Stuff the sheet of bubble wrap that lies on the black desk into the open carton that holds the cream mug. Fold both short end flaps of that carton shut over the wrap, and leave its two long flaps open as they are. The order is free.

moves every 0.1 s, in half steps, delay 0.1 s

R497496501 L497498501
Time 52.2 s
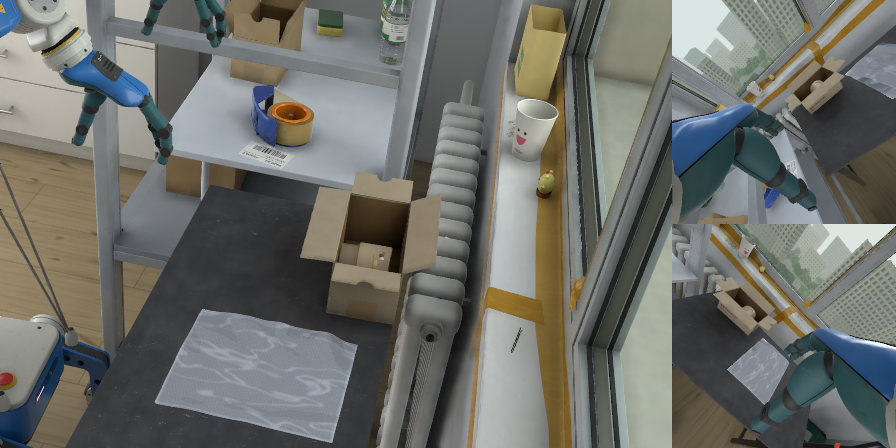C536 R442667516500600500599500489096t515488623i521606624m504606625e359618458 L449669610500600500401500511096t515512623i521394624m504394625e378673655

B501495500
B502482500
R498498499 B504466500
B505455500
L497494476 B505453500
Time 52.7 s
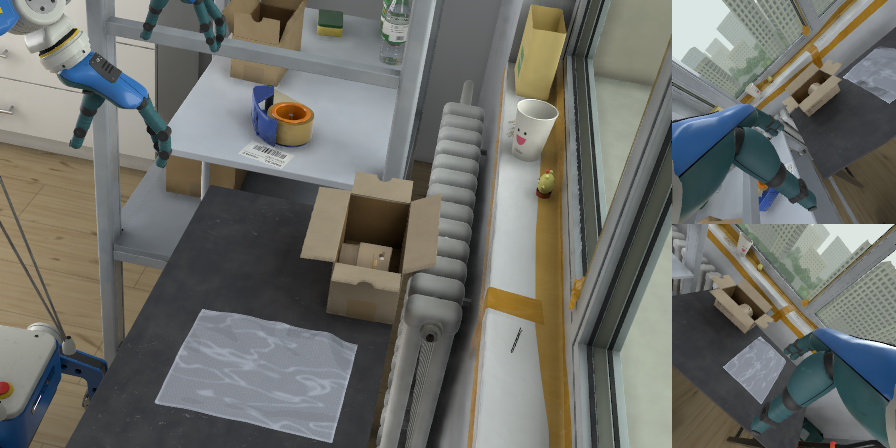C536 R442666507500600499599500489096t515488623i521606624m504606625e358617446 L450669601500600499401500511096t515512623i521394624m504394625e378673643

B504462500
B503478500
R498492518 B504491500
B510492500
B520484500
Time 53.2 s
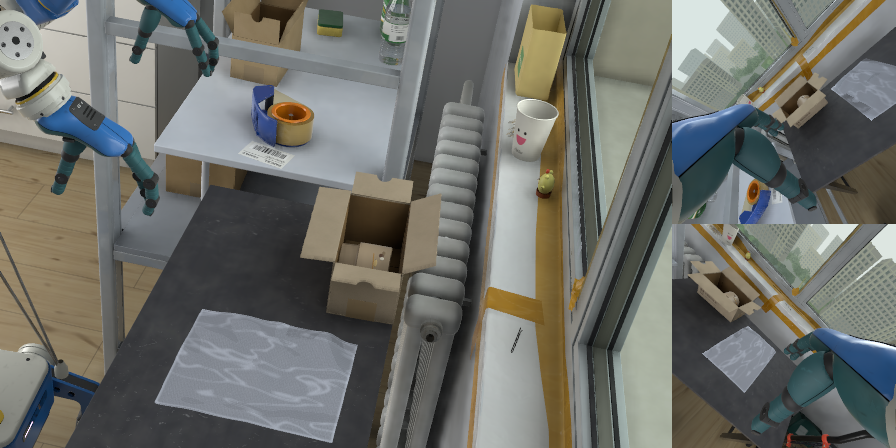C536 R443667491500600501599500489096t515488623i521606624m504606625e361619434 L450668584500600501401500511096t515512623i521394624m504394625e379673632

B530474500
B539466500
B545459500
B548456501
B547457501
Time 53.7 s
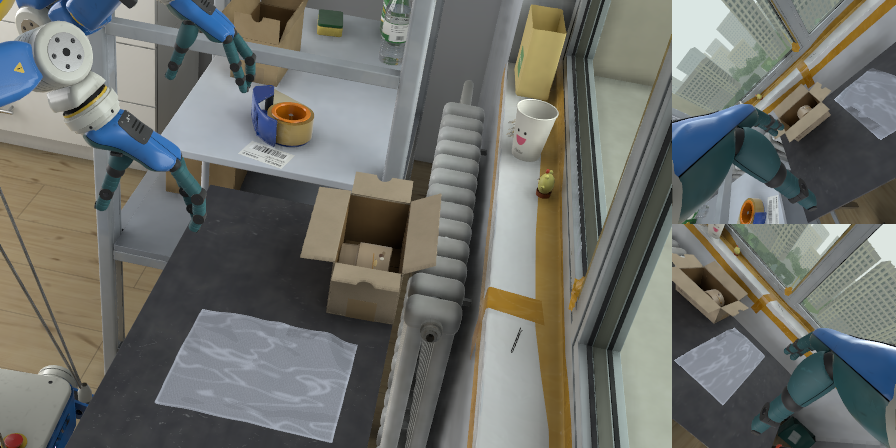C536 R462667472500600500599500489096t515488623i521606624m504606625e378617414 L470669566500600500401500511096t515512623i521394624m504394625e398673611

B545461500
B540466500
B533473500
B524480500
B513489500
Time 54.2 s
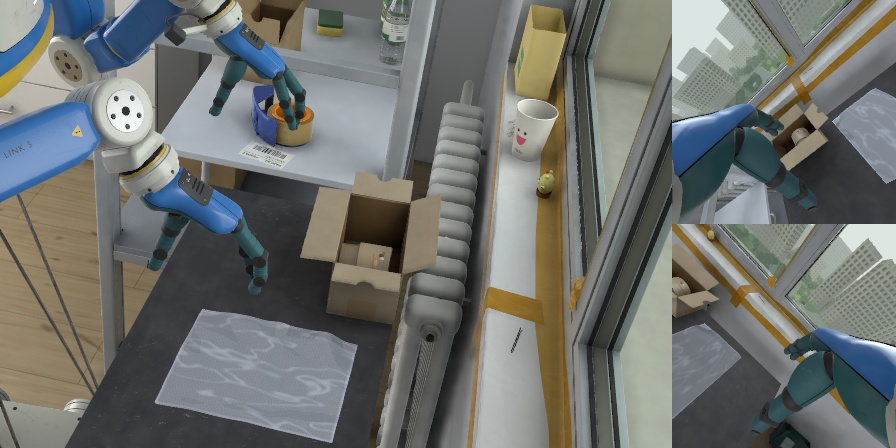C536 R480667453499600501599501490096t515488623i521606624m504606625e397618396 L487669547500600501401500511096t515512623i521394624m504394625e415673593

hold
hold
hold
hold
hold
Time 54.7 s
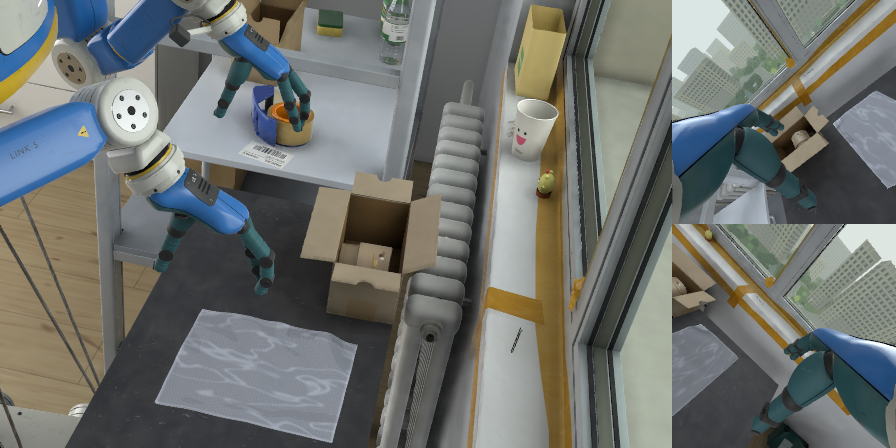C536 R480666454500600500599500490096t515488623i521606624m504606625e397618395 L487668547500600500401500511096t515512623i521394624m504394625e415673592

hold
hold
hold
hold
hold
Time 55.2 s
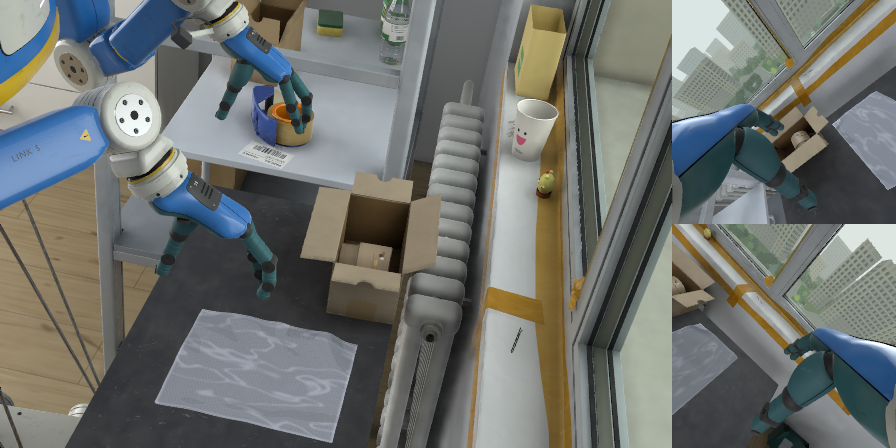C536 R480667452500600500599500490096t515488623i521606624m504606625e397618395 L487668546500600500401500511096t515512623i521394624m504394625e416673592

hold
R496498467 L503526470500502500500e515496519
R491498430 L506556437e523492526
R484496405 L506574416501504498500e524494516
R484496405 L504574415499504497500e515498492
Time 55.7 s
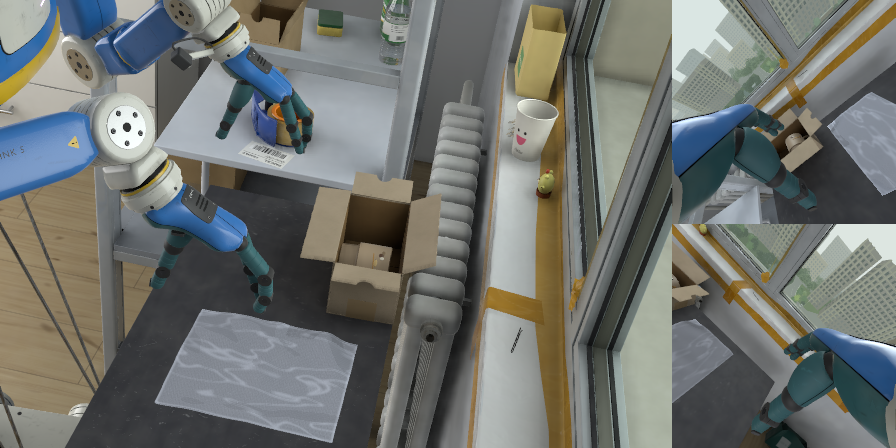C536 R479667442500600500599500490096t515488623i521606624m504606625e389607392 L489678536500600501401500512096t515512623i521394624m504394625e419672595

R486496407 L506574416499504497500e525496489
R487496408 L508574415497504497500e528494484
R489496408 L509574419e541490484
R489496415 L508576416496504499500e550488480
R492496445 L508574416498504499500e566480479
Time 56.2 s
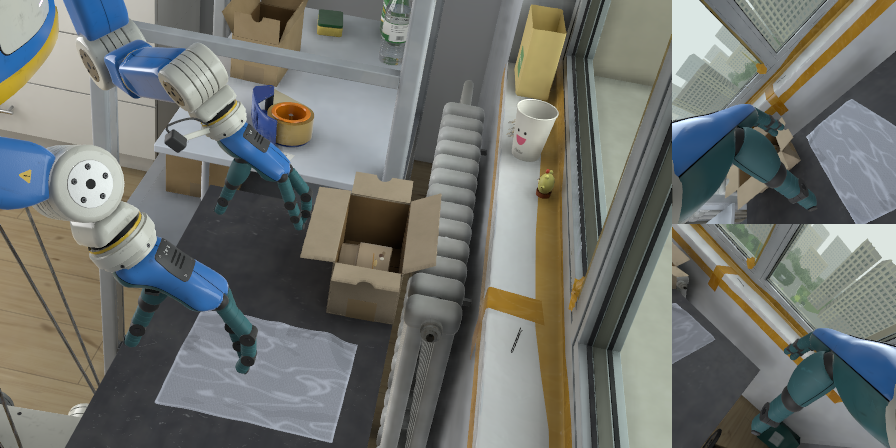C536 R477667418500600500599500490096t515488623i521606624m504606625e382583392 L491696515502600500401502515096t515512623i521394624m504394625e427671591

L507574418499504497500e559480466
L507578425499504497500e535488455
L505586430e511496445
L503594444498502499500e501500446
L501600456e496498448
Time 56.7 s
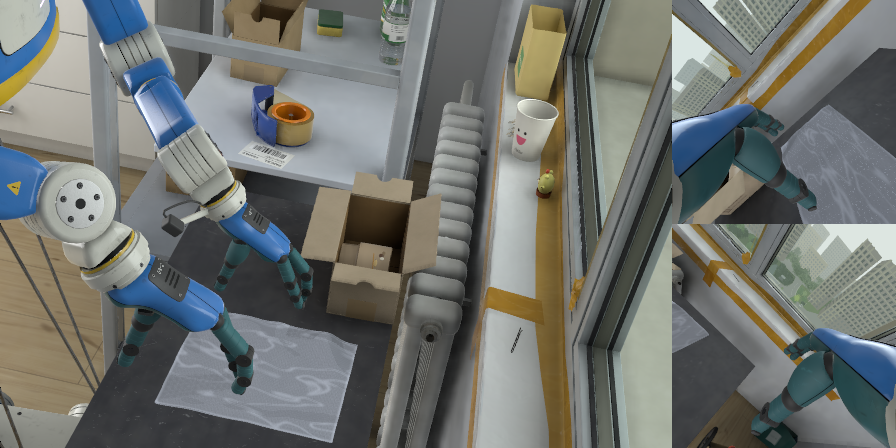C536 R477667415500600500599500490096t515488623i521606624m504606625e382581393 L493718497503600500402502517096t515512623i521394624m504394625e435668580

L502598469e494498454
L501592477e495496456
L499580489
L499562497
L497534501
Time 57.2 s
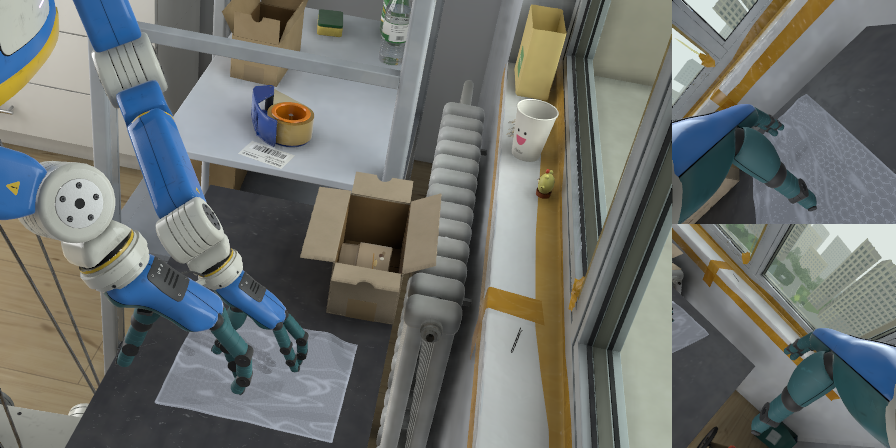C536 R477667415500600500599500490096t515488623i521606624m504606625e382581393 L494739492503600500402503518096t515512623i521394624m504394625e434667570

hold
L497498501
hold
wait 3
R495494503 L497494501
hold
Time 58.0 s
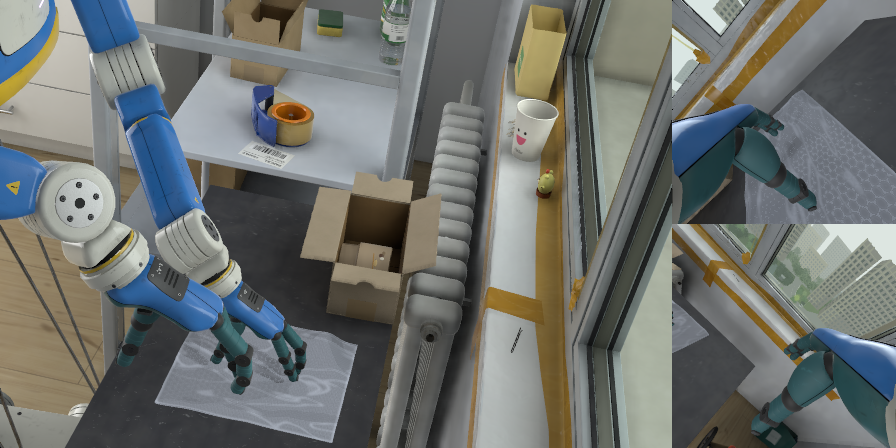C536 R476666415500600500599500490096t515488623i521606624m504606625e381581393 L494741492503600500402503518096t515512623i521394624m504394625e434667570

R495494503
hold
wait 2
L499500504
L499504504
L499508504
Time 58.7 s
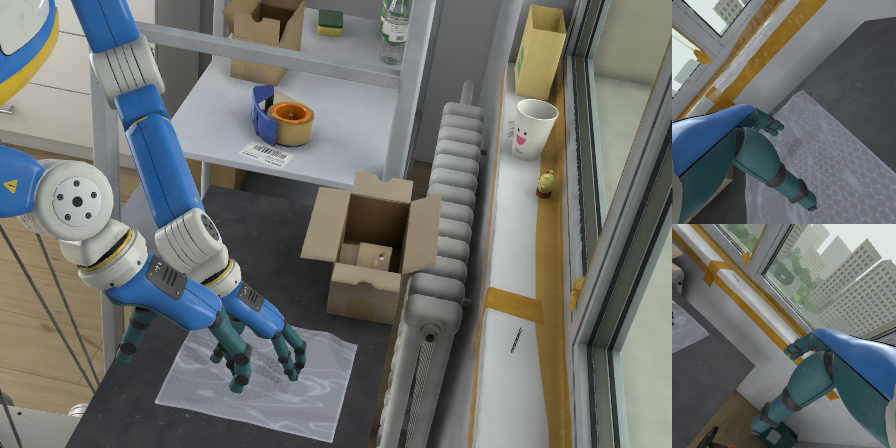C536 R476666415500600500599500490096t515488623i521606624m504606625e381581393 L494741492503600500402503518096t515512623i521394624m504394625e434667570

L497508501e510494495
L498508499e516492497
L500510500e516492497
L499512502e510494495
L499510502
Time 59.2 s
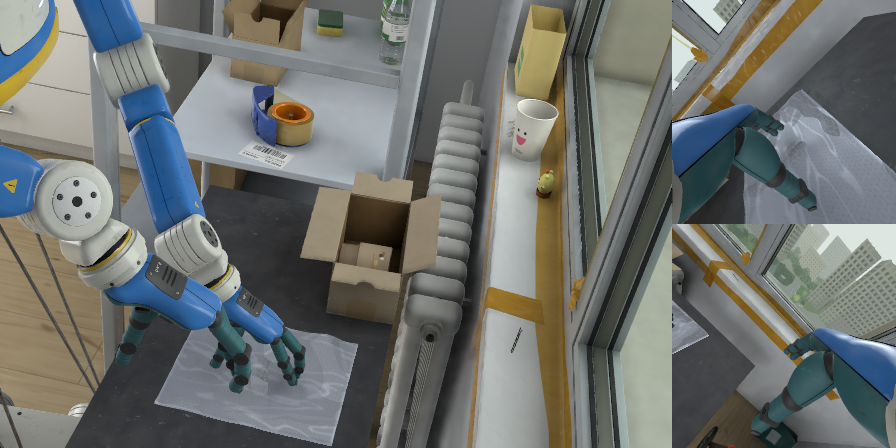C536 R476666415500600500599500490096t515488623i521606624m504606625e381581393 L494744492503600500402503518096t515512623i521394624m504394625e437666569

L499508502
L499508502e506494494
L497508501e512492495
L499510502e513492494
L499510502e511492493
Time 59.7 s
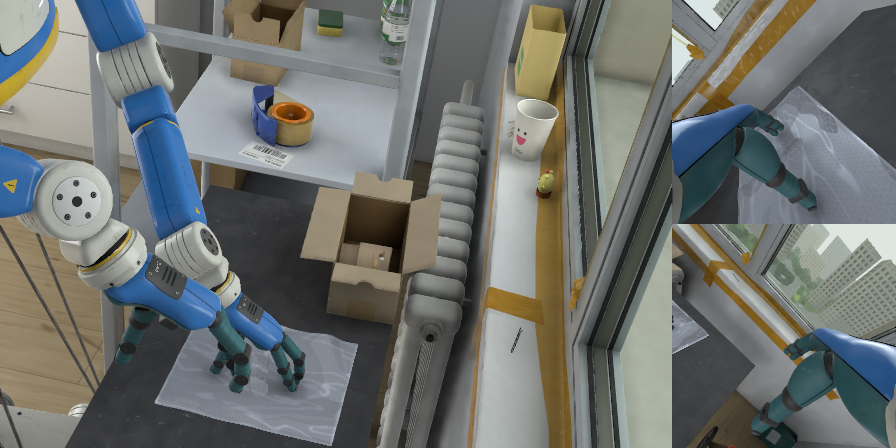C536 R476666415500600500599500490096t515488623i521606624m504606625e381581393 L494747492503600500402503518096t515512623i521394624m504394625e439665568

L497496503e498500499
hold
hold
hold
L499498502
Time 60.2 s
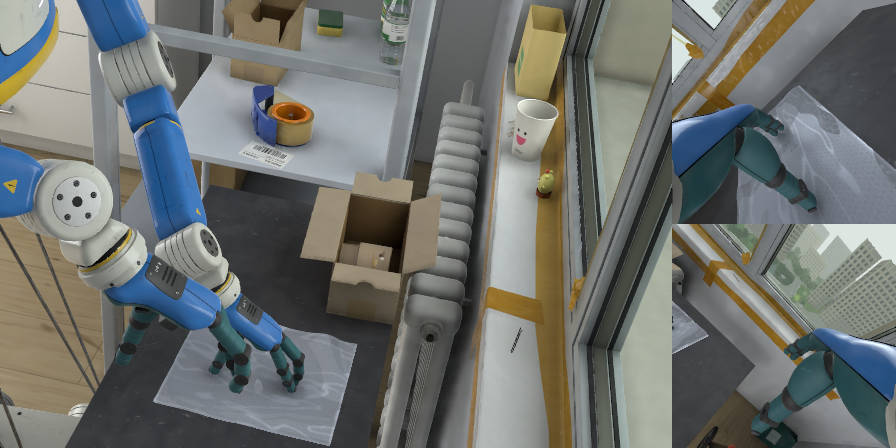C536 R476666415500600500599500490096t515488623i521606624m504606625e381581393 L494747492503600500402503518096t515513623i521394624m504394625e438665568

hold
Lt500494502i500505501m500505500
L499500502t500495502
L499502502i500507501m500505500
Lt500495501i500506500m500505500
Lt501496501m500505500
Lt501492501i500504500m500505500
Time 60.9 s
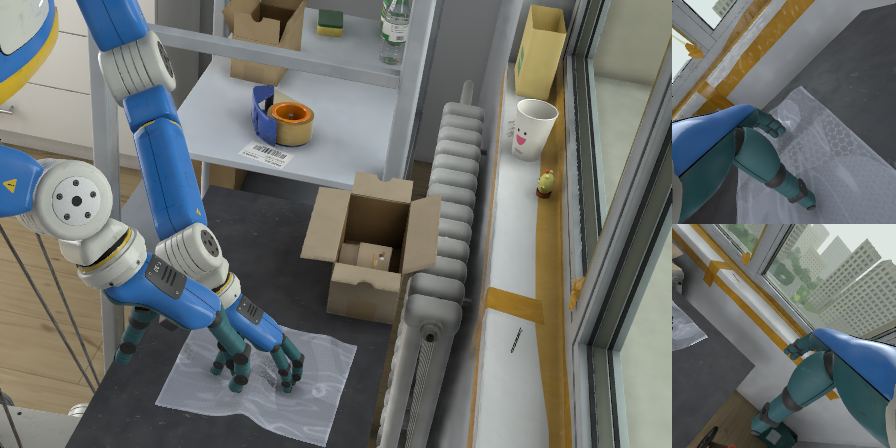C536 R476666415500600500599500490096t515488623i521606624m504606625e381581393 L494747492502600500402502518093t514510624i521403625m504400625e438665568

L499504504i500505500m500505500
Lt500493501i500505500m500505500
Lt500493500i500505500m500505500
Lt500493500i500505500m500505500
L501504504t501493500i500505500m500505500
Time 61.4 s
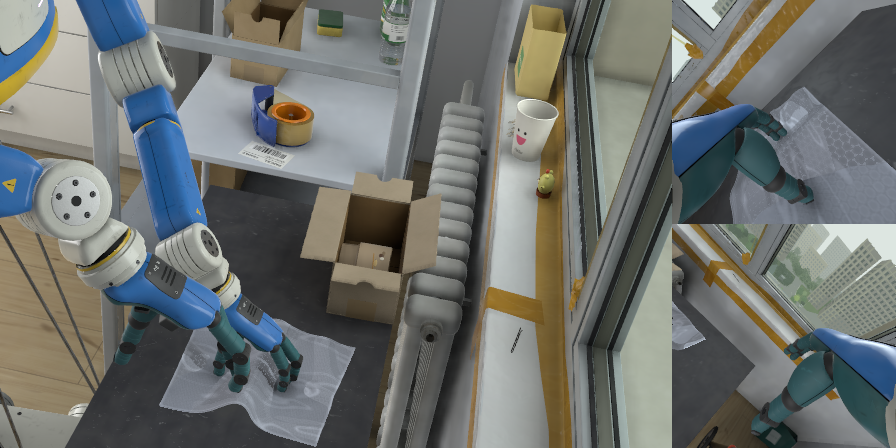C536 R476666415500600500599500490096t515488623i521606624m504606625e381581393 L494747492502600500402502518081t514504624i521410625m504407625e438665568

Lt501492501i500505500m500505500
Lt501492500i500505500m500505500
Li500505500m500505500
L499502504t501493500i500505500m500505500
Lt501493500i500505500m500505500
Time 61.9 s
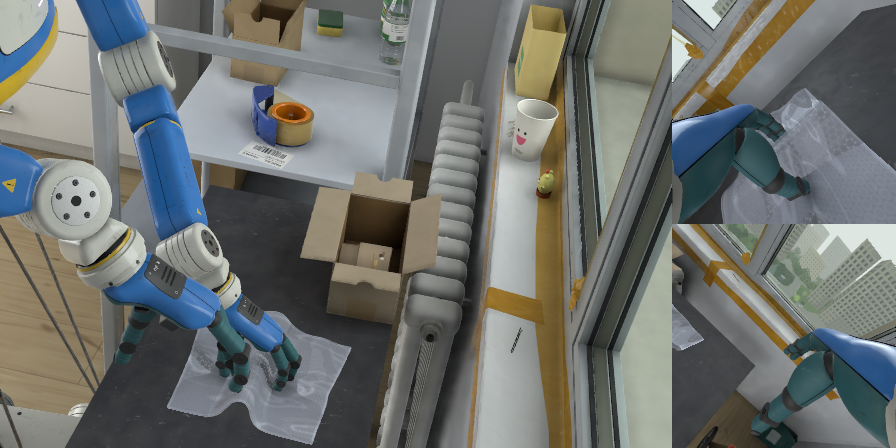C536 R476666415500600500599500490096t515488623i521606624m504606625e381581393 L494747492502600500402502518066t515496624i521417625m504415625e439665567

L499504504t500492501i500505500m500505500
Li500505500m500505500
Lt500493500i500505500m500504500
Lt501494500i500505500m500505500
Li500505500m500504500
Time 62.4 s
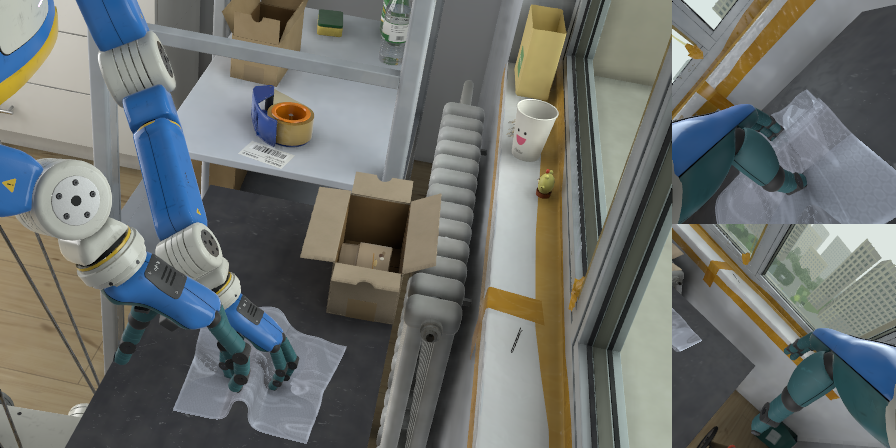C536 R476666415500600500599500490096t515488623i521606624m504606625e381581393 L494747491502600500402502518052t514489624i521424625m504421625e438665567

Lt501495500i500505500m500504500
Lt501495500i500505500m500504500
Lt501495500i500505500m500504500
L498504506t501495500i500505500m500504500
Lt501495500i500505500m500504500
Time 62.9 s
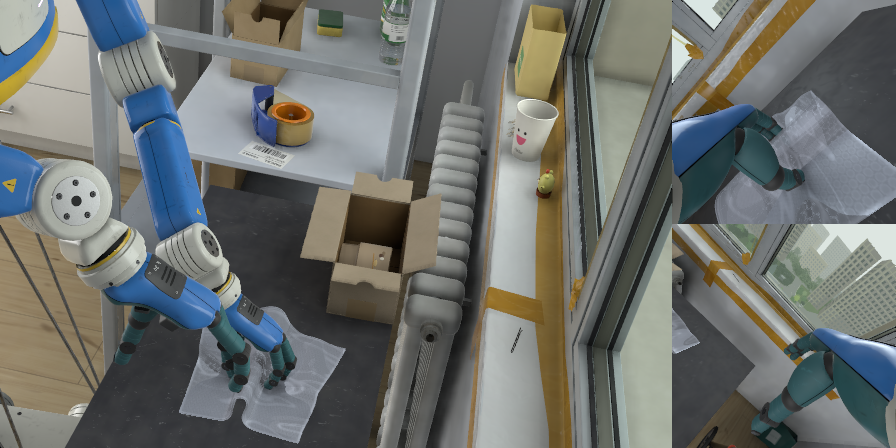C536 R476666415500600500599500490096t515488623i521606624m504606625e381581393 L494747491503600500402503518040t515484624i521431625m504428625e438665567

Li500505500m500504500
Lt500496500i500505500m500504500
Lt500496500i500505500m500504500
Lt500496500i500505500m500504500
Lt500496500i500505500m500504500
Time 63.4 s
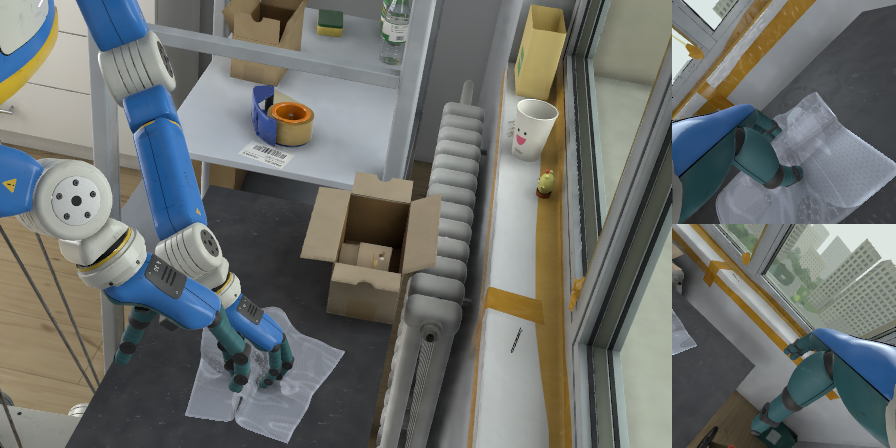C536 R476666415500600500599500490096t515488623i521606624m504606625e381581393 L494747492503600500402503518028t515479624i521439625m504434625e438665568

Lt501496500i500505500m500504500
Li500505500m500504500
Lt501496501i500505500m500504501
Lt500496501i500505500m500504501
L499504504500500500500t500496500i500505500m500504500
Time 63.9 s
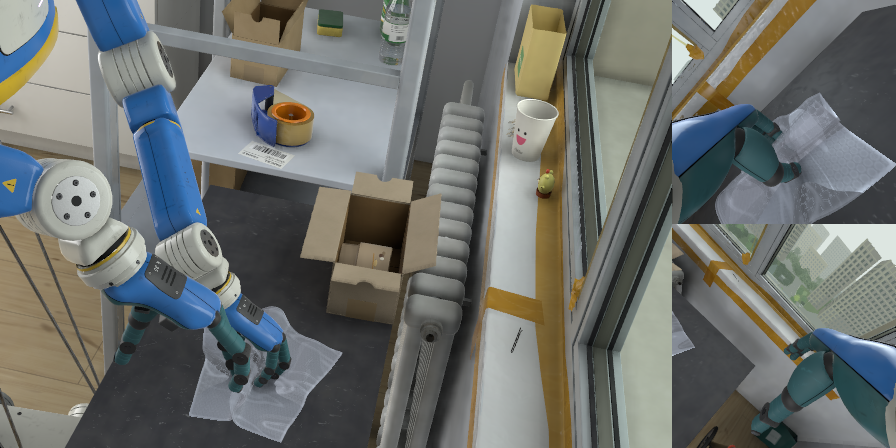C536 R476666415500600500599500490096t515488623i521606624m504606625e381581393 L494747492503600499402503518016t515474624i521447625m504440625e438665568

Lt500494500i500505499m500505500
Lt500494500i500505499m500505500
Lm500505500
Lt501494500m500505500
L498504506t501498500m500505500
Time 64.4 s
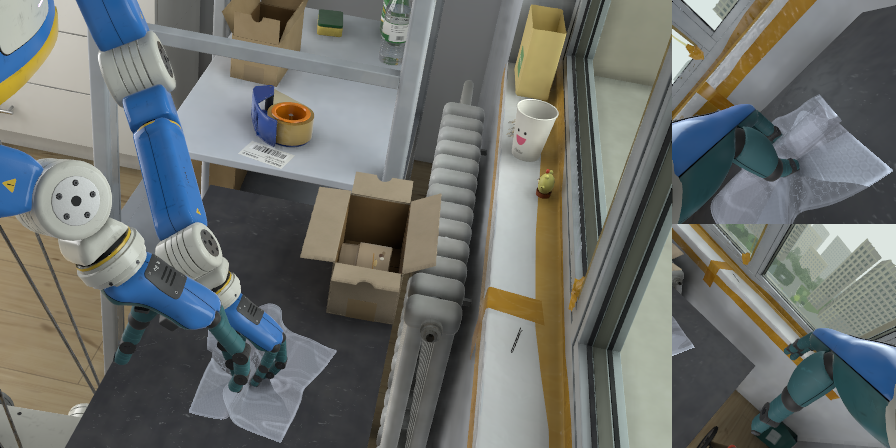C536 R476666415500600500599500490096t515488623i521606624m504606625e381581393 L494747491503600499402503518006t514469625i521451625m504447625e438665568

Lm500505500
Lt502489497i499506498m500503498
Lt503474491i498515493m500507496
Lt505462483i497524488m501510493
Lt506460480i497526486m501512493
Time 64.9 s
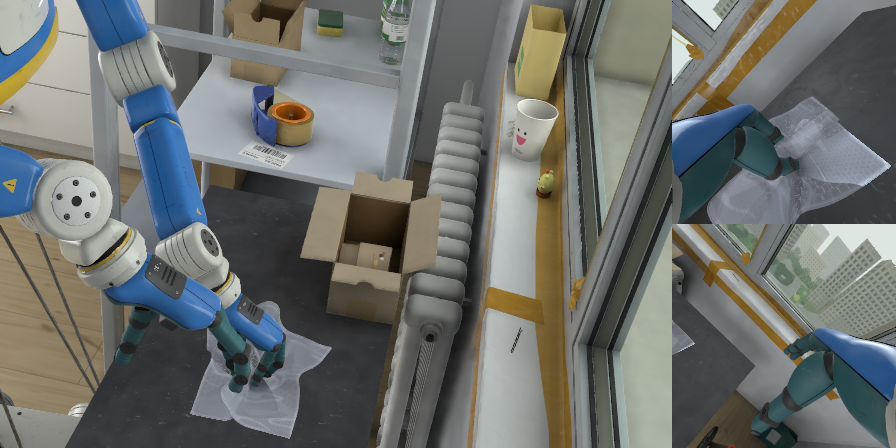C536 R476666415500600500599500490096t515488623i521606624m504606625e381581393 L494747492503600499402503518002t515467625i522451625m504450625e438665568

Lt505460480
L499502504i496525486
Lt506460480m501512493
Li496526485
Lt506460480
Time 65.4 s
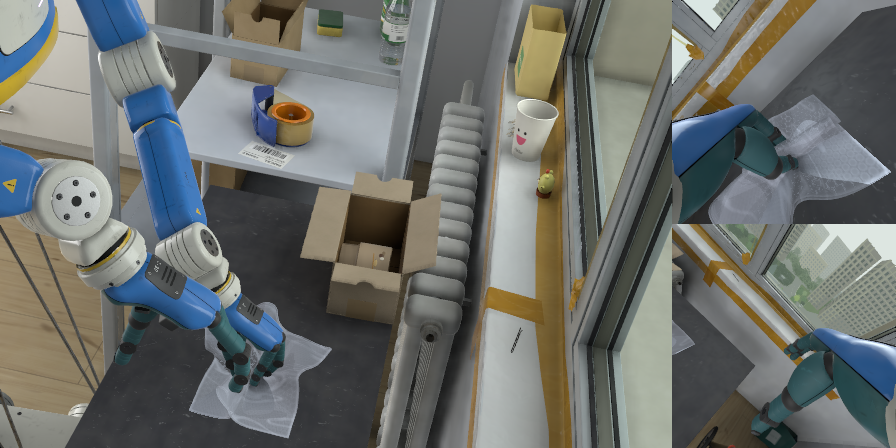C536 R476666415500600500599500490096t515488623i521606624m504606625e381581393 L494747492503600499402503518000t514466624i521451625m503451624e438665568

hold
Lt506460480
hold
Lm503512494
L499486502
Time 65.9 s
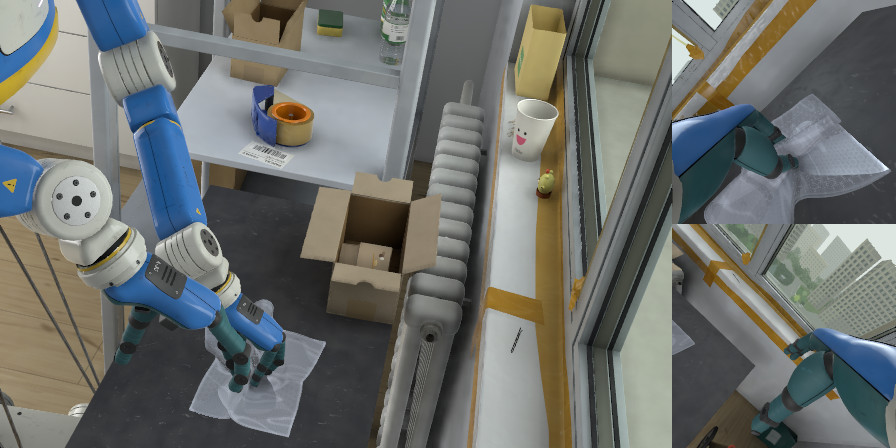C536 R476666415500600500599500490096t515488623i521606624m504606625e381581393 L494747492503600499402503518000t515466624i522451625m503452624e438665568

L499464504
L499434502t505459480m502513493
L499408504
L497388501e517496533
L497382503e522492528
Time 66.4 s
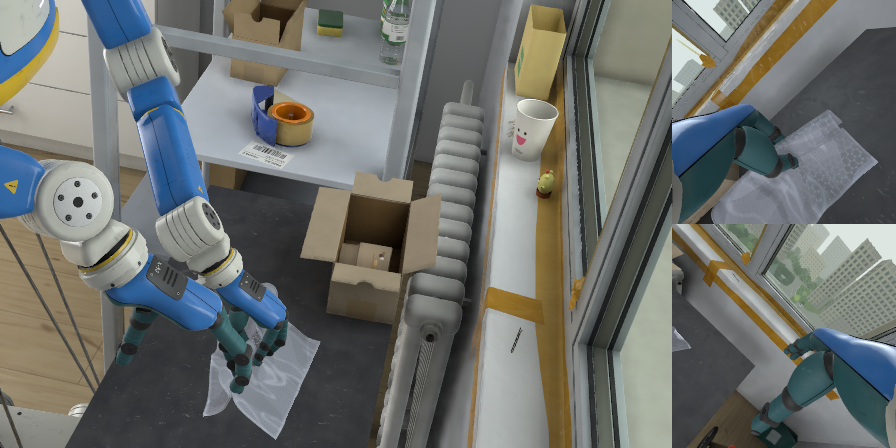C536 R476666415500600500599500490096t515488623i521606624m504606625e381581393 L494730492503600499402503518000t515465625i522450625m504451626e440666575

L499382502m501514492e524490518
L501382503e524488512
L504384508e525486508
L512386521e529482514
L528396538497500501500
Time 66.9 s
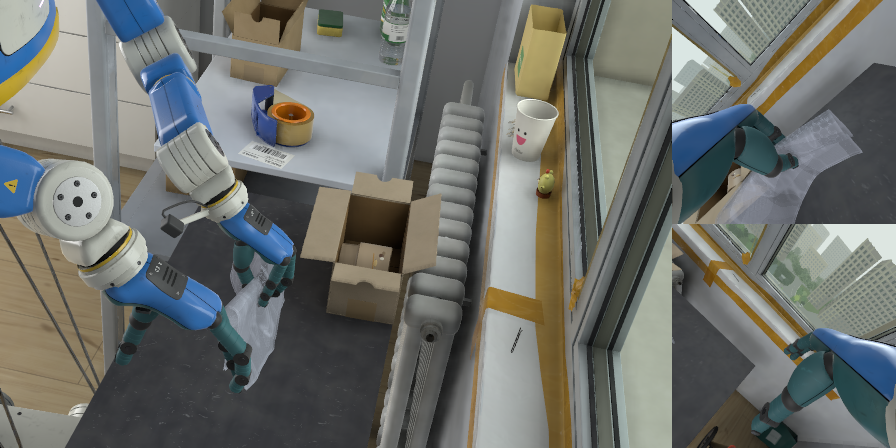C536 R476666415500600500599500490096t515488623i521606624m504606625e381581393 L495702493503600499402503518000t515465625i522450625m504451626e446663580

L544416558491500503500
L559440578484498503500
L566464590482498505500
L570480596484498505500
L572488596484498503500e505482577
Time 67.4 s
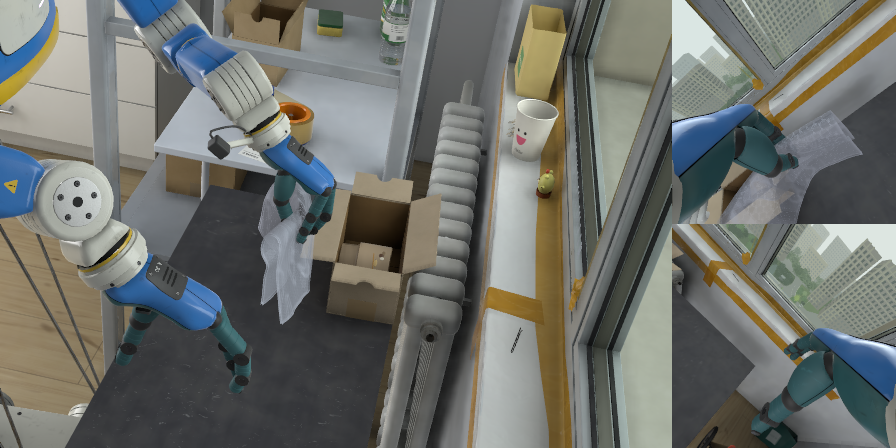C536 R476666415500600500599500490096t515488623i521606624m504606625e381581393 L509689511500599488401502517000t515465625i522450625m504451626e448660595

L573490595484498503500
L571490594484498503500
L573490595484498503500
L573490595484498503500
L572490596484498503500
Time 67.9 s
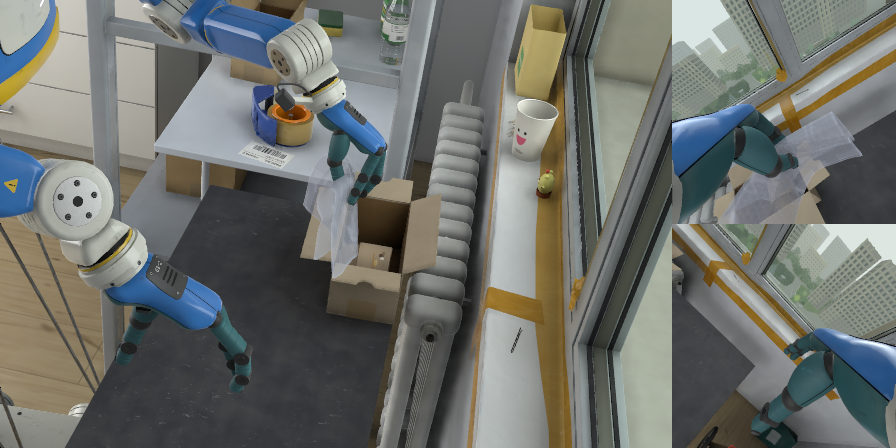C536 R476666415500600500599500490096t515488623i521606624m504606625e381581393 L527687533497597475401501515000t515465625i522450625m504451626e449654612

L572490596484496503500
L559492580486498504500
L532494546491498501500
hold
hold
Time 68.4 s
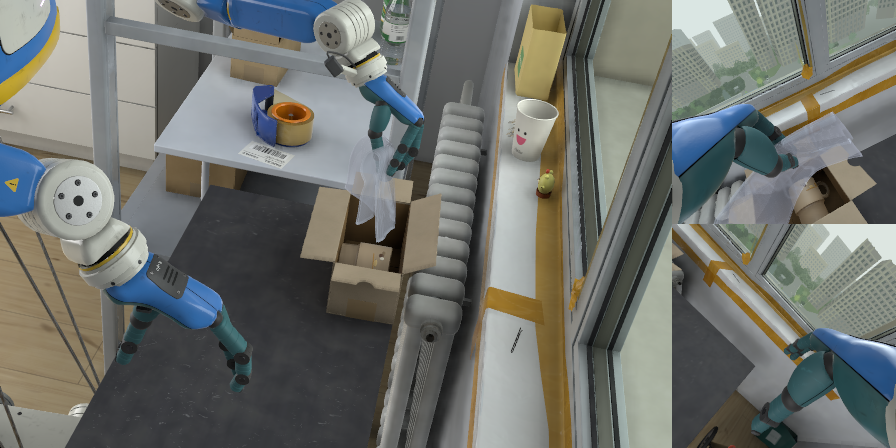C536 R476666416500600500599500490096t515488623i521606624m504606625e381581393 L538685548495594466401500513000t515465625i522450625m504451626e449650618

hold
hold
hold
L497500501
hold
hold
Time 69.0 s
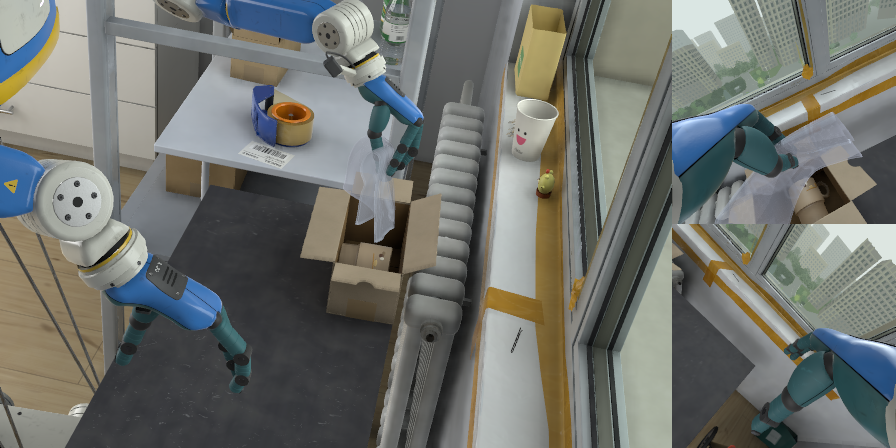C536 R476666415500600500599500490096t515488623i521606624m504606625e381581393 L538686548496594466401500513000t515465625i522450626m504451626e449650618

hold
L501522515491514503500
L508544528482526505500
L513558540477532505500
L513558540477532505500
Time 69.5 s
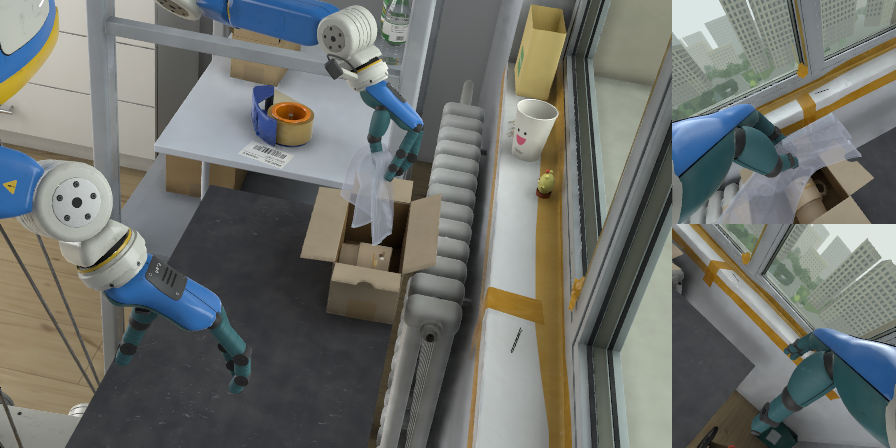C536 R476666415500600500599500490096t515488623i521606624m504606625e381581393 L539691551489591460403499524000t515465625i522450626m504451626e449649620

L510558541487522502500
L506556540498508499500
L500554540506500496500
L499554542510496495500
L497554543514494494500
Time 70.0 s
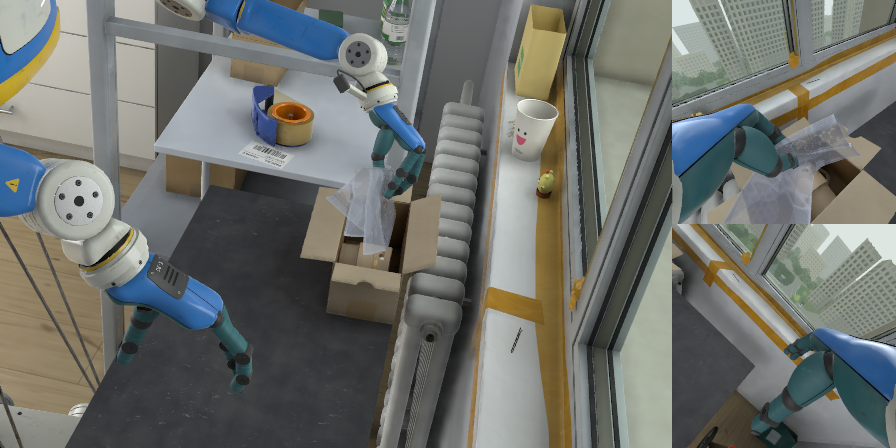C536 R476666415500600500599500490096t515488623i521606624m504606625e381581393 L541706560484589457406500535000t515465625i522450625m504451626e449650619

L499554542518492495500
L499550537525490493500
L498546533532486491500
L495542528535486488500
L495544523535484488500
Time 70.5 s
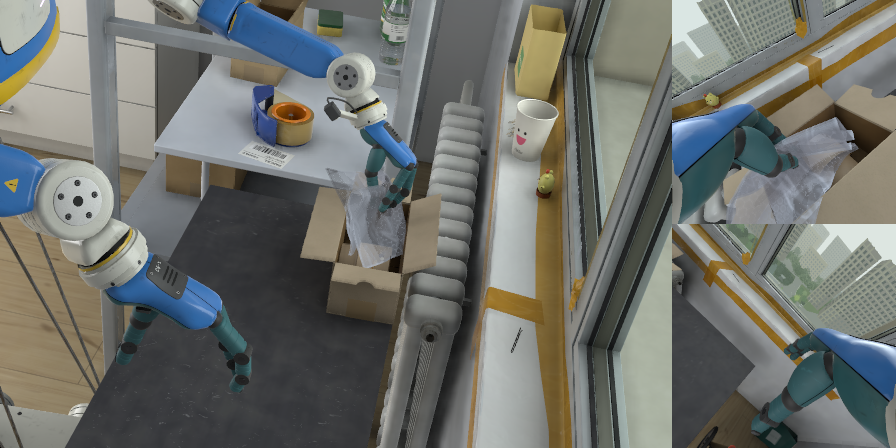C536 R476666415500600500599500490096t515488623i521606624m504606625e381581393 L541719570492597475404499527000t515465625i522450625m504451626e446652619

L495546517530484491500
L496548511523482495500
L495550509518482497500
L497550503513482498500
L496544501511476497500
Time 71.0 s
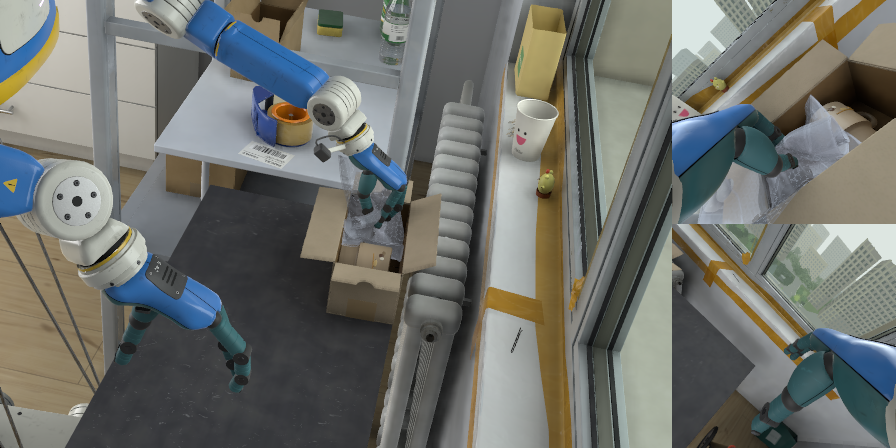C536 R476666415500600500599500490096t515488623i521606624m504606625e381581393 L540731574499600495401499512000t514465625i522451625m504451626e444658611

L496534499507472498500
L497524497504466499500
L499516496503462499500
L498514493500458500500
L497514495500458500500
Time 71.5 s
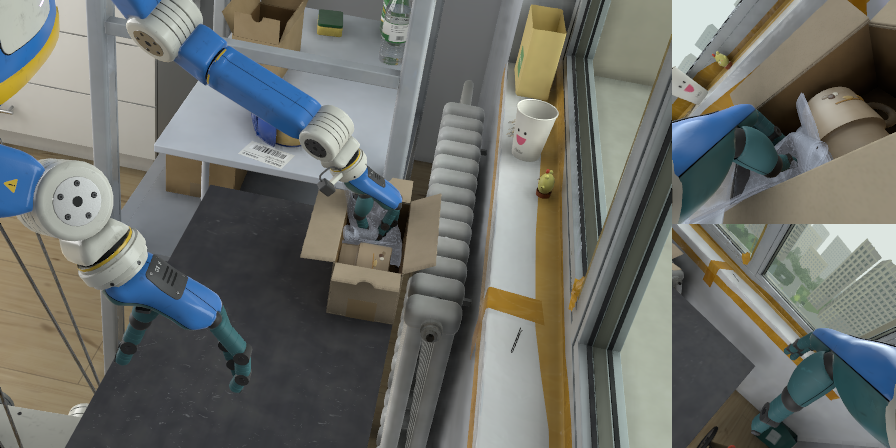C536 R476666415500600500599500490096t515488623i521606624m504606625e381581393 L540739573500600500401500485000t513465625i522451625m504451626e443662599

L497514495500460500500t507460479
L497514495503462499500
L497508497503474499500
hold
hold
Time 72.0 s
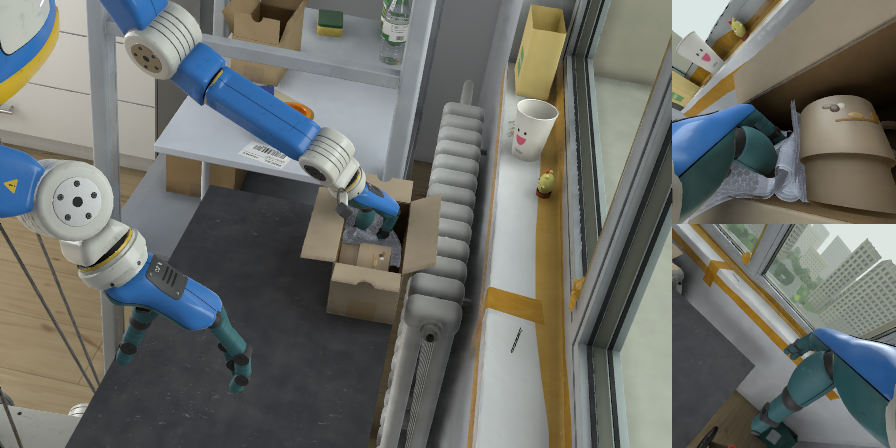C536 R476666415500600500599500490096t515488623i521606624m504606625e381581393 L540742572500600500410500457000t512465624i522452625m504451626e444663590

L499498502
hold
hold
Lt500498498i499493501m500495499
Lt495527500i499491502
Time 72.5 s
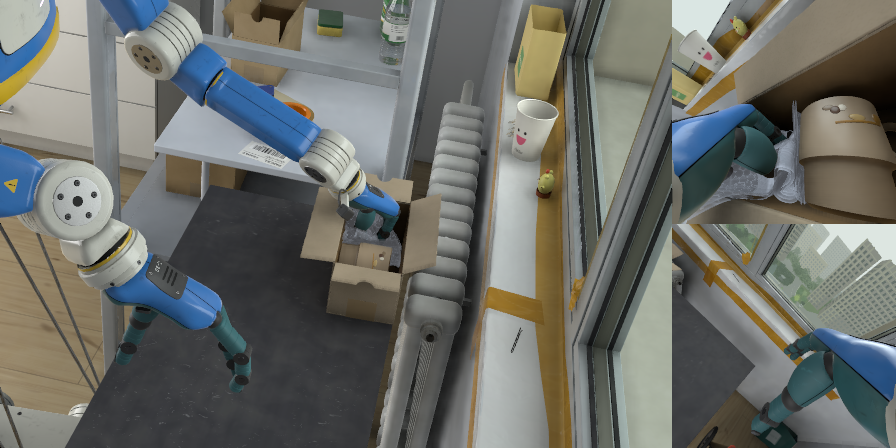C536 R476666415500600500599500490096t515488623i521606624m504606625e381581393 L540743572500600500410500457000t512465624i522451625m504449626e445663590

Lt495529501i500491502
Lt495530500i500498500
hold
hold
Lt500503499
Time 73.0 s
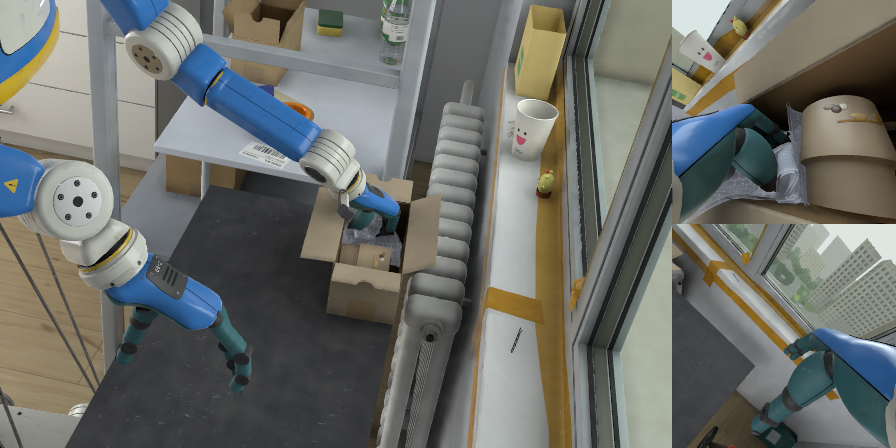C536 R476666415500600500599500490096t515488623i521606624m504606625e381581393 L540743572500600500409500458035t506495624i521446626m504446625e445663590

hold
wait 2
L497484501
L497472501
L497464503
L497462503e496500520
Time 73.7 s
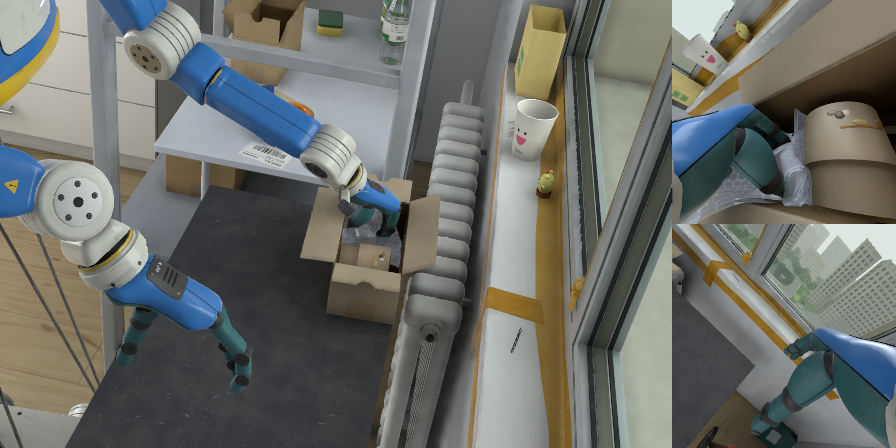C536 R476666415500600500599500490096t515488623i521606624m504606625e381581393 L540739572500600500409500457036t507496624i521446626m504446625e443663592

L499456504
L499450502
L499440502
L499430504
L499424504
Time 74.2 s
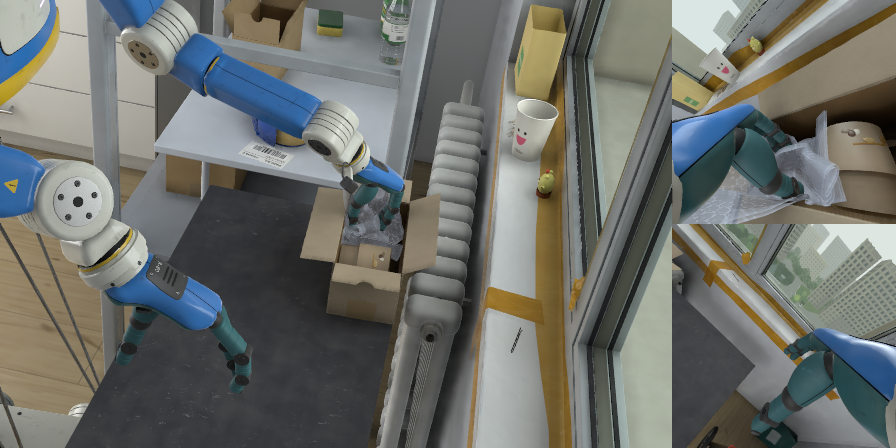C536 R476666415500600500599500490096t515488623i521606624m504606625e381581393 L540726572500600500410501457036t507496624i521446626m504446625e442664597

L497426501
L499426502
L499430502
L499452502
hold
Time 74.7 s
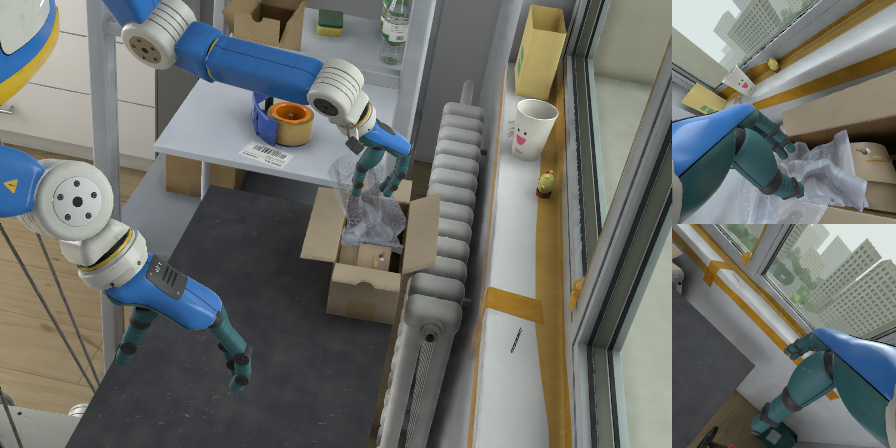C536 R476666415500600500599500490096t515488623i521606624m504606625e381581393 L540710572500600500409500458036t507497624i521446626m504446625e442663600

hold
hold
hold
L497464501t507496501i500503500m500502500
L493434502t508492501i500506499m500505500
L473422504i500506499
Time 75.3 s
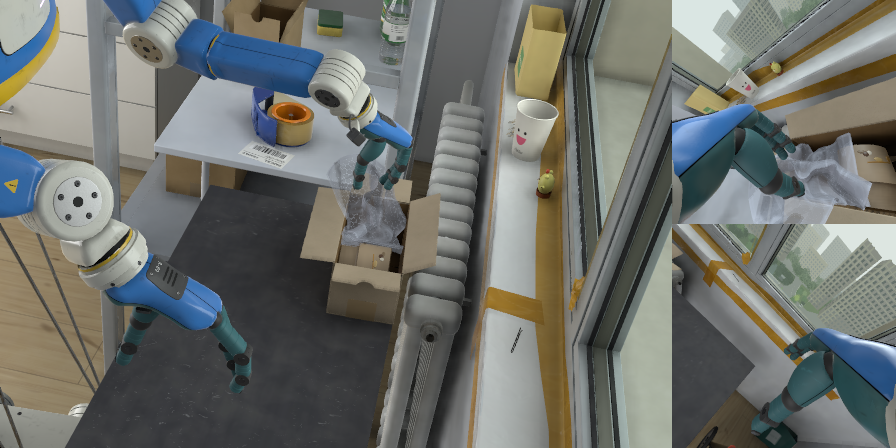C536 R476666415500600500599500490096t515488623i521606624m504606625e381581393 L540704572500600500409500457031t512494624i521448626m504447625e442662600

L445438508t503490500i500506499m500505500
L417464509t501489500m500504500
L400484510t501489500i500499500m500499500
L391498512t501490500e418522533
L392506510t500490500e418518533
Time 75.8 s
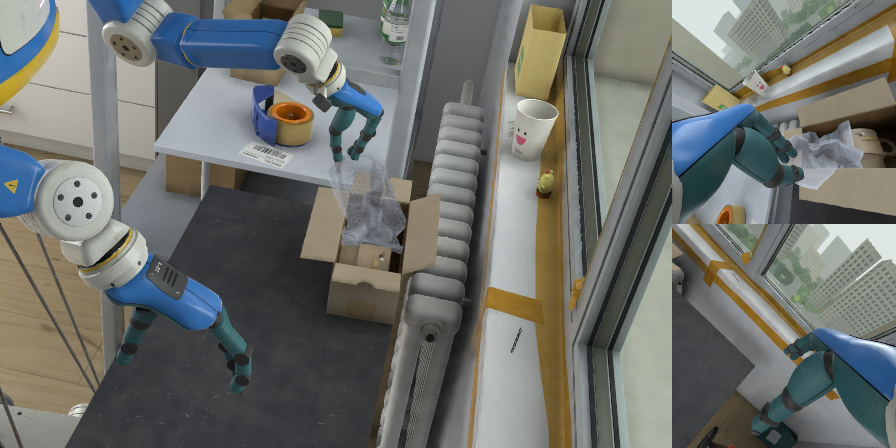C536 R476666415500600500599500490096t515488623i521606624m504606625e381581393 L520695573501600500409501458011t515479625i521454624m504451625e428667607

L413528510t500490499
L439552508t500490500
L469572505t500492500
L496576501t500494500
L523566499t500493500
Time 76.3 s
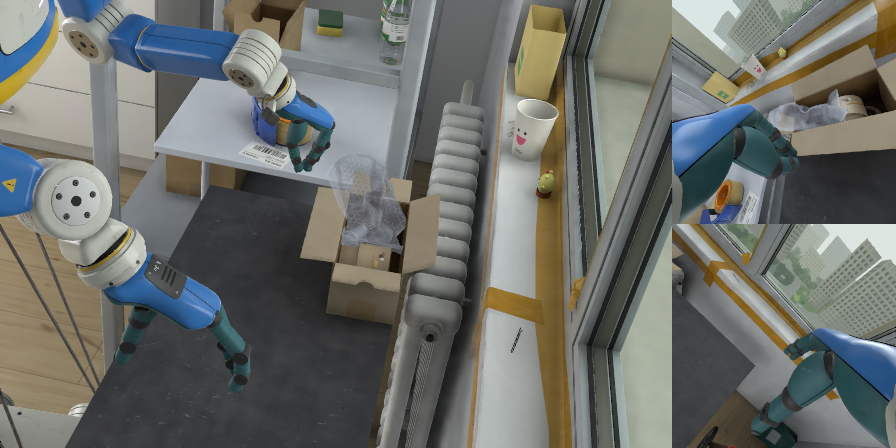C536 R476666415500600500599500489096t515488623i521606624m504606625e381581393 L508708574500600500410500457000t515466625i521454624m504450625e415670609

L543546497t500493500
L558528497t500493500i500496501
L562516497t500496499i500501500m500501500
L564510495t501487495i499507497m500505498
L564510495t503475489i498516493m500509496e558486483
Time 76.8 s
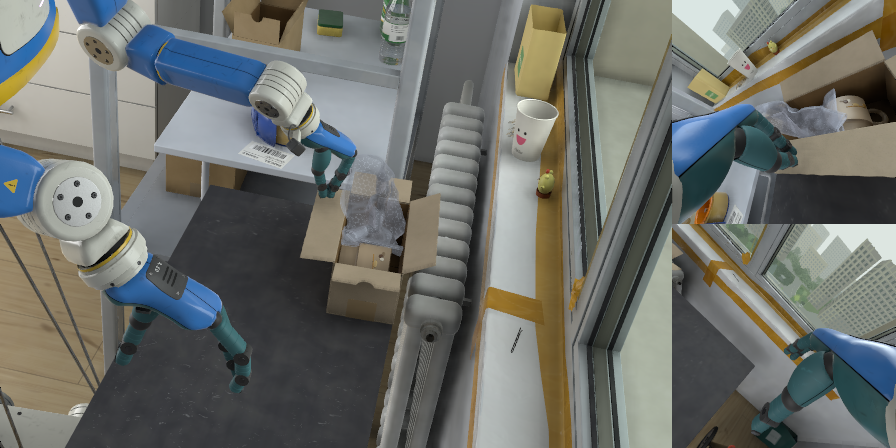C536 R476666415500600500599500490096t515488623i521606624m504606625e381581393 L521717573500600500410500457000t515461625i521452625m504451625e425669604

L562514497t505464481i497524487m501512493
L554518501t506464480i496525486
L546526500
L540530500
L534536500
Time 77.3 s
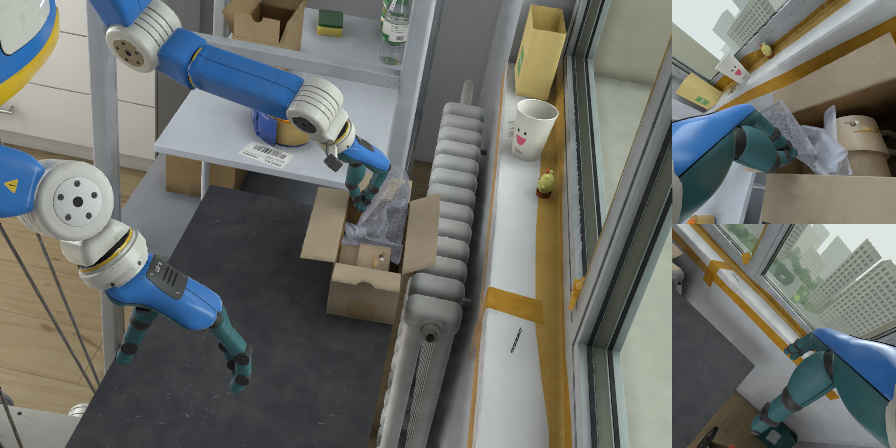C536 R476666415500600500599500490096t515488623i521606624m504606625e381581393 L534723573500600500410500457000t512455622i521456623m503453624e437666600

L527538500
L518544502
L510546501
L504546501
L501544503
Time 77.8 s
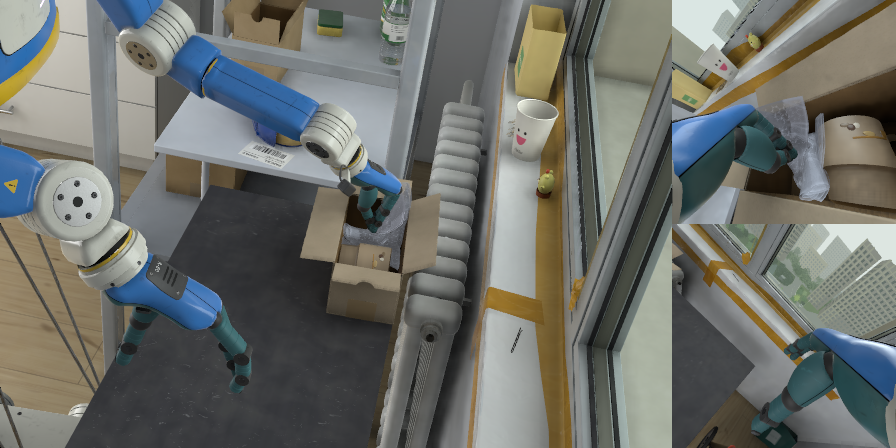C536 R476666415500600500599500490096t515488623i521606624m504606625e381581393 L539734572500600500410500457000t512454622i521456623m503453624e442664595

L501538503
L502524501
L500498500
L499474502
L499460504
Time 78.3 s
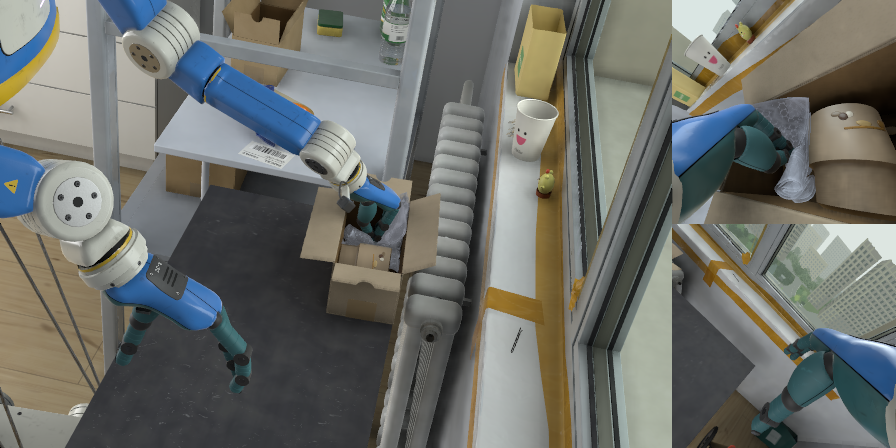C536 R476666415500600500599500490096t515488623i521606624m504606625e381581393 L540737572500600500409500458000t512454622i521457623m503453624e443664593

L499454504
L497444501
L497430501e497496522
L499422504e500496525
L499422504e502494521
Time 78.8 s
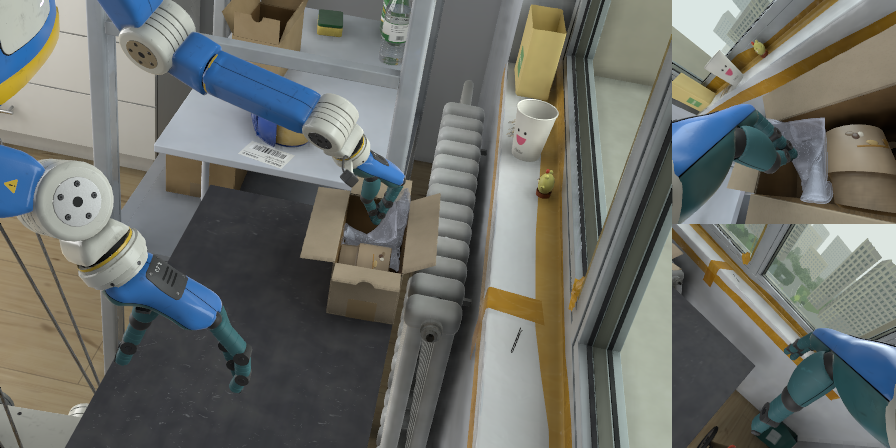C536 R476666415500600500599500490096t515488623i521606624m504606625e381581393 L540723572500600500409501457000t512454622i521457623m503453624e441664598

L499422502
L497426501
L499450502
L499478502
Lt505487495i499505497m502503498
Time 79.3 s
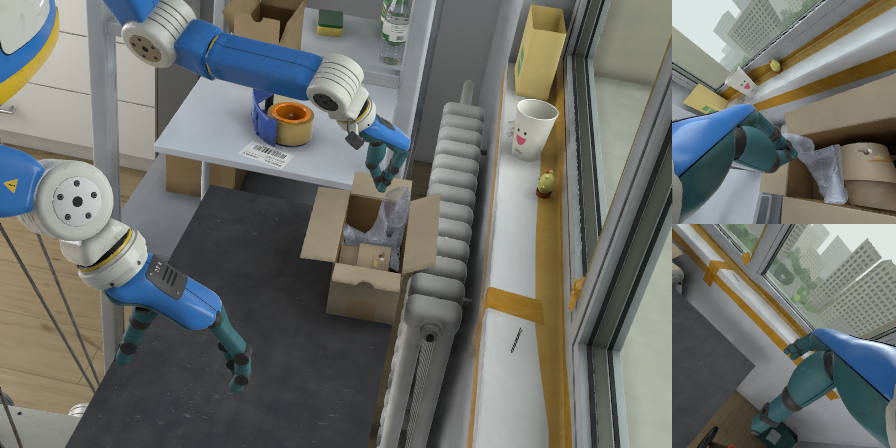C536 R476666415500600500599500490096t515488623i521606624m504606625e381581393 L540709572500600500409500458000t512454622i521457623m503453624e442663600

L497498501t503492496i500502498m501501499
L497498501t502496498i501500500m501500500
Lt502498499i500501500m500501500
Lt501502500i500498501m500499501
hold
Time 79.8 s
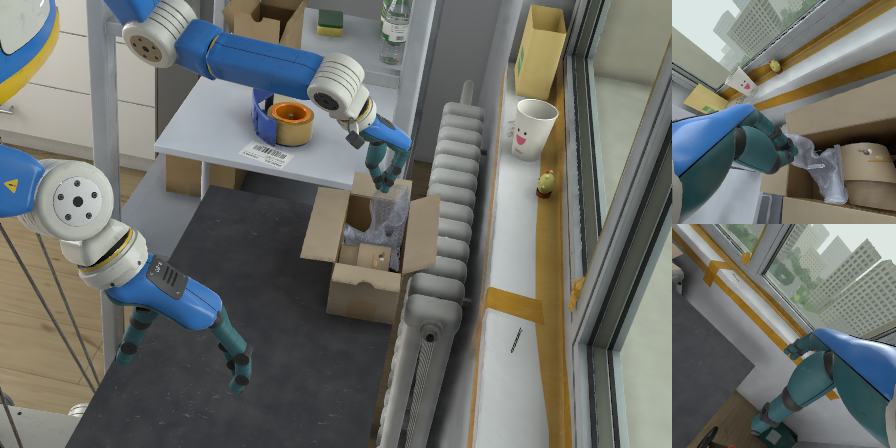C536 R476666415500600500599500490096t515488623i521606624m504606625e381581393 L540709572500600500409500457000t513456622i523452625m503450625e442663600

Lt500501500m500499500
hold
Lt501500500
hold
Li501498501m500501500
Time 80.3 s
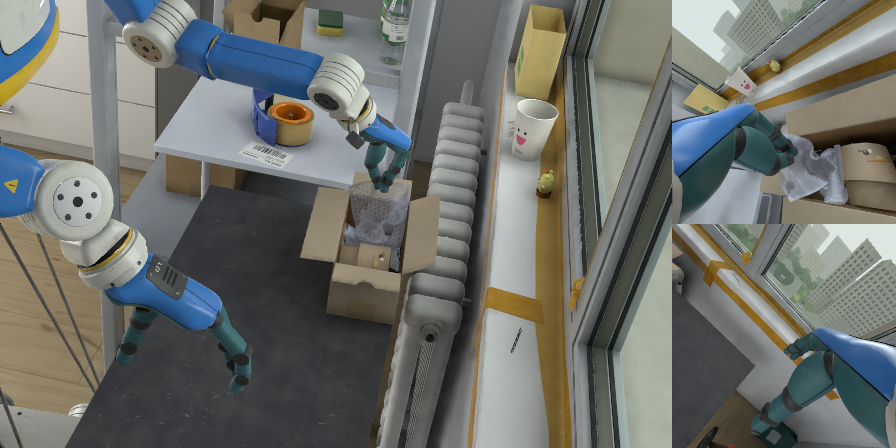C536 R476666415500600500599500490096t515488623i521606624m504606625e381581393 L540709572500600500409500457000t512458623i522453625m503449625e442663600

L499494508496498501500t501502500i501497501m500499500
L502488526486492504500t500514502i501484503m499488502
L504482545475484507500t500532503i503469504m498469503
L506478554470482509500t501538501i500459501m500464501
L505476556467480511500i499474499m502474499
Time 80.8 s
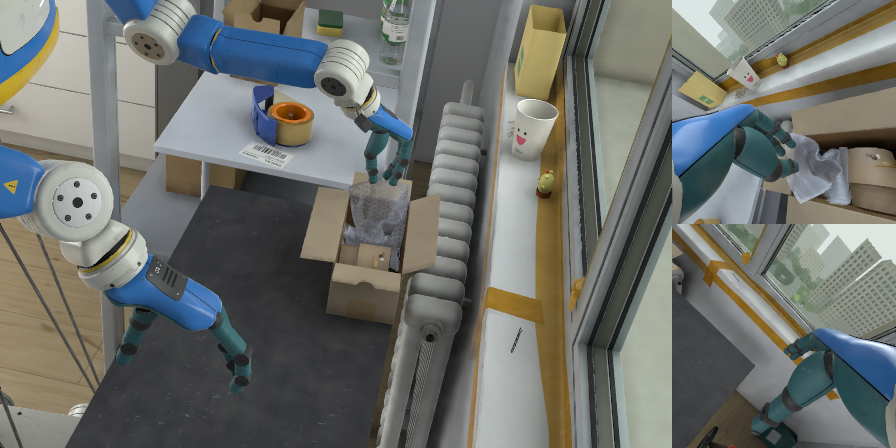C536 R476666415500600500599500490096t515488623i521606624m504606625e381581393 L540707578497599487414490451046t513484626i525424629m501423628e442662603

L504476554467480511500i497483496m502484497
L504480554468480509500
L504490554470482509500t501502500i499496499
L503502556469482511500i499499500
L504514554467480511500m501500500
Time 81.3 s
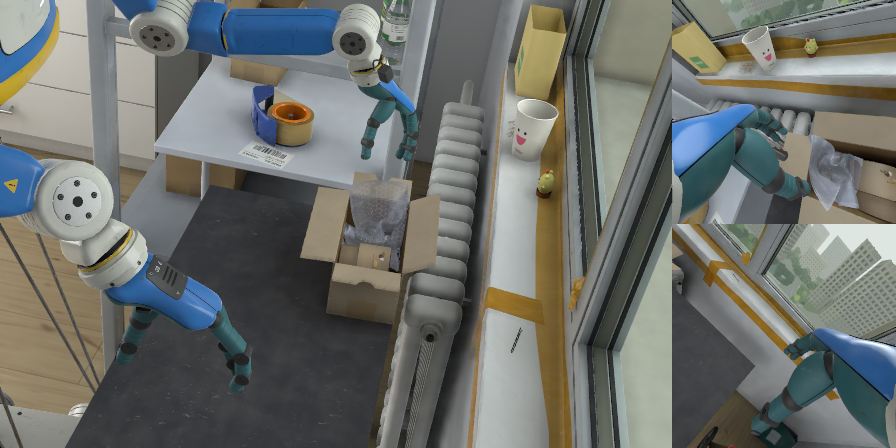C536 R476666415500600500599500490096t515488623i521606624m504606625e381581393 L542704590493591460424469443077t514499624i522407626m503408625e443660607

L503520549472482508500t501499500
L501514530484490505500
hold
hold
hold
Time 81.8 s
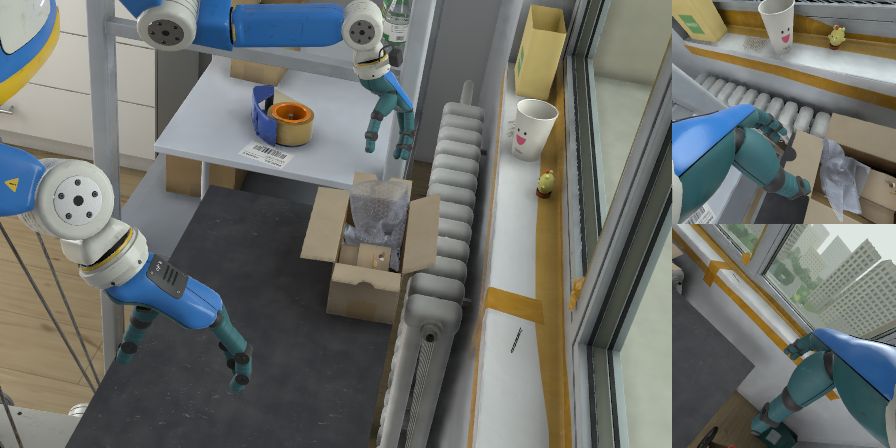C536 R476666416500600500599500490096t515488623i521606624m504606625e381581393 L542706596493585447430458442076t515498624i522408626m504408625e444659608

L497526501
L497554501501498498500
L497570501
L498566499
L495552488
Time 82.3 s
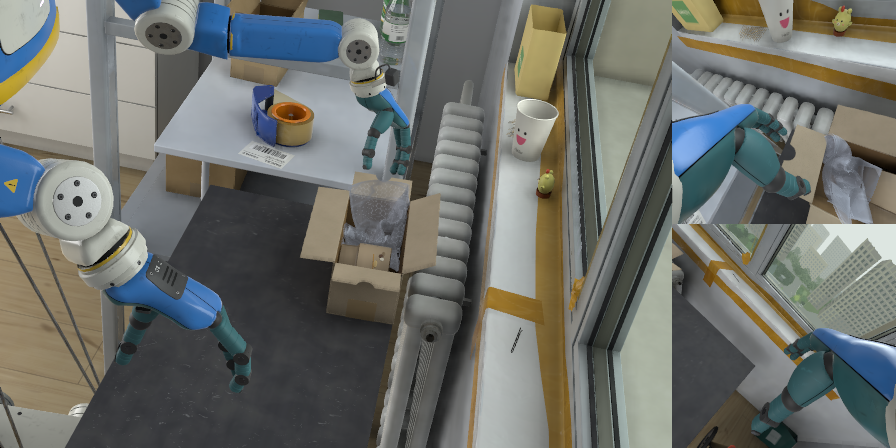C536 R476666415500600500599500490096t515488623i521606624m504606625e381581393 L542718596494585447430458441076t515498624i522408626m504408625e444660606

L495534477
L495502475
L495478477
L494460479
L494456479
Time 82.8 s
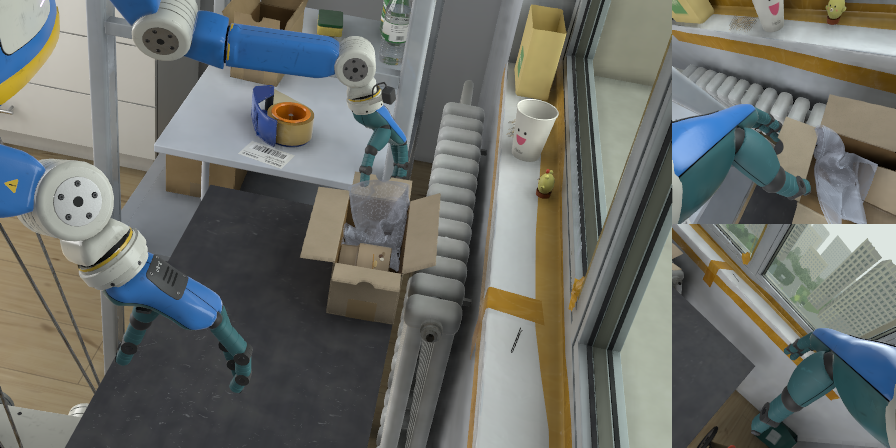C536 R476666415500600500599500490096t515488623i521606624m504606625e381581393 L541719590494585448430459441076t515498624i521407626m504408625e443661604

L495458477
L494462473
L494466467
L493470462502500501500e502502494
L493478458509500499500
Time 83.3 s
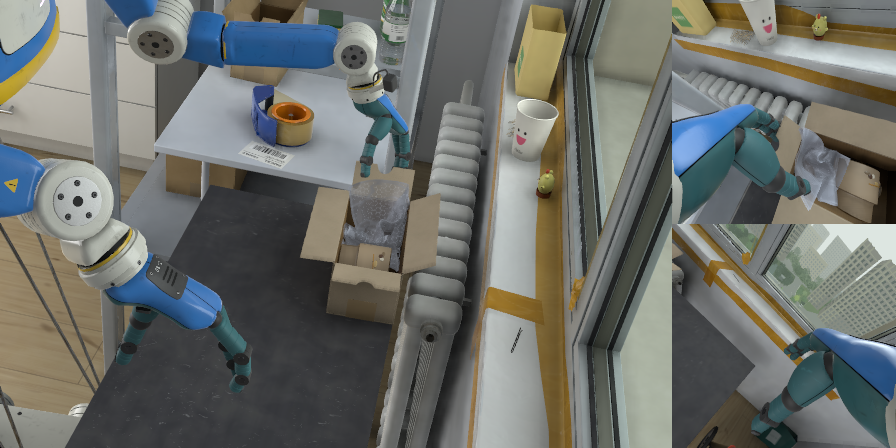C536 R476666415500600500599500490096t515488623i521606624m504606625e381581393 L540711583494585448430459441076t515498624i521407626m504408625e442662602

L492488453517500499500
L492498451522500497500
L492506451524500497500i499501499
L492514453522500497500
L493518458520500498500
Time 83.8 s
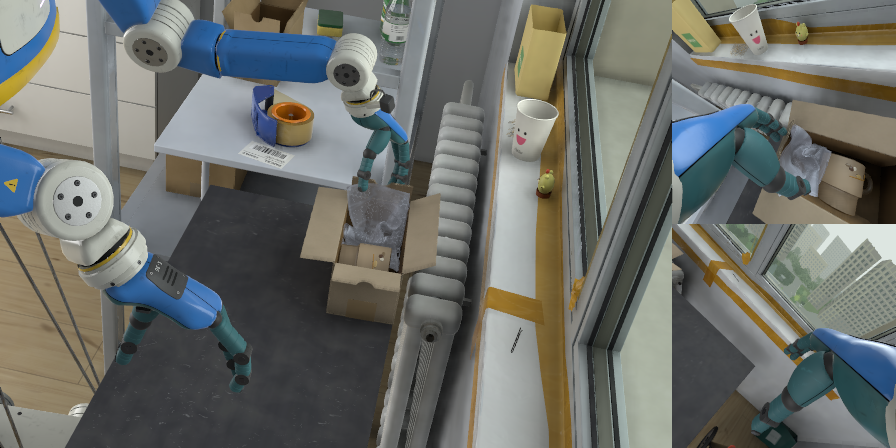C536 R476666415500600500599500490096t515488623i521606624m504606625e381581393 L539711572496593464430471435075t515498624i521408625m504408625e442664596

L494520467520500498500
L493520475520500498500
L495518482518500497500
L496516486513500498500i501500501e510494495
L498512493e511492506
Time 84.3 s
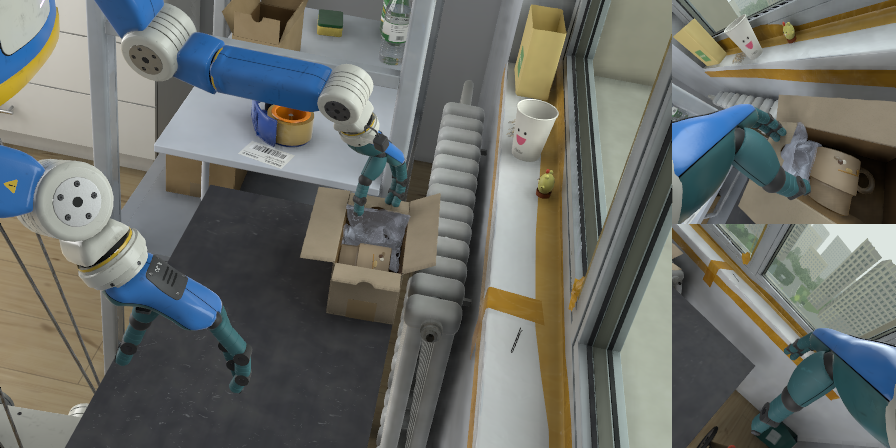C536 R476666415500600500599500490096t515488623i521606624m504606625e381581393 L538716565498598478430483431075t515498624i521408625m504408625e443664591

L498508499503500499500e509492511
L497508501e504496506
L497506501
hold
L497504501m499500500
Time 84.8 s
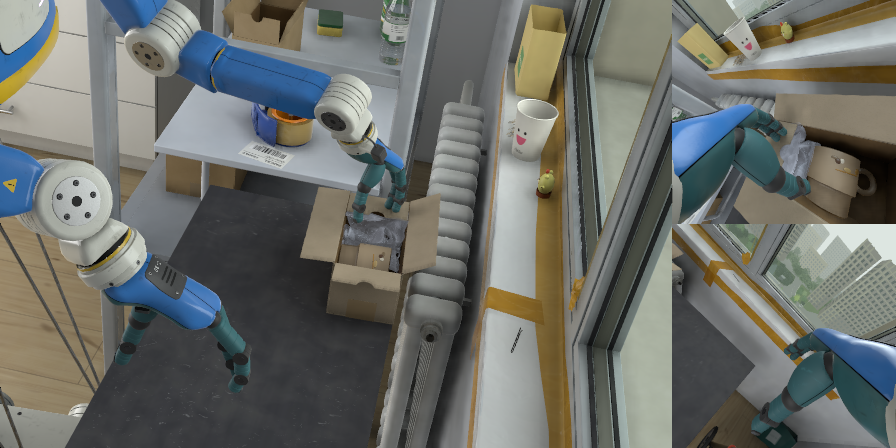C536 R476666415500600500599500490096t515488623i521606624m504606625e381581393 L538718565499598480430485431075t515498624i521408626m504408625e444663593

hold
hold
hold
L497478501
L496456499499502502500
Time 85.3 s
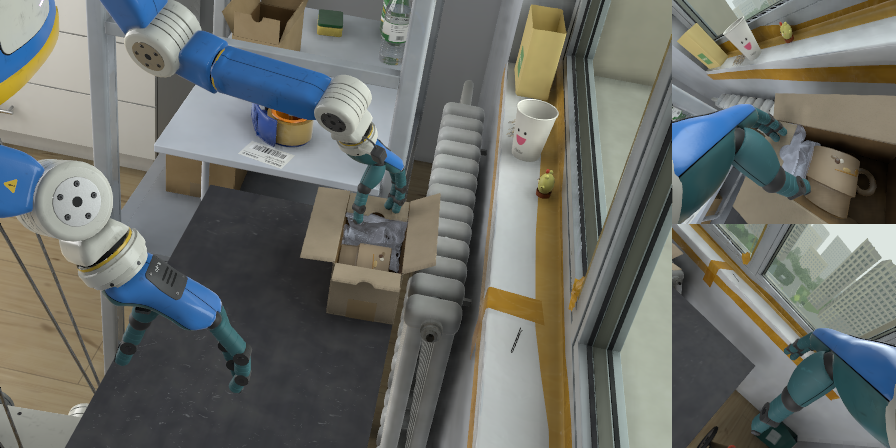C536 R476666415500600500599500490096t515488623i521606624m504606625e381581393 L538717565498598480430484431075t515498624i521408626m504408625e444663593

L497446489503514503500
L497454478509528505500m501500500
L497460470511536506500
L495464469511538506500
L494468467511538506500
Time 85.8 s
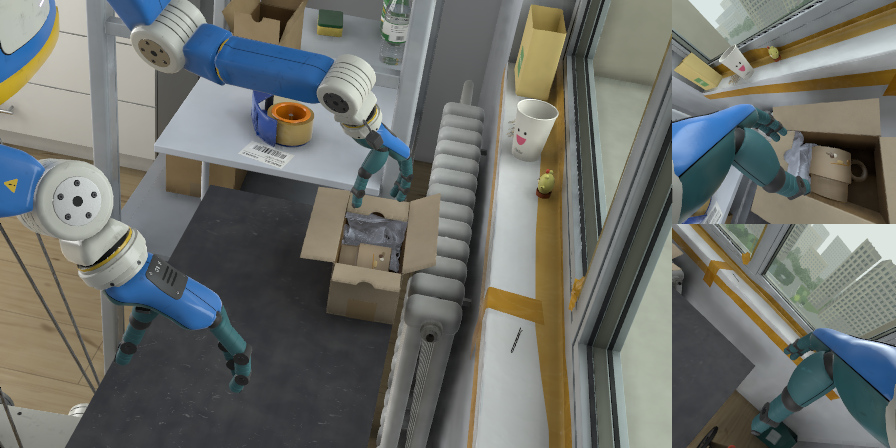C536 R476666415500600500599500490096t515488623i521606624m504606625e381581393 L537707559491599488417486447075t515498624i521408626m504408625e447661594

L494474467511538504500
L494480467511538506500
L493488468511540506500
L494490467511540506500
L493494468511538506500
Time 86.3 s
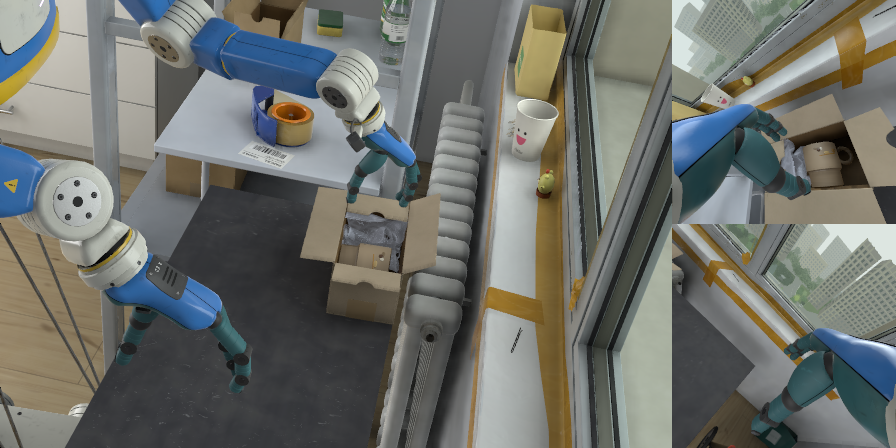C536 R476666415500600500599500490096t515488623i521606624m504606625e381581393 L536703551485599502404486476075t515498624i521408626m504408625e451658594

L494496467511538506500
L494498467513538506500
L493498468511538504500
L492496466511538504500
L491498468511538506500e521484494
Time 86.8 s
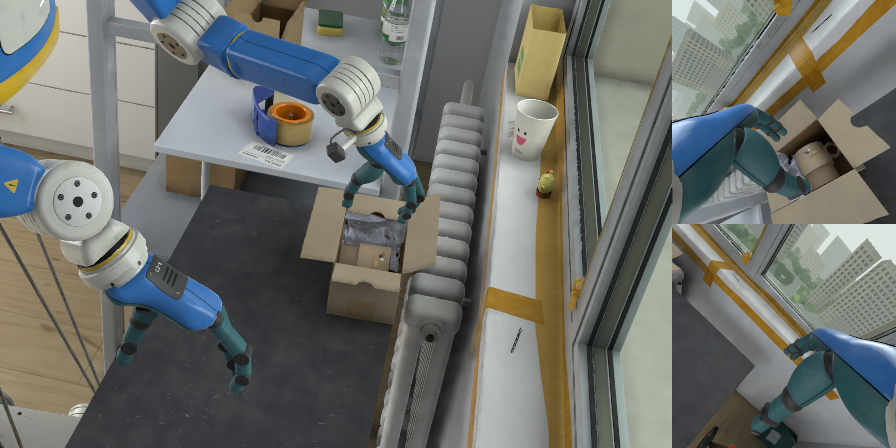C536 R476666415500600500599500490096t515488623i521606624m504606625e381581393 L535703543484597518402483506075t515498624i521408626m504408625e455655592

L492496466511538506500
L493498468511538506500
L491498468511538506500
L491500468511536506500
L491502468511536506500
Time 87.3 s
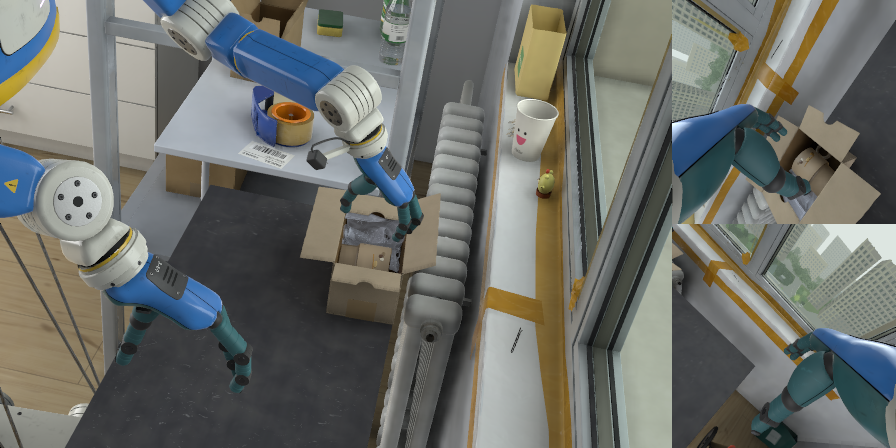C536 R476666415500600500599500490096t515488623i521606624m504606625e381581393 L534703535487594532409476535075t515498624i521408626m504408625e460652589

L489504467511538506500
L491504468511538506500
L492504466511538504500
L491504468511538504500
L489506467511538506500
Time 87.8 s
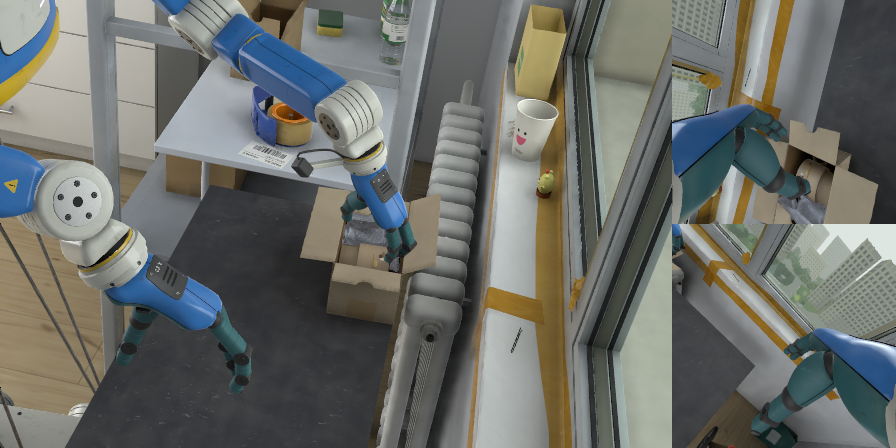C536 R476666415500600500599500490096t515488623i521606624m504606625e381581393 L532705527496589545426467559075t515498624i521408626m504408625e463649584

L489508467511538506500
L489508467511538506500
L490506472511536506500
L493502481507524504500
hold
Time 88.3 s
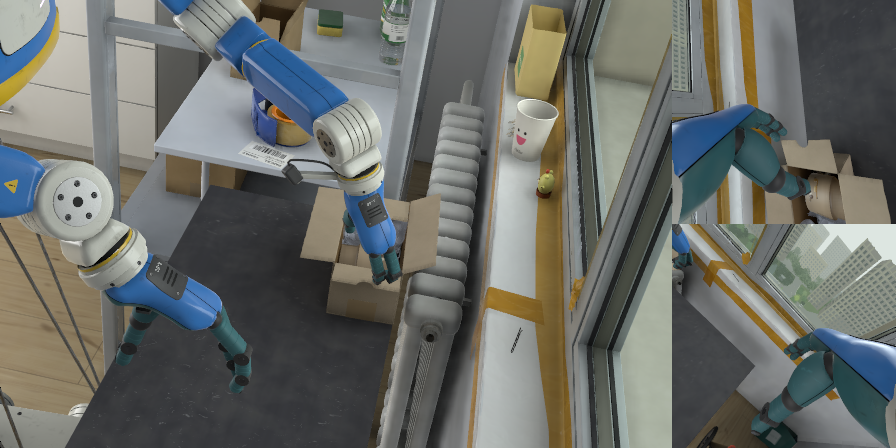C536 R476666415500600500599500490096t515488623i521606624m504606625e381581393 L531707520506585553448458574075t515498624i521408626m504408625e466645578

hold
hold
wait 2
L499496504
hold
hold
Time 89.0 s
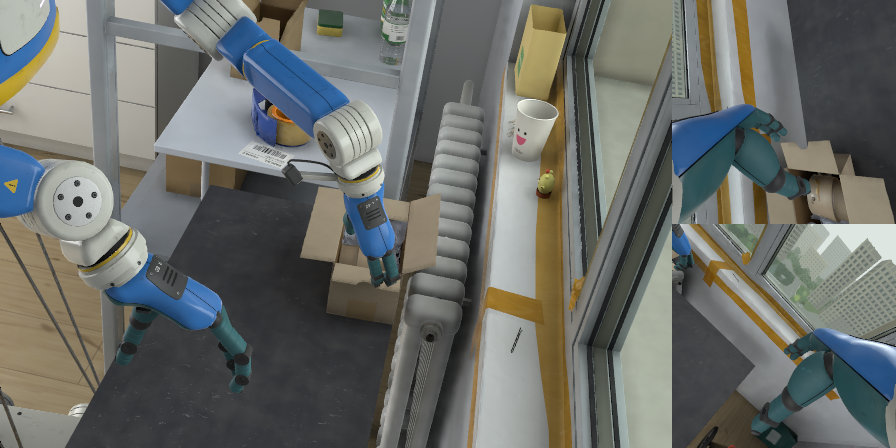C536 R476666415500600500599500490096t515488623i521606624m504606625e381581393 L531707520506585552448458574075t515498624i521408626m504408625e466645578

hold
L499526502501500498500
L499554502
L499572504
L503568505499500497500
L503548518
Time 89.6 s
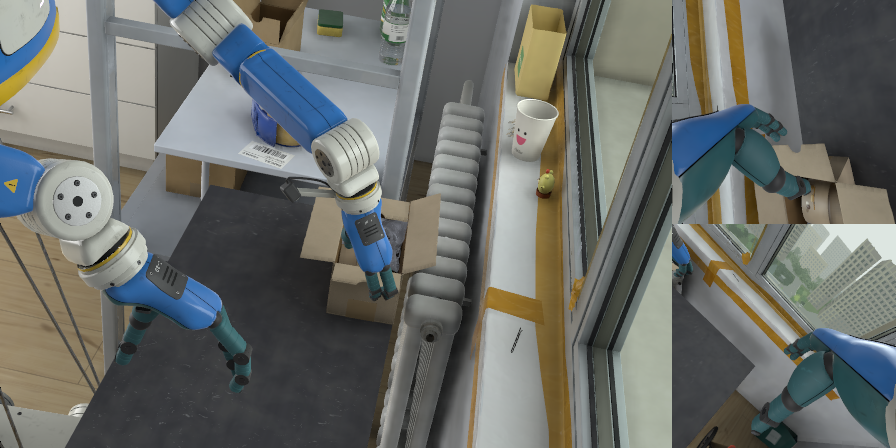C536 R476666415500600500599500490096t515488623i521606624m504606625e381581393 L531717520506585553448458574075t515498624i521408626m504408625e464647573

L503522530
L503490537
L502468532
L504454528
L501454530
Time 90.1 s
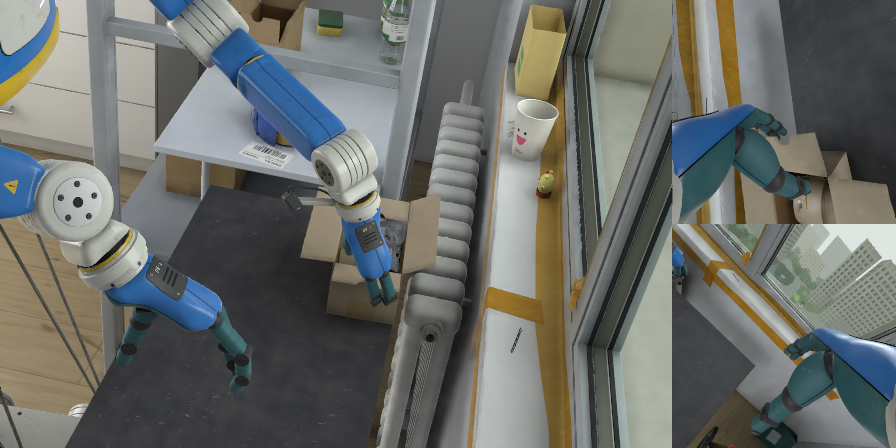C536 R476666415500600500599500490096t515488623i521606624m504606625e381581393 L532718526507585552448459574075t515498624i521408626m504408625e464648580

L502460534
L502466539
L505472544496498501500
L506478548491498501500
L506488552482500503500e492500558
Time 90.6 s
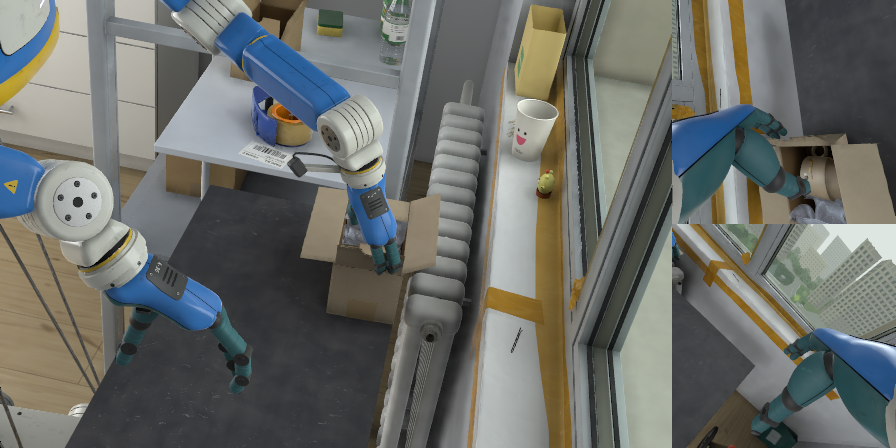C536 R476666415500600500599500490096t515488623i521606624m504606625e381581393 L533710535507586551447460575075t515498624i521408626m504408625e463648591

L506498554475500505500
L505508556473500504500
L504516552476500503500m499501500
L504520545479500502500
L504520535479500502500
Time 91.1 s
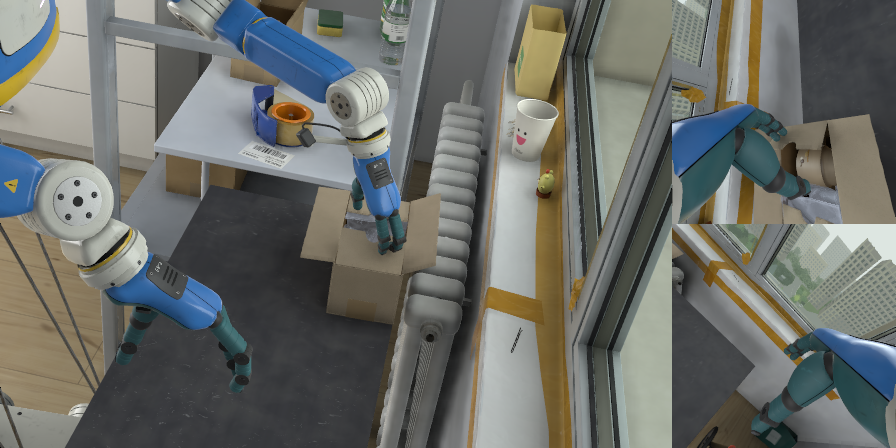C536 R476666416500600500599500490096t515488623i521606624m504606625e381581393 L535712546505594533448474582075t515498624i521408626m504408625e458650604

L502520528480500502500
L500518519482500503500m500500501
L500514513
L499510508
L499506504
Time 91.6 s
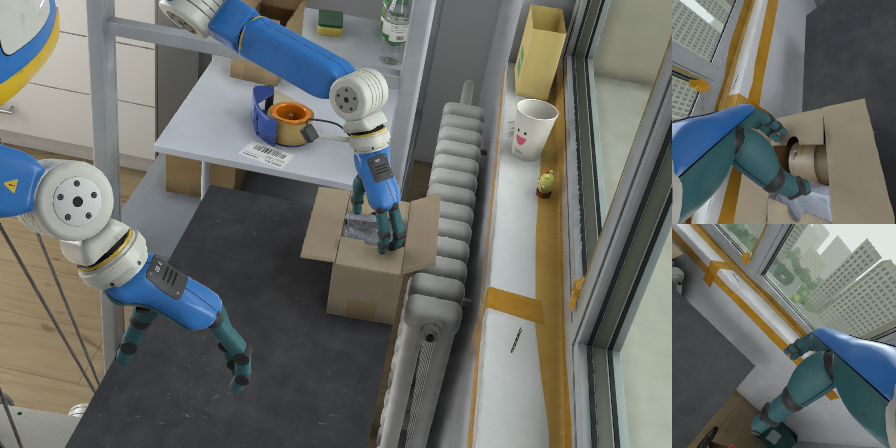C536 R476666415500600500599500490096t515488623i521606624m504606625e381581393 L536717551503598521449484584075t515498624i521408626m504408626e456651606

L497504501m500500499
L497502501
hold
Li499500499
hold
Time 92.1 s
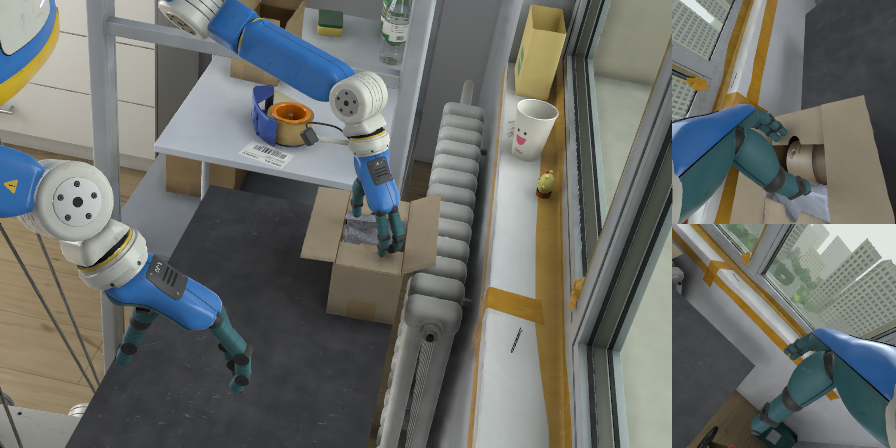C536 R476666415500600500599500490096t515488623i521606624m504606625e381581393 L536718551503598521449484584075t515498624i521408626m504408625e455651606

hold
L499470502t500511500i500489500m500489500
L497446501t500514499m500486500
L494430500498498499500
L486434498496492501500i500495499
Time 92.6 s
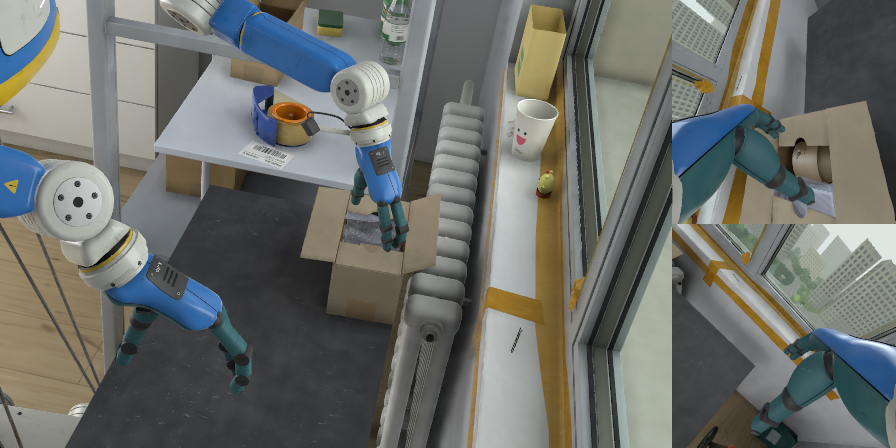C536 R476666415500600500599500490096t515488623i521606624m504606625e381581393 L535711551503598521448484584096t515511623i521397625m504396625e456650609

L481440494494482500500
L473450491490472499500
L466456487490466499500
L463458486488464498500
L461458483488464498500
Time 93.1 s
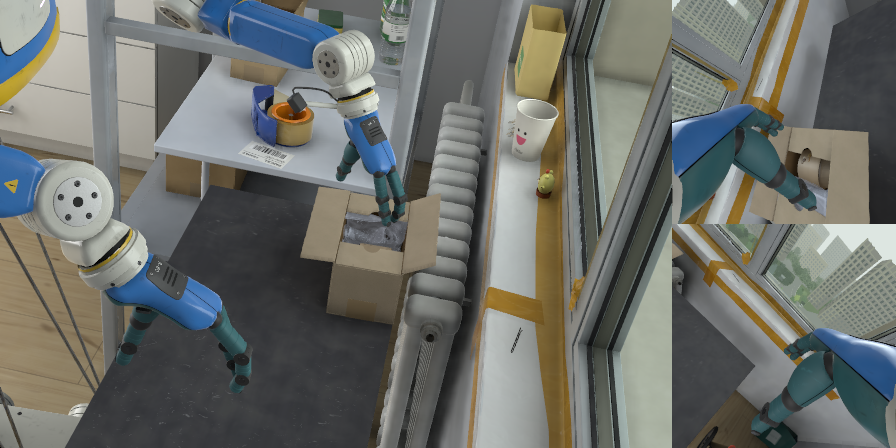C536 R476666415500600500599500490096t515488623i521606624m504606625e381581393 L529698548500599513430491571096t515512623i521394624m504394625e450653613

L461460483488464498500
L461458483488464498500
L461460483488466498500
L463458486488466498500
L464460487490466499500
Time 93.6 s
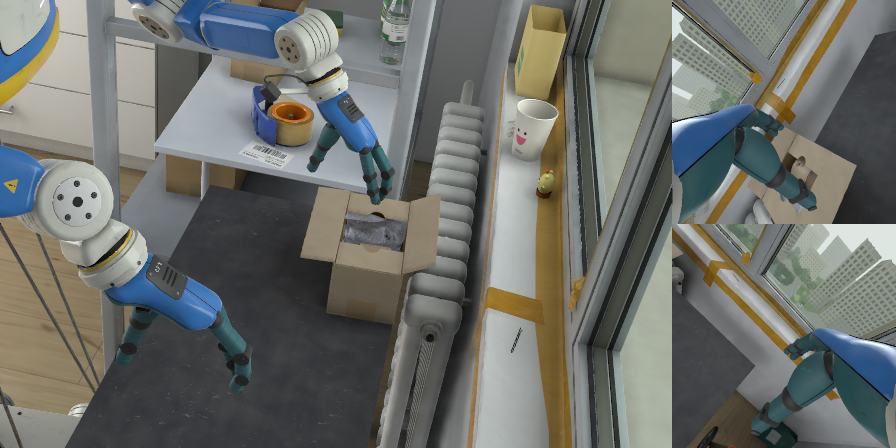C536 R476666415500600500599500490096t515488623i521606624m504606625e381581393 L520689543500600503412498548096t515512623i521394624m504394625e442659612

L475474492494478500500
L489488496498490499500
hold
hold
L499498504
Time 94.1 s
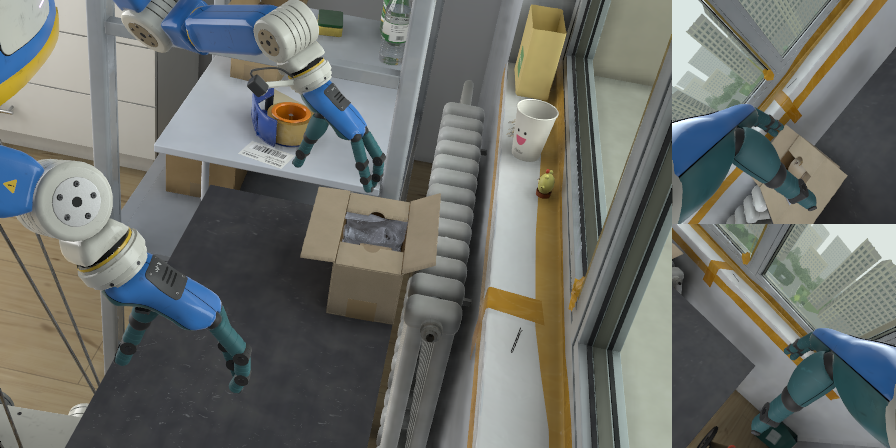C536 R476666415500600500599500490096t515488623i521606624m504606625e381581393 L517686541500600500408500538096t515512623i521394624m504394625e440661610

hold
hold
hold
hold
hold
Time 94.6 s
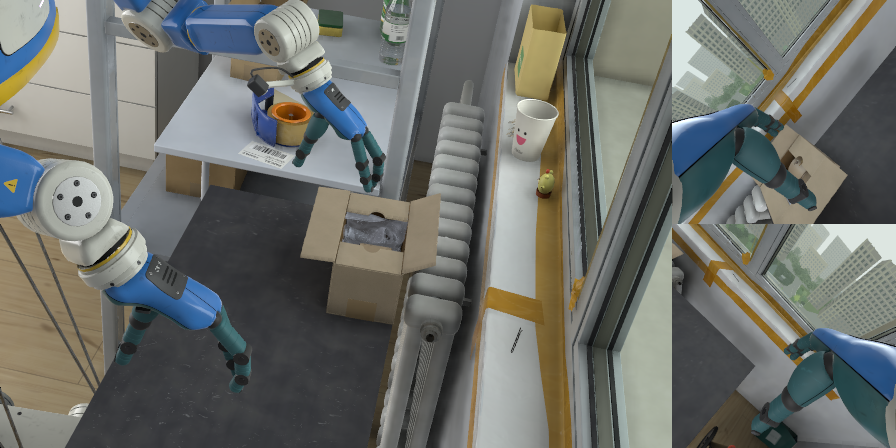C536 R476666415500600500599500490096t515488623i521606624m504606625e381581393 L517686541500600500408500538096t515512623i521394624m504394625e440661610

hold
hold
hold
hold
hold
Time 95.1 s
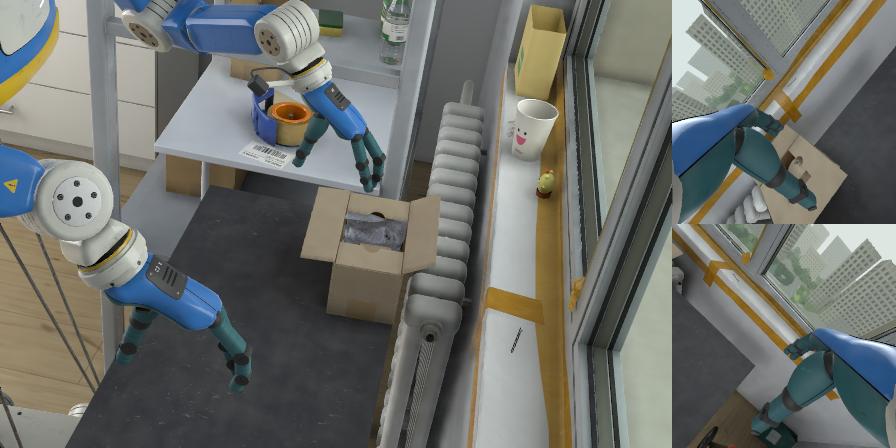C536 R476666415500600500599500490096t515488623i521606624m504606625e381581393 L517686541500600500408500538096t515512623i521394624m504394625e440661610

done
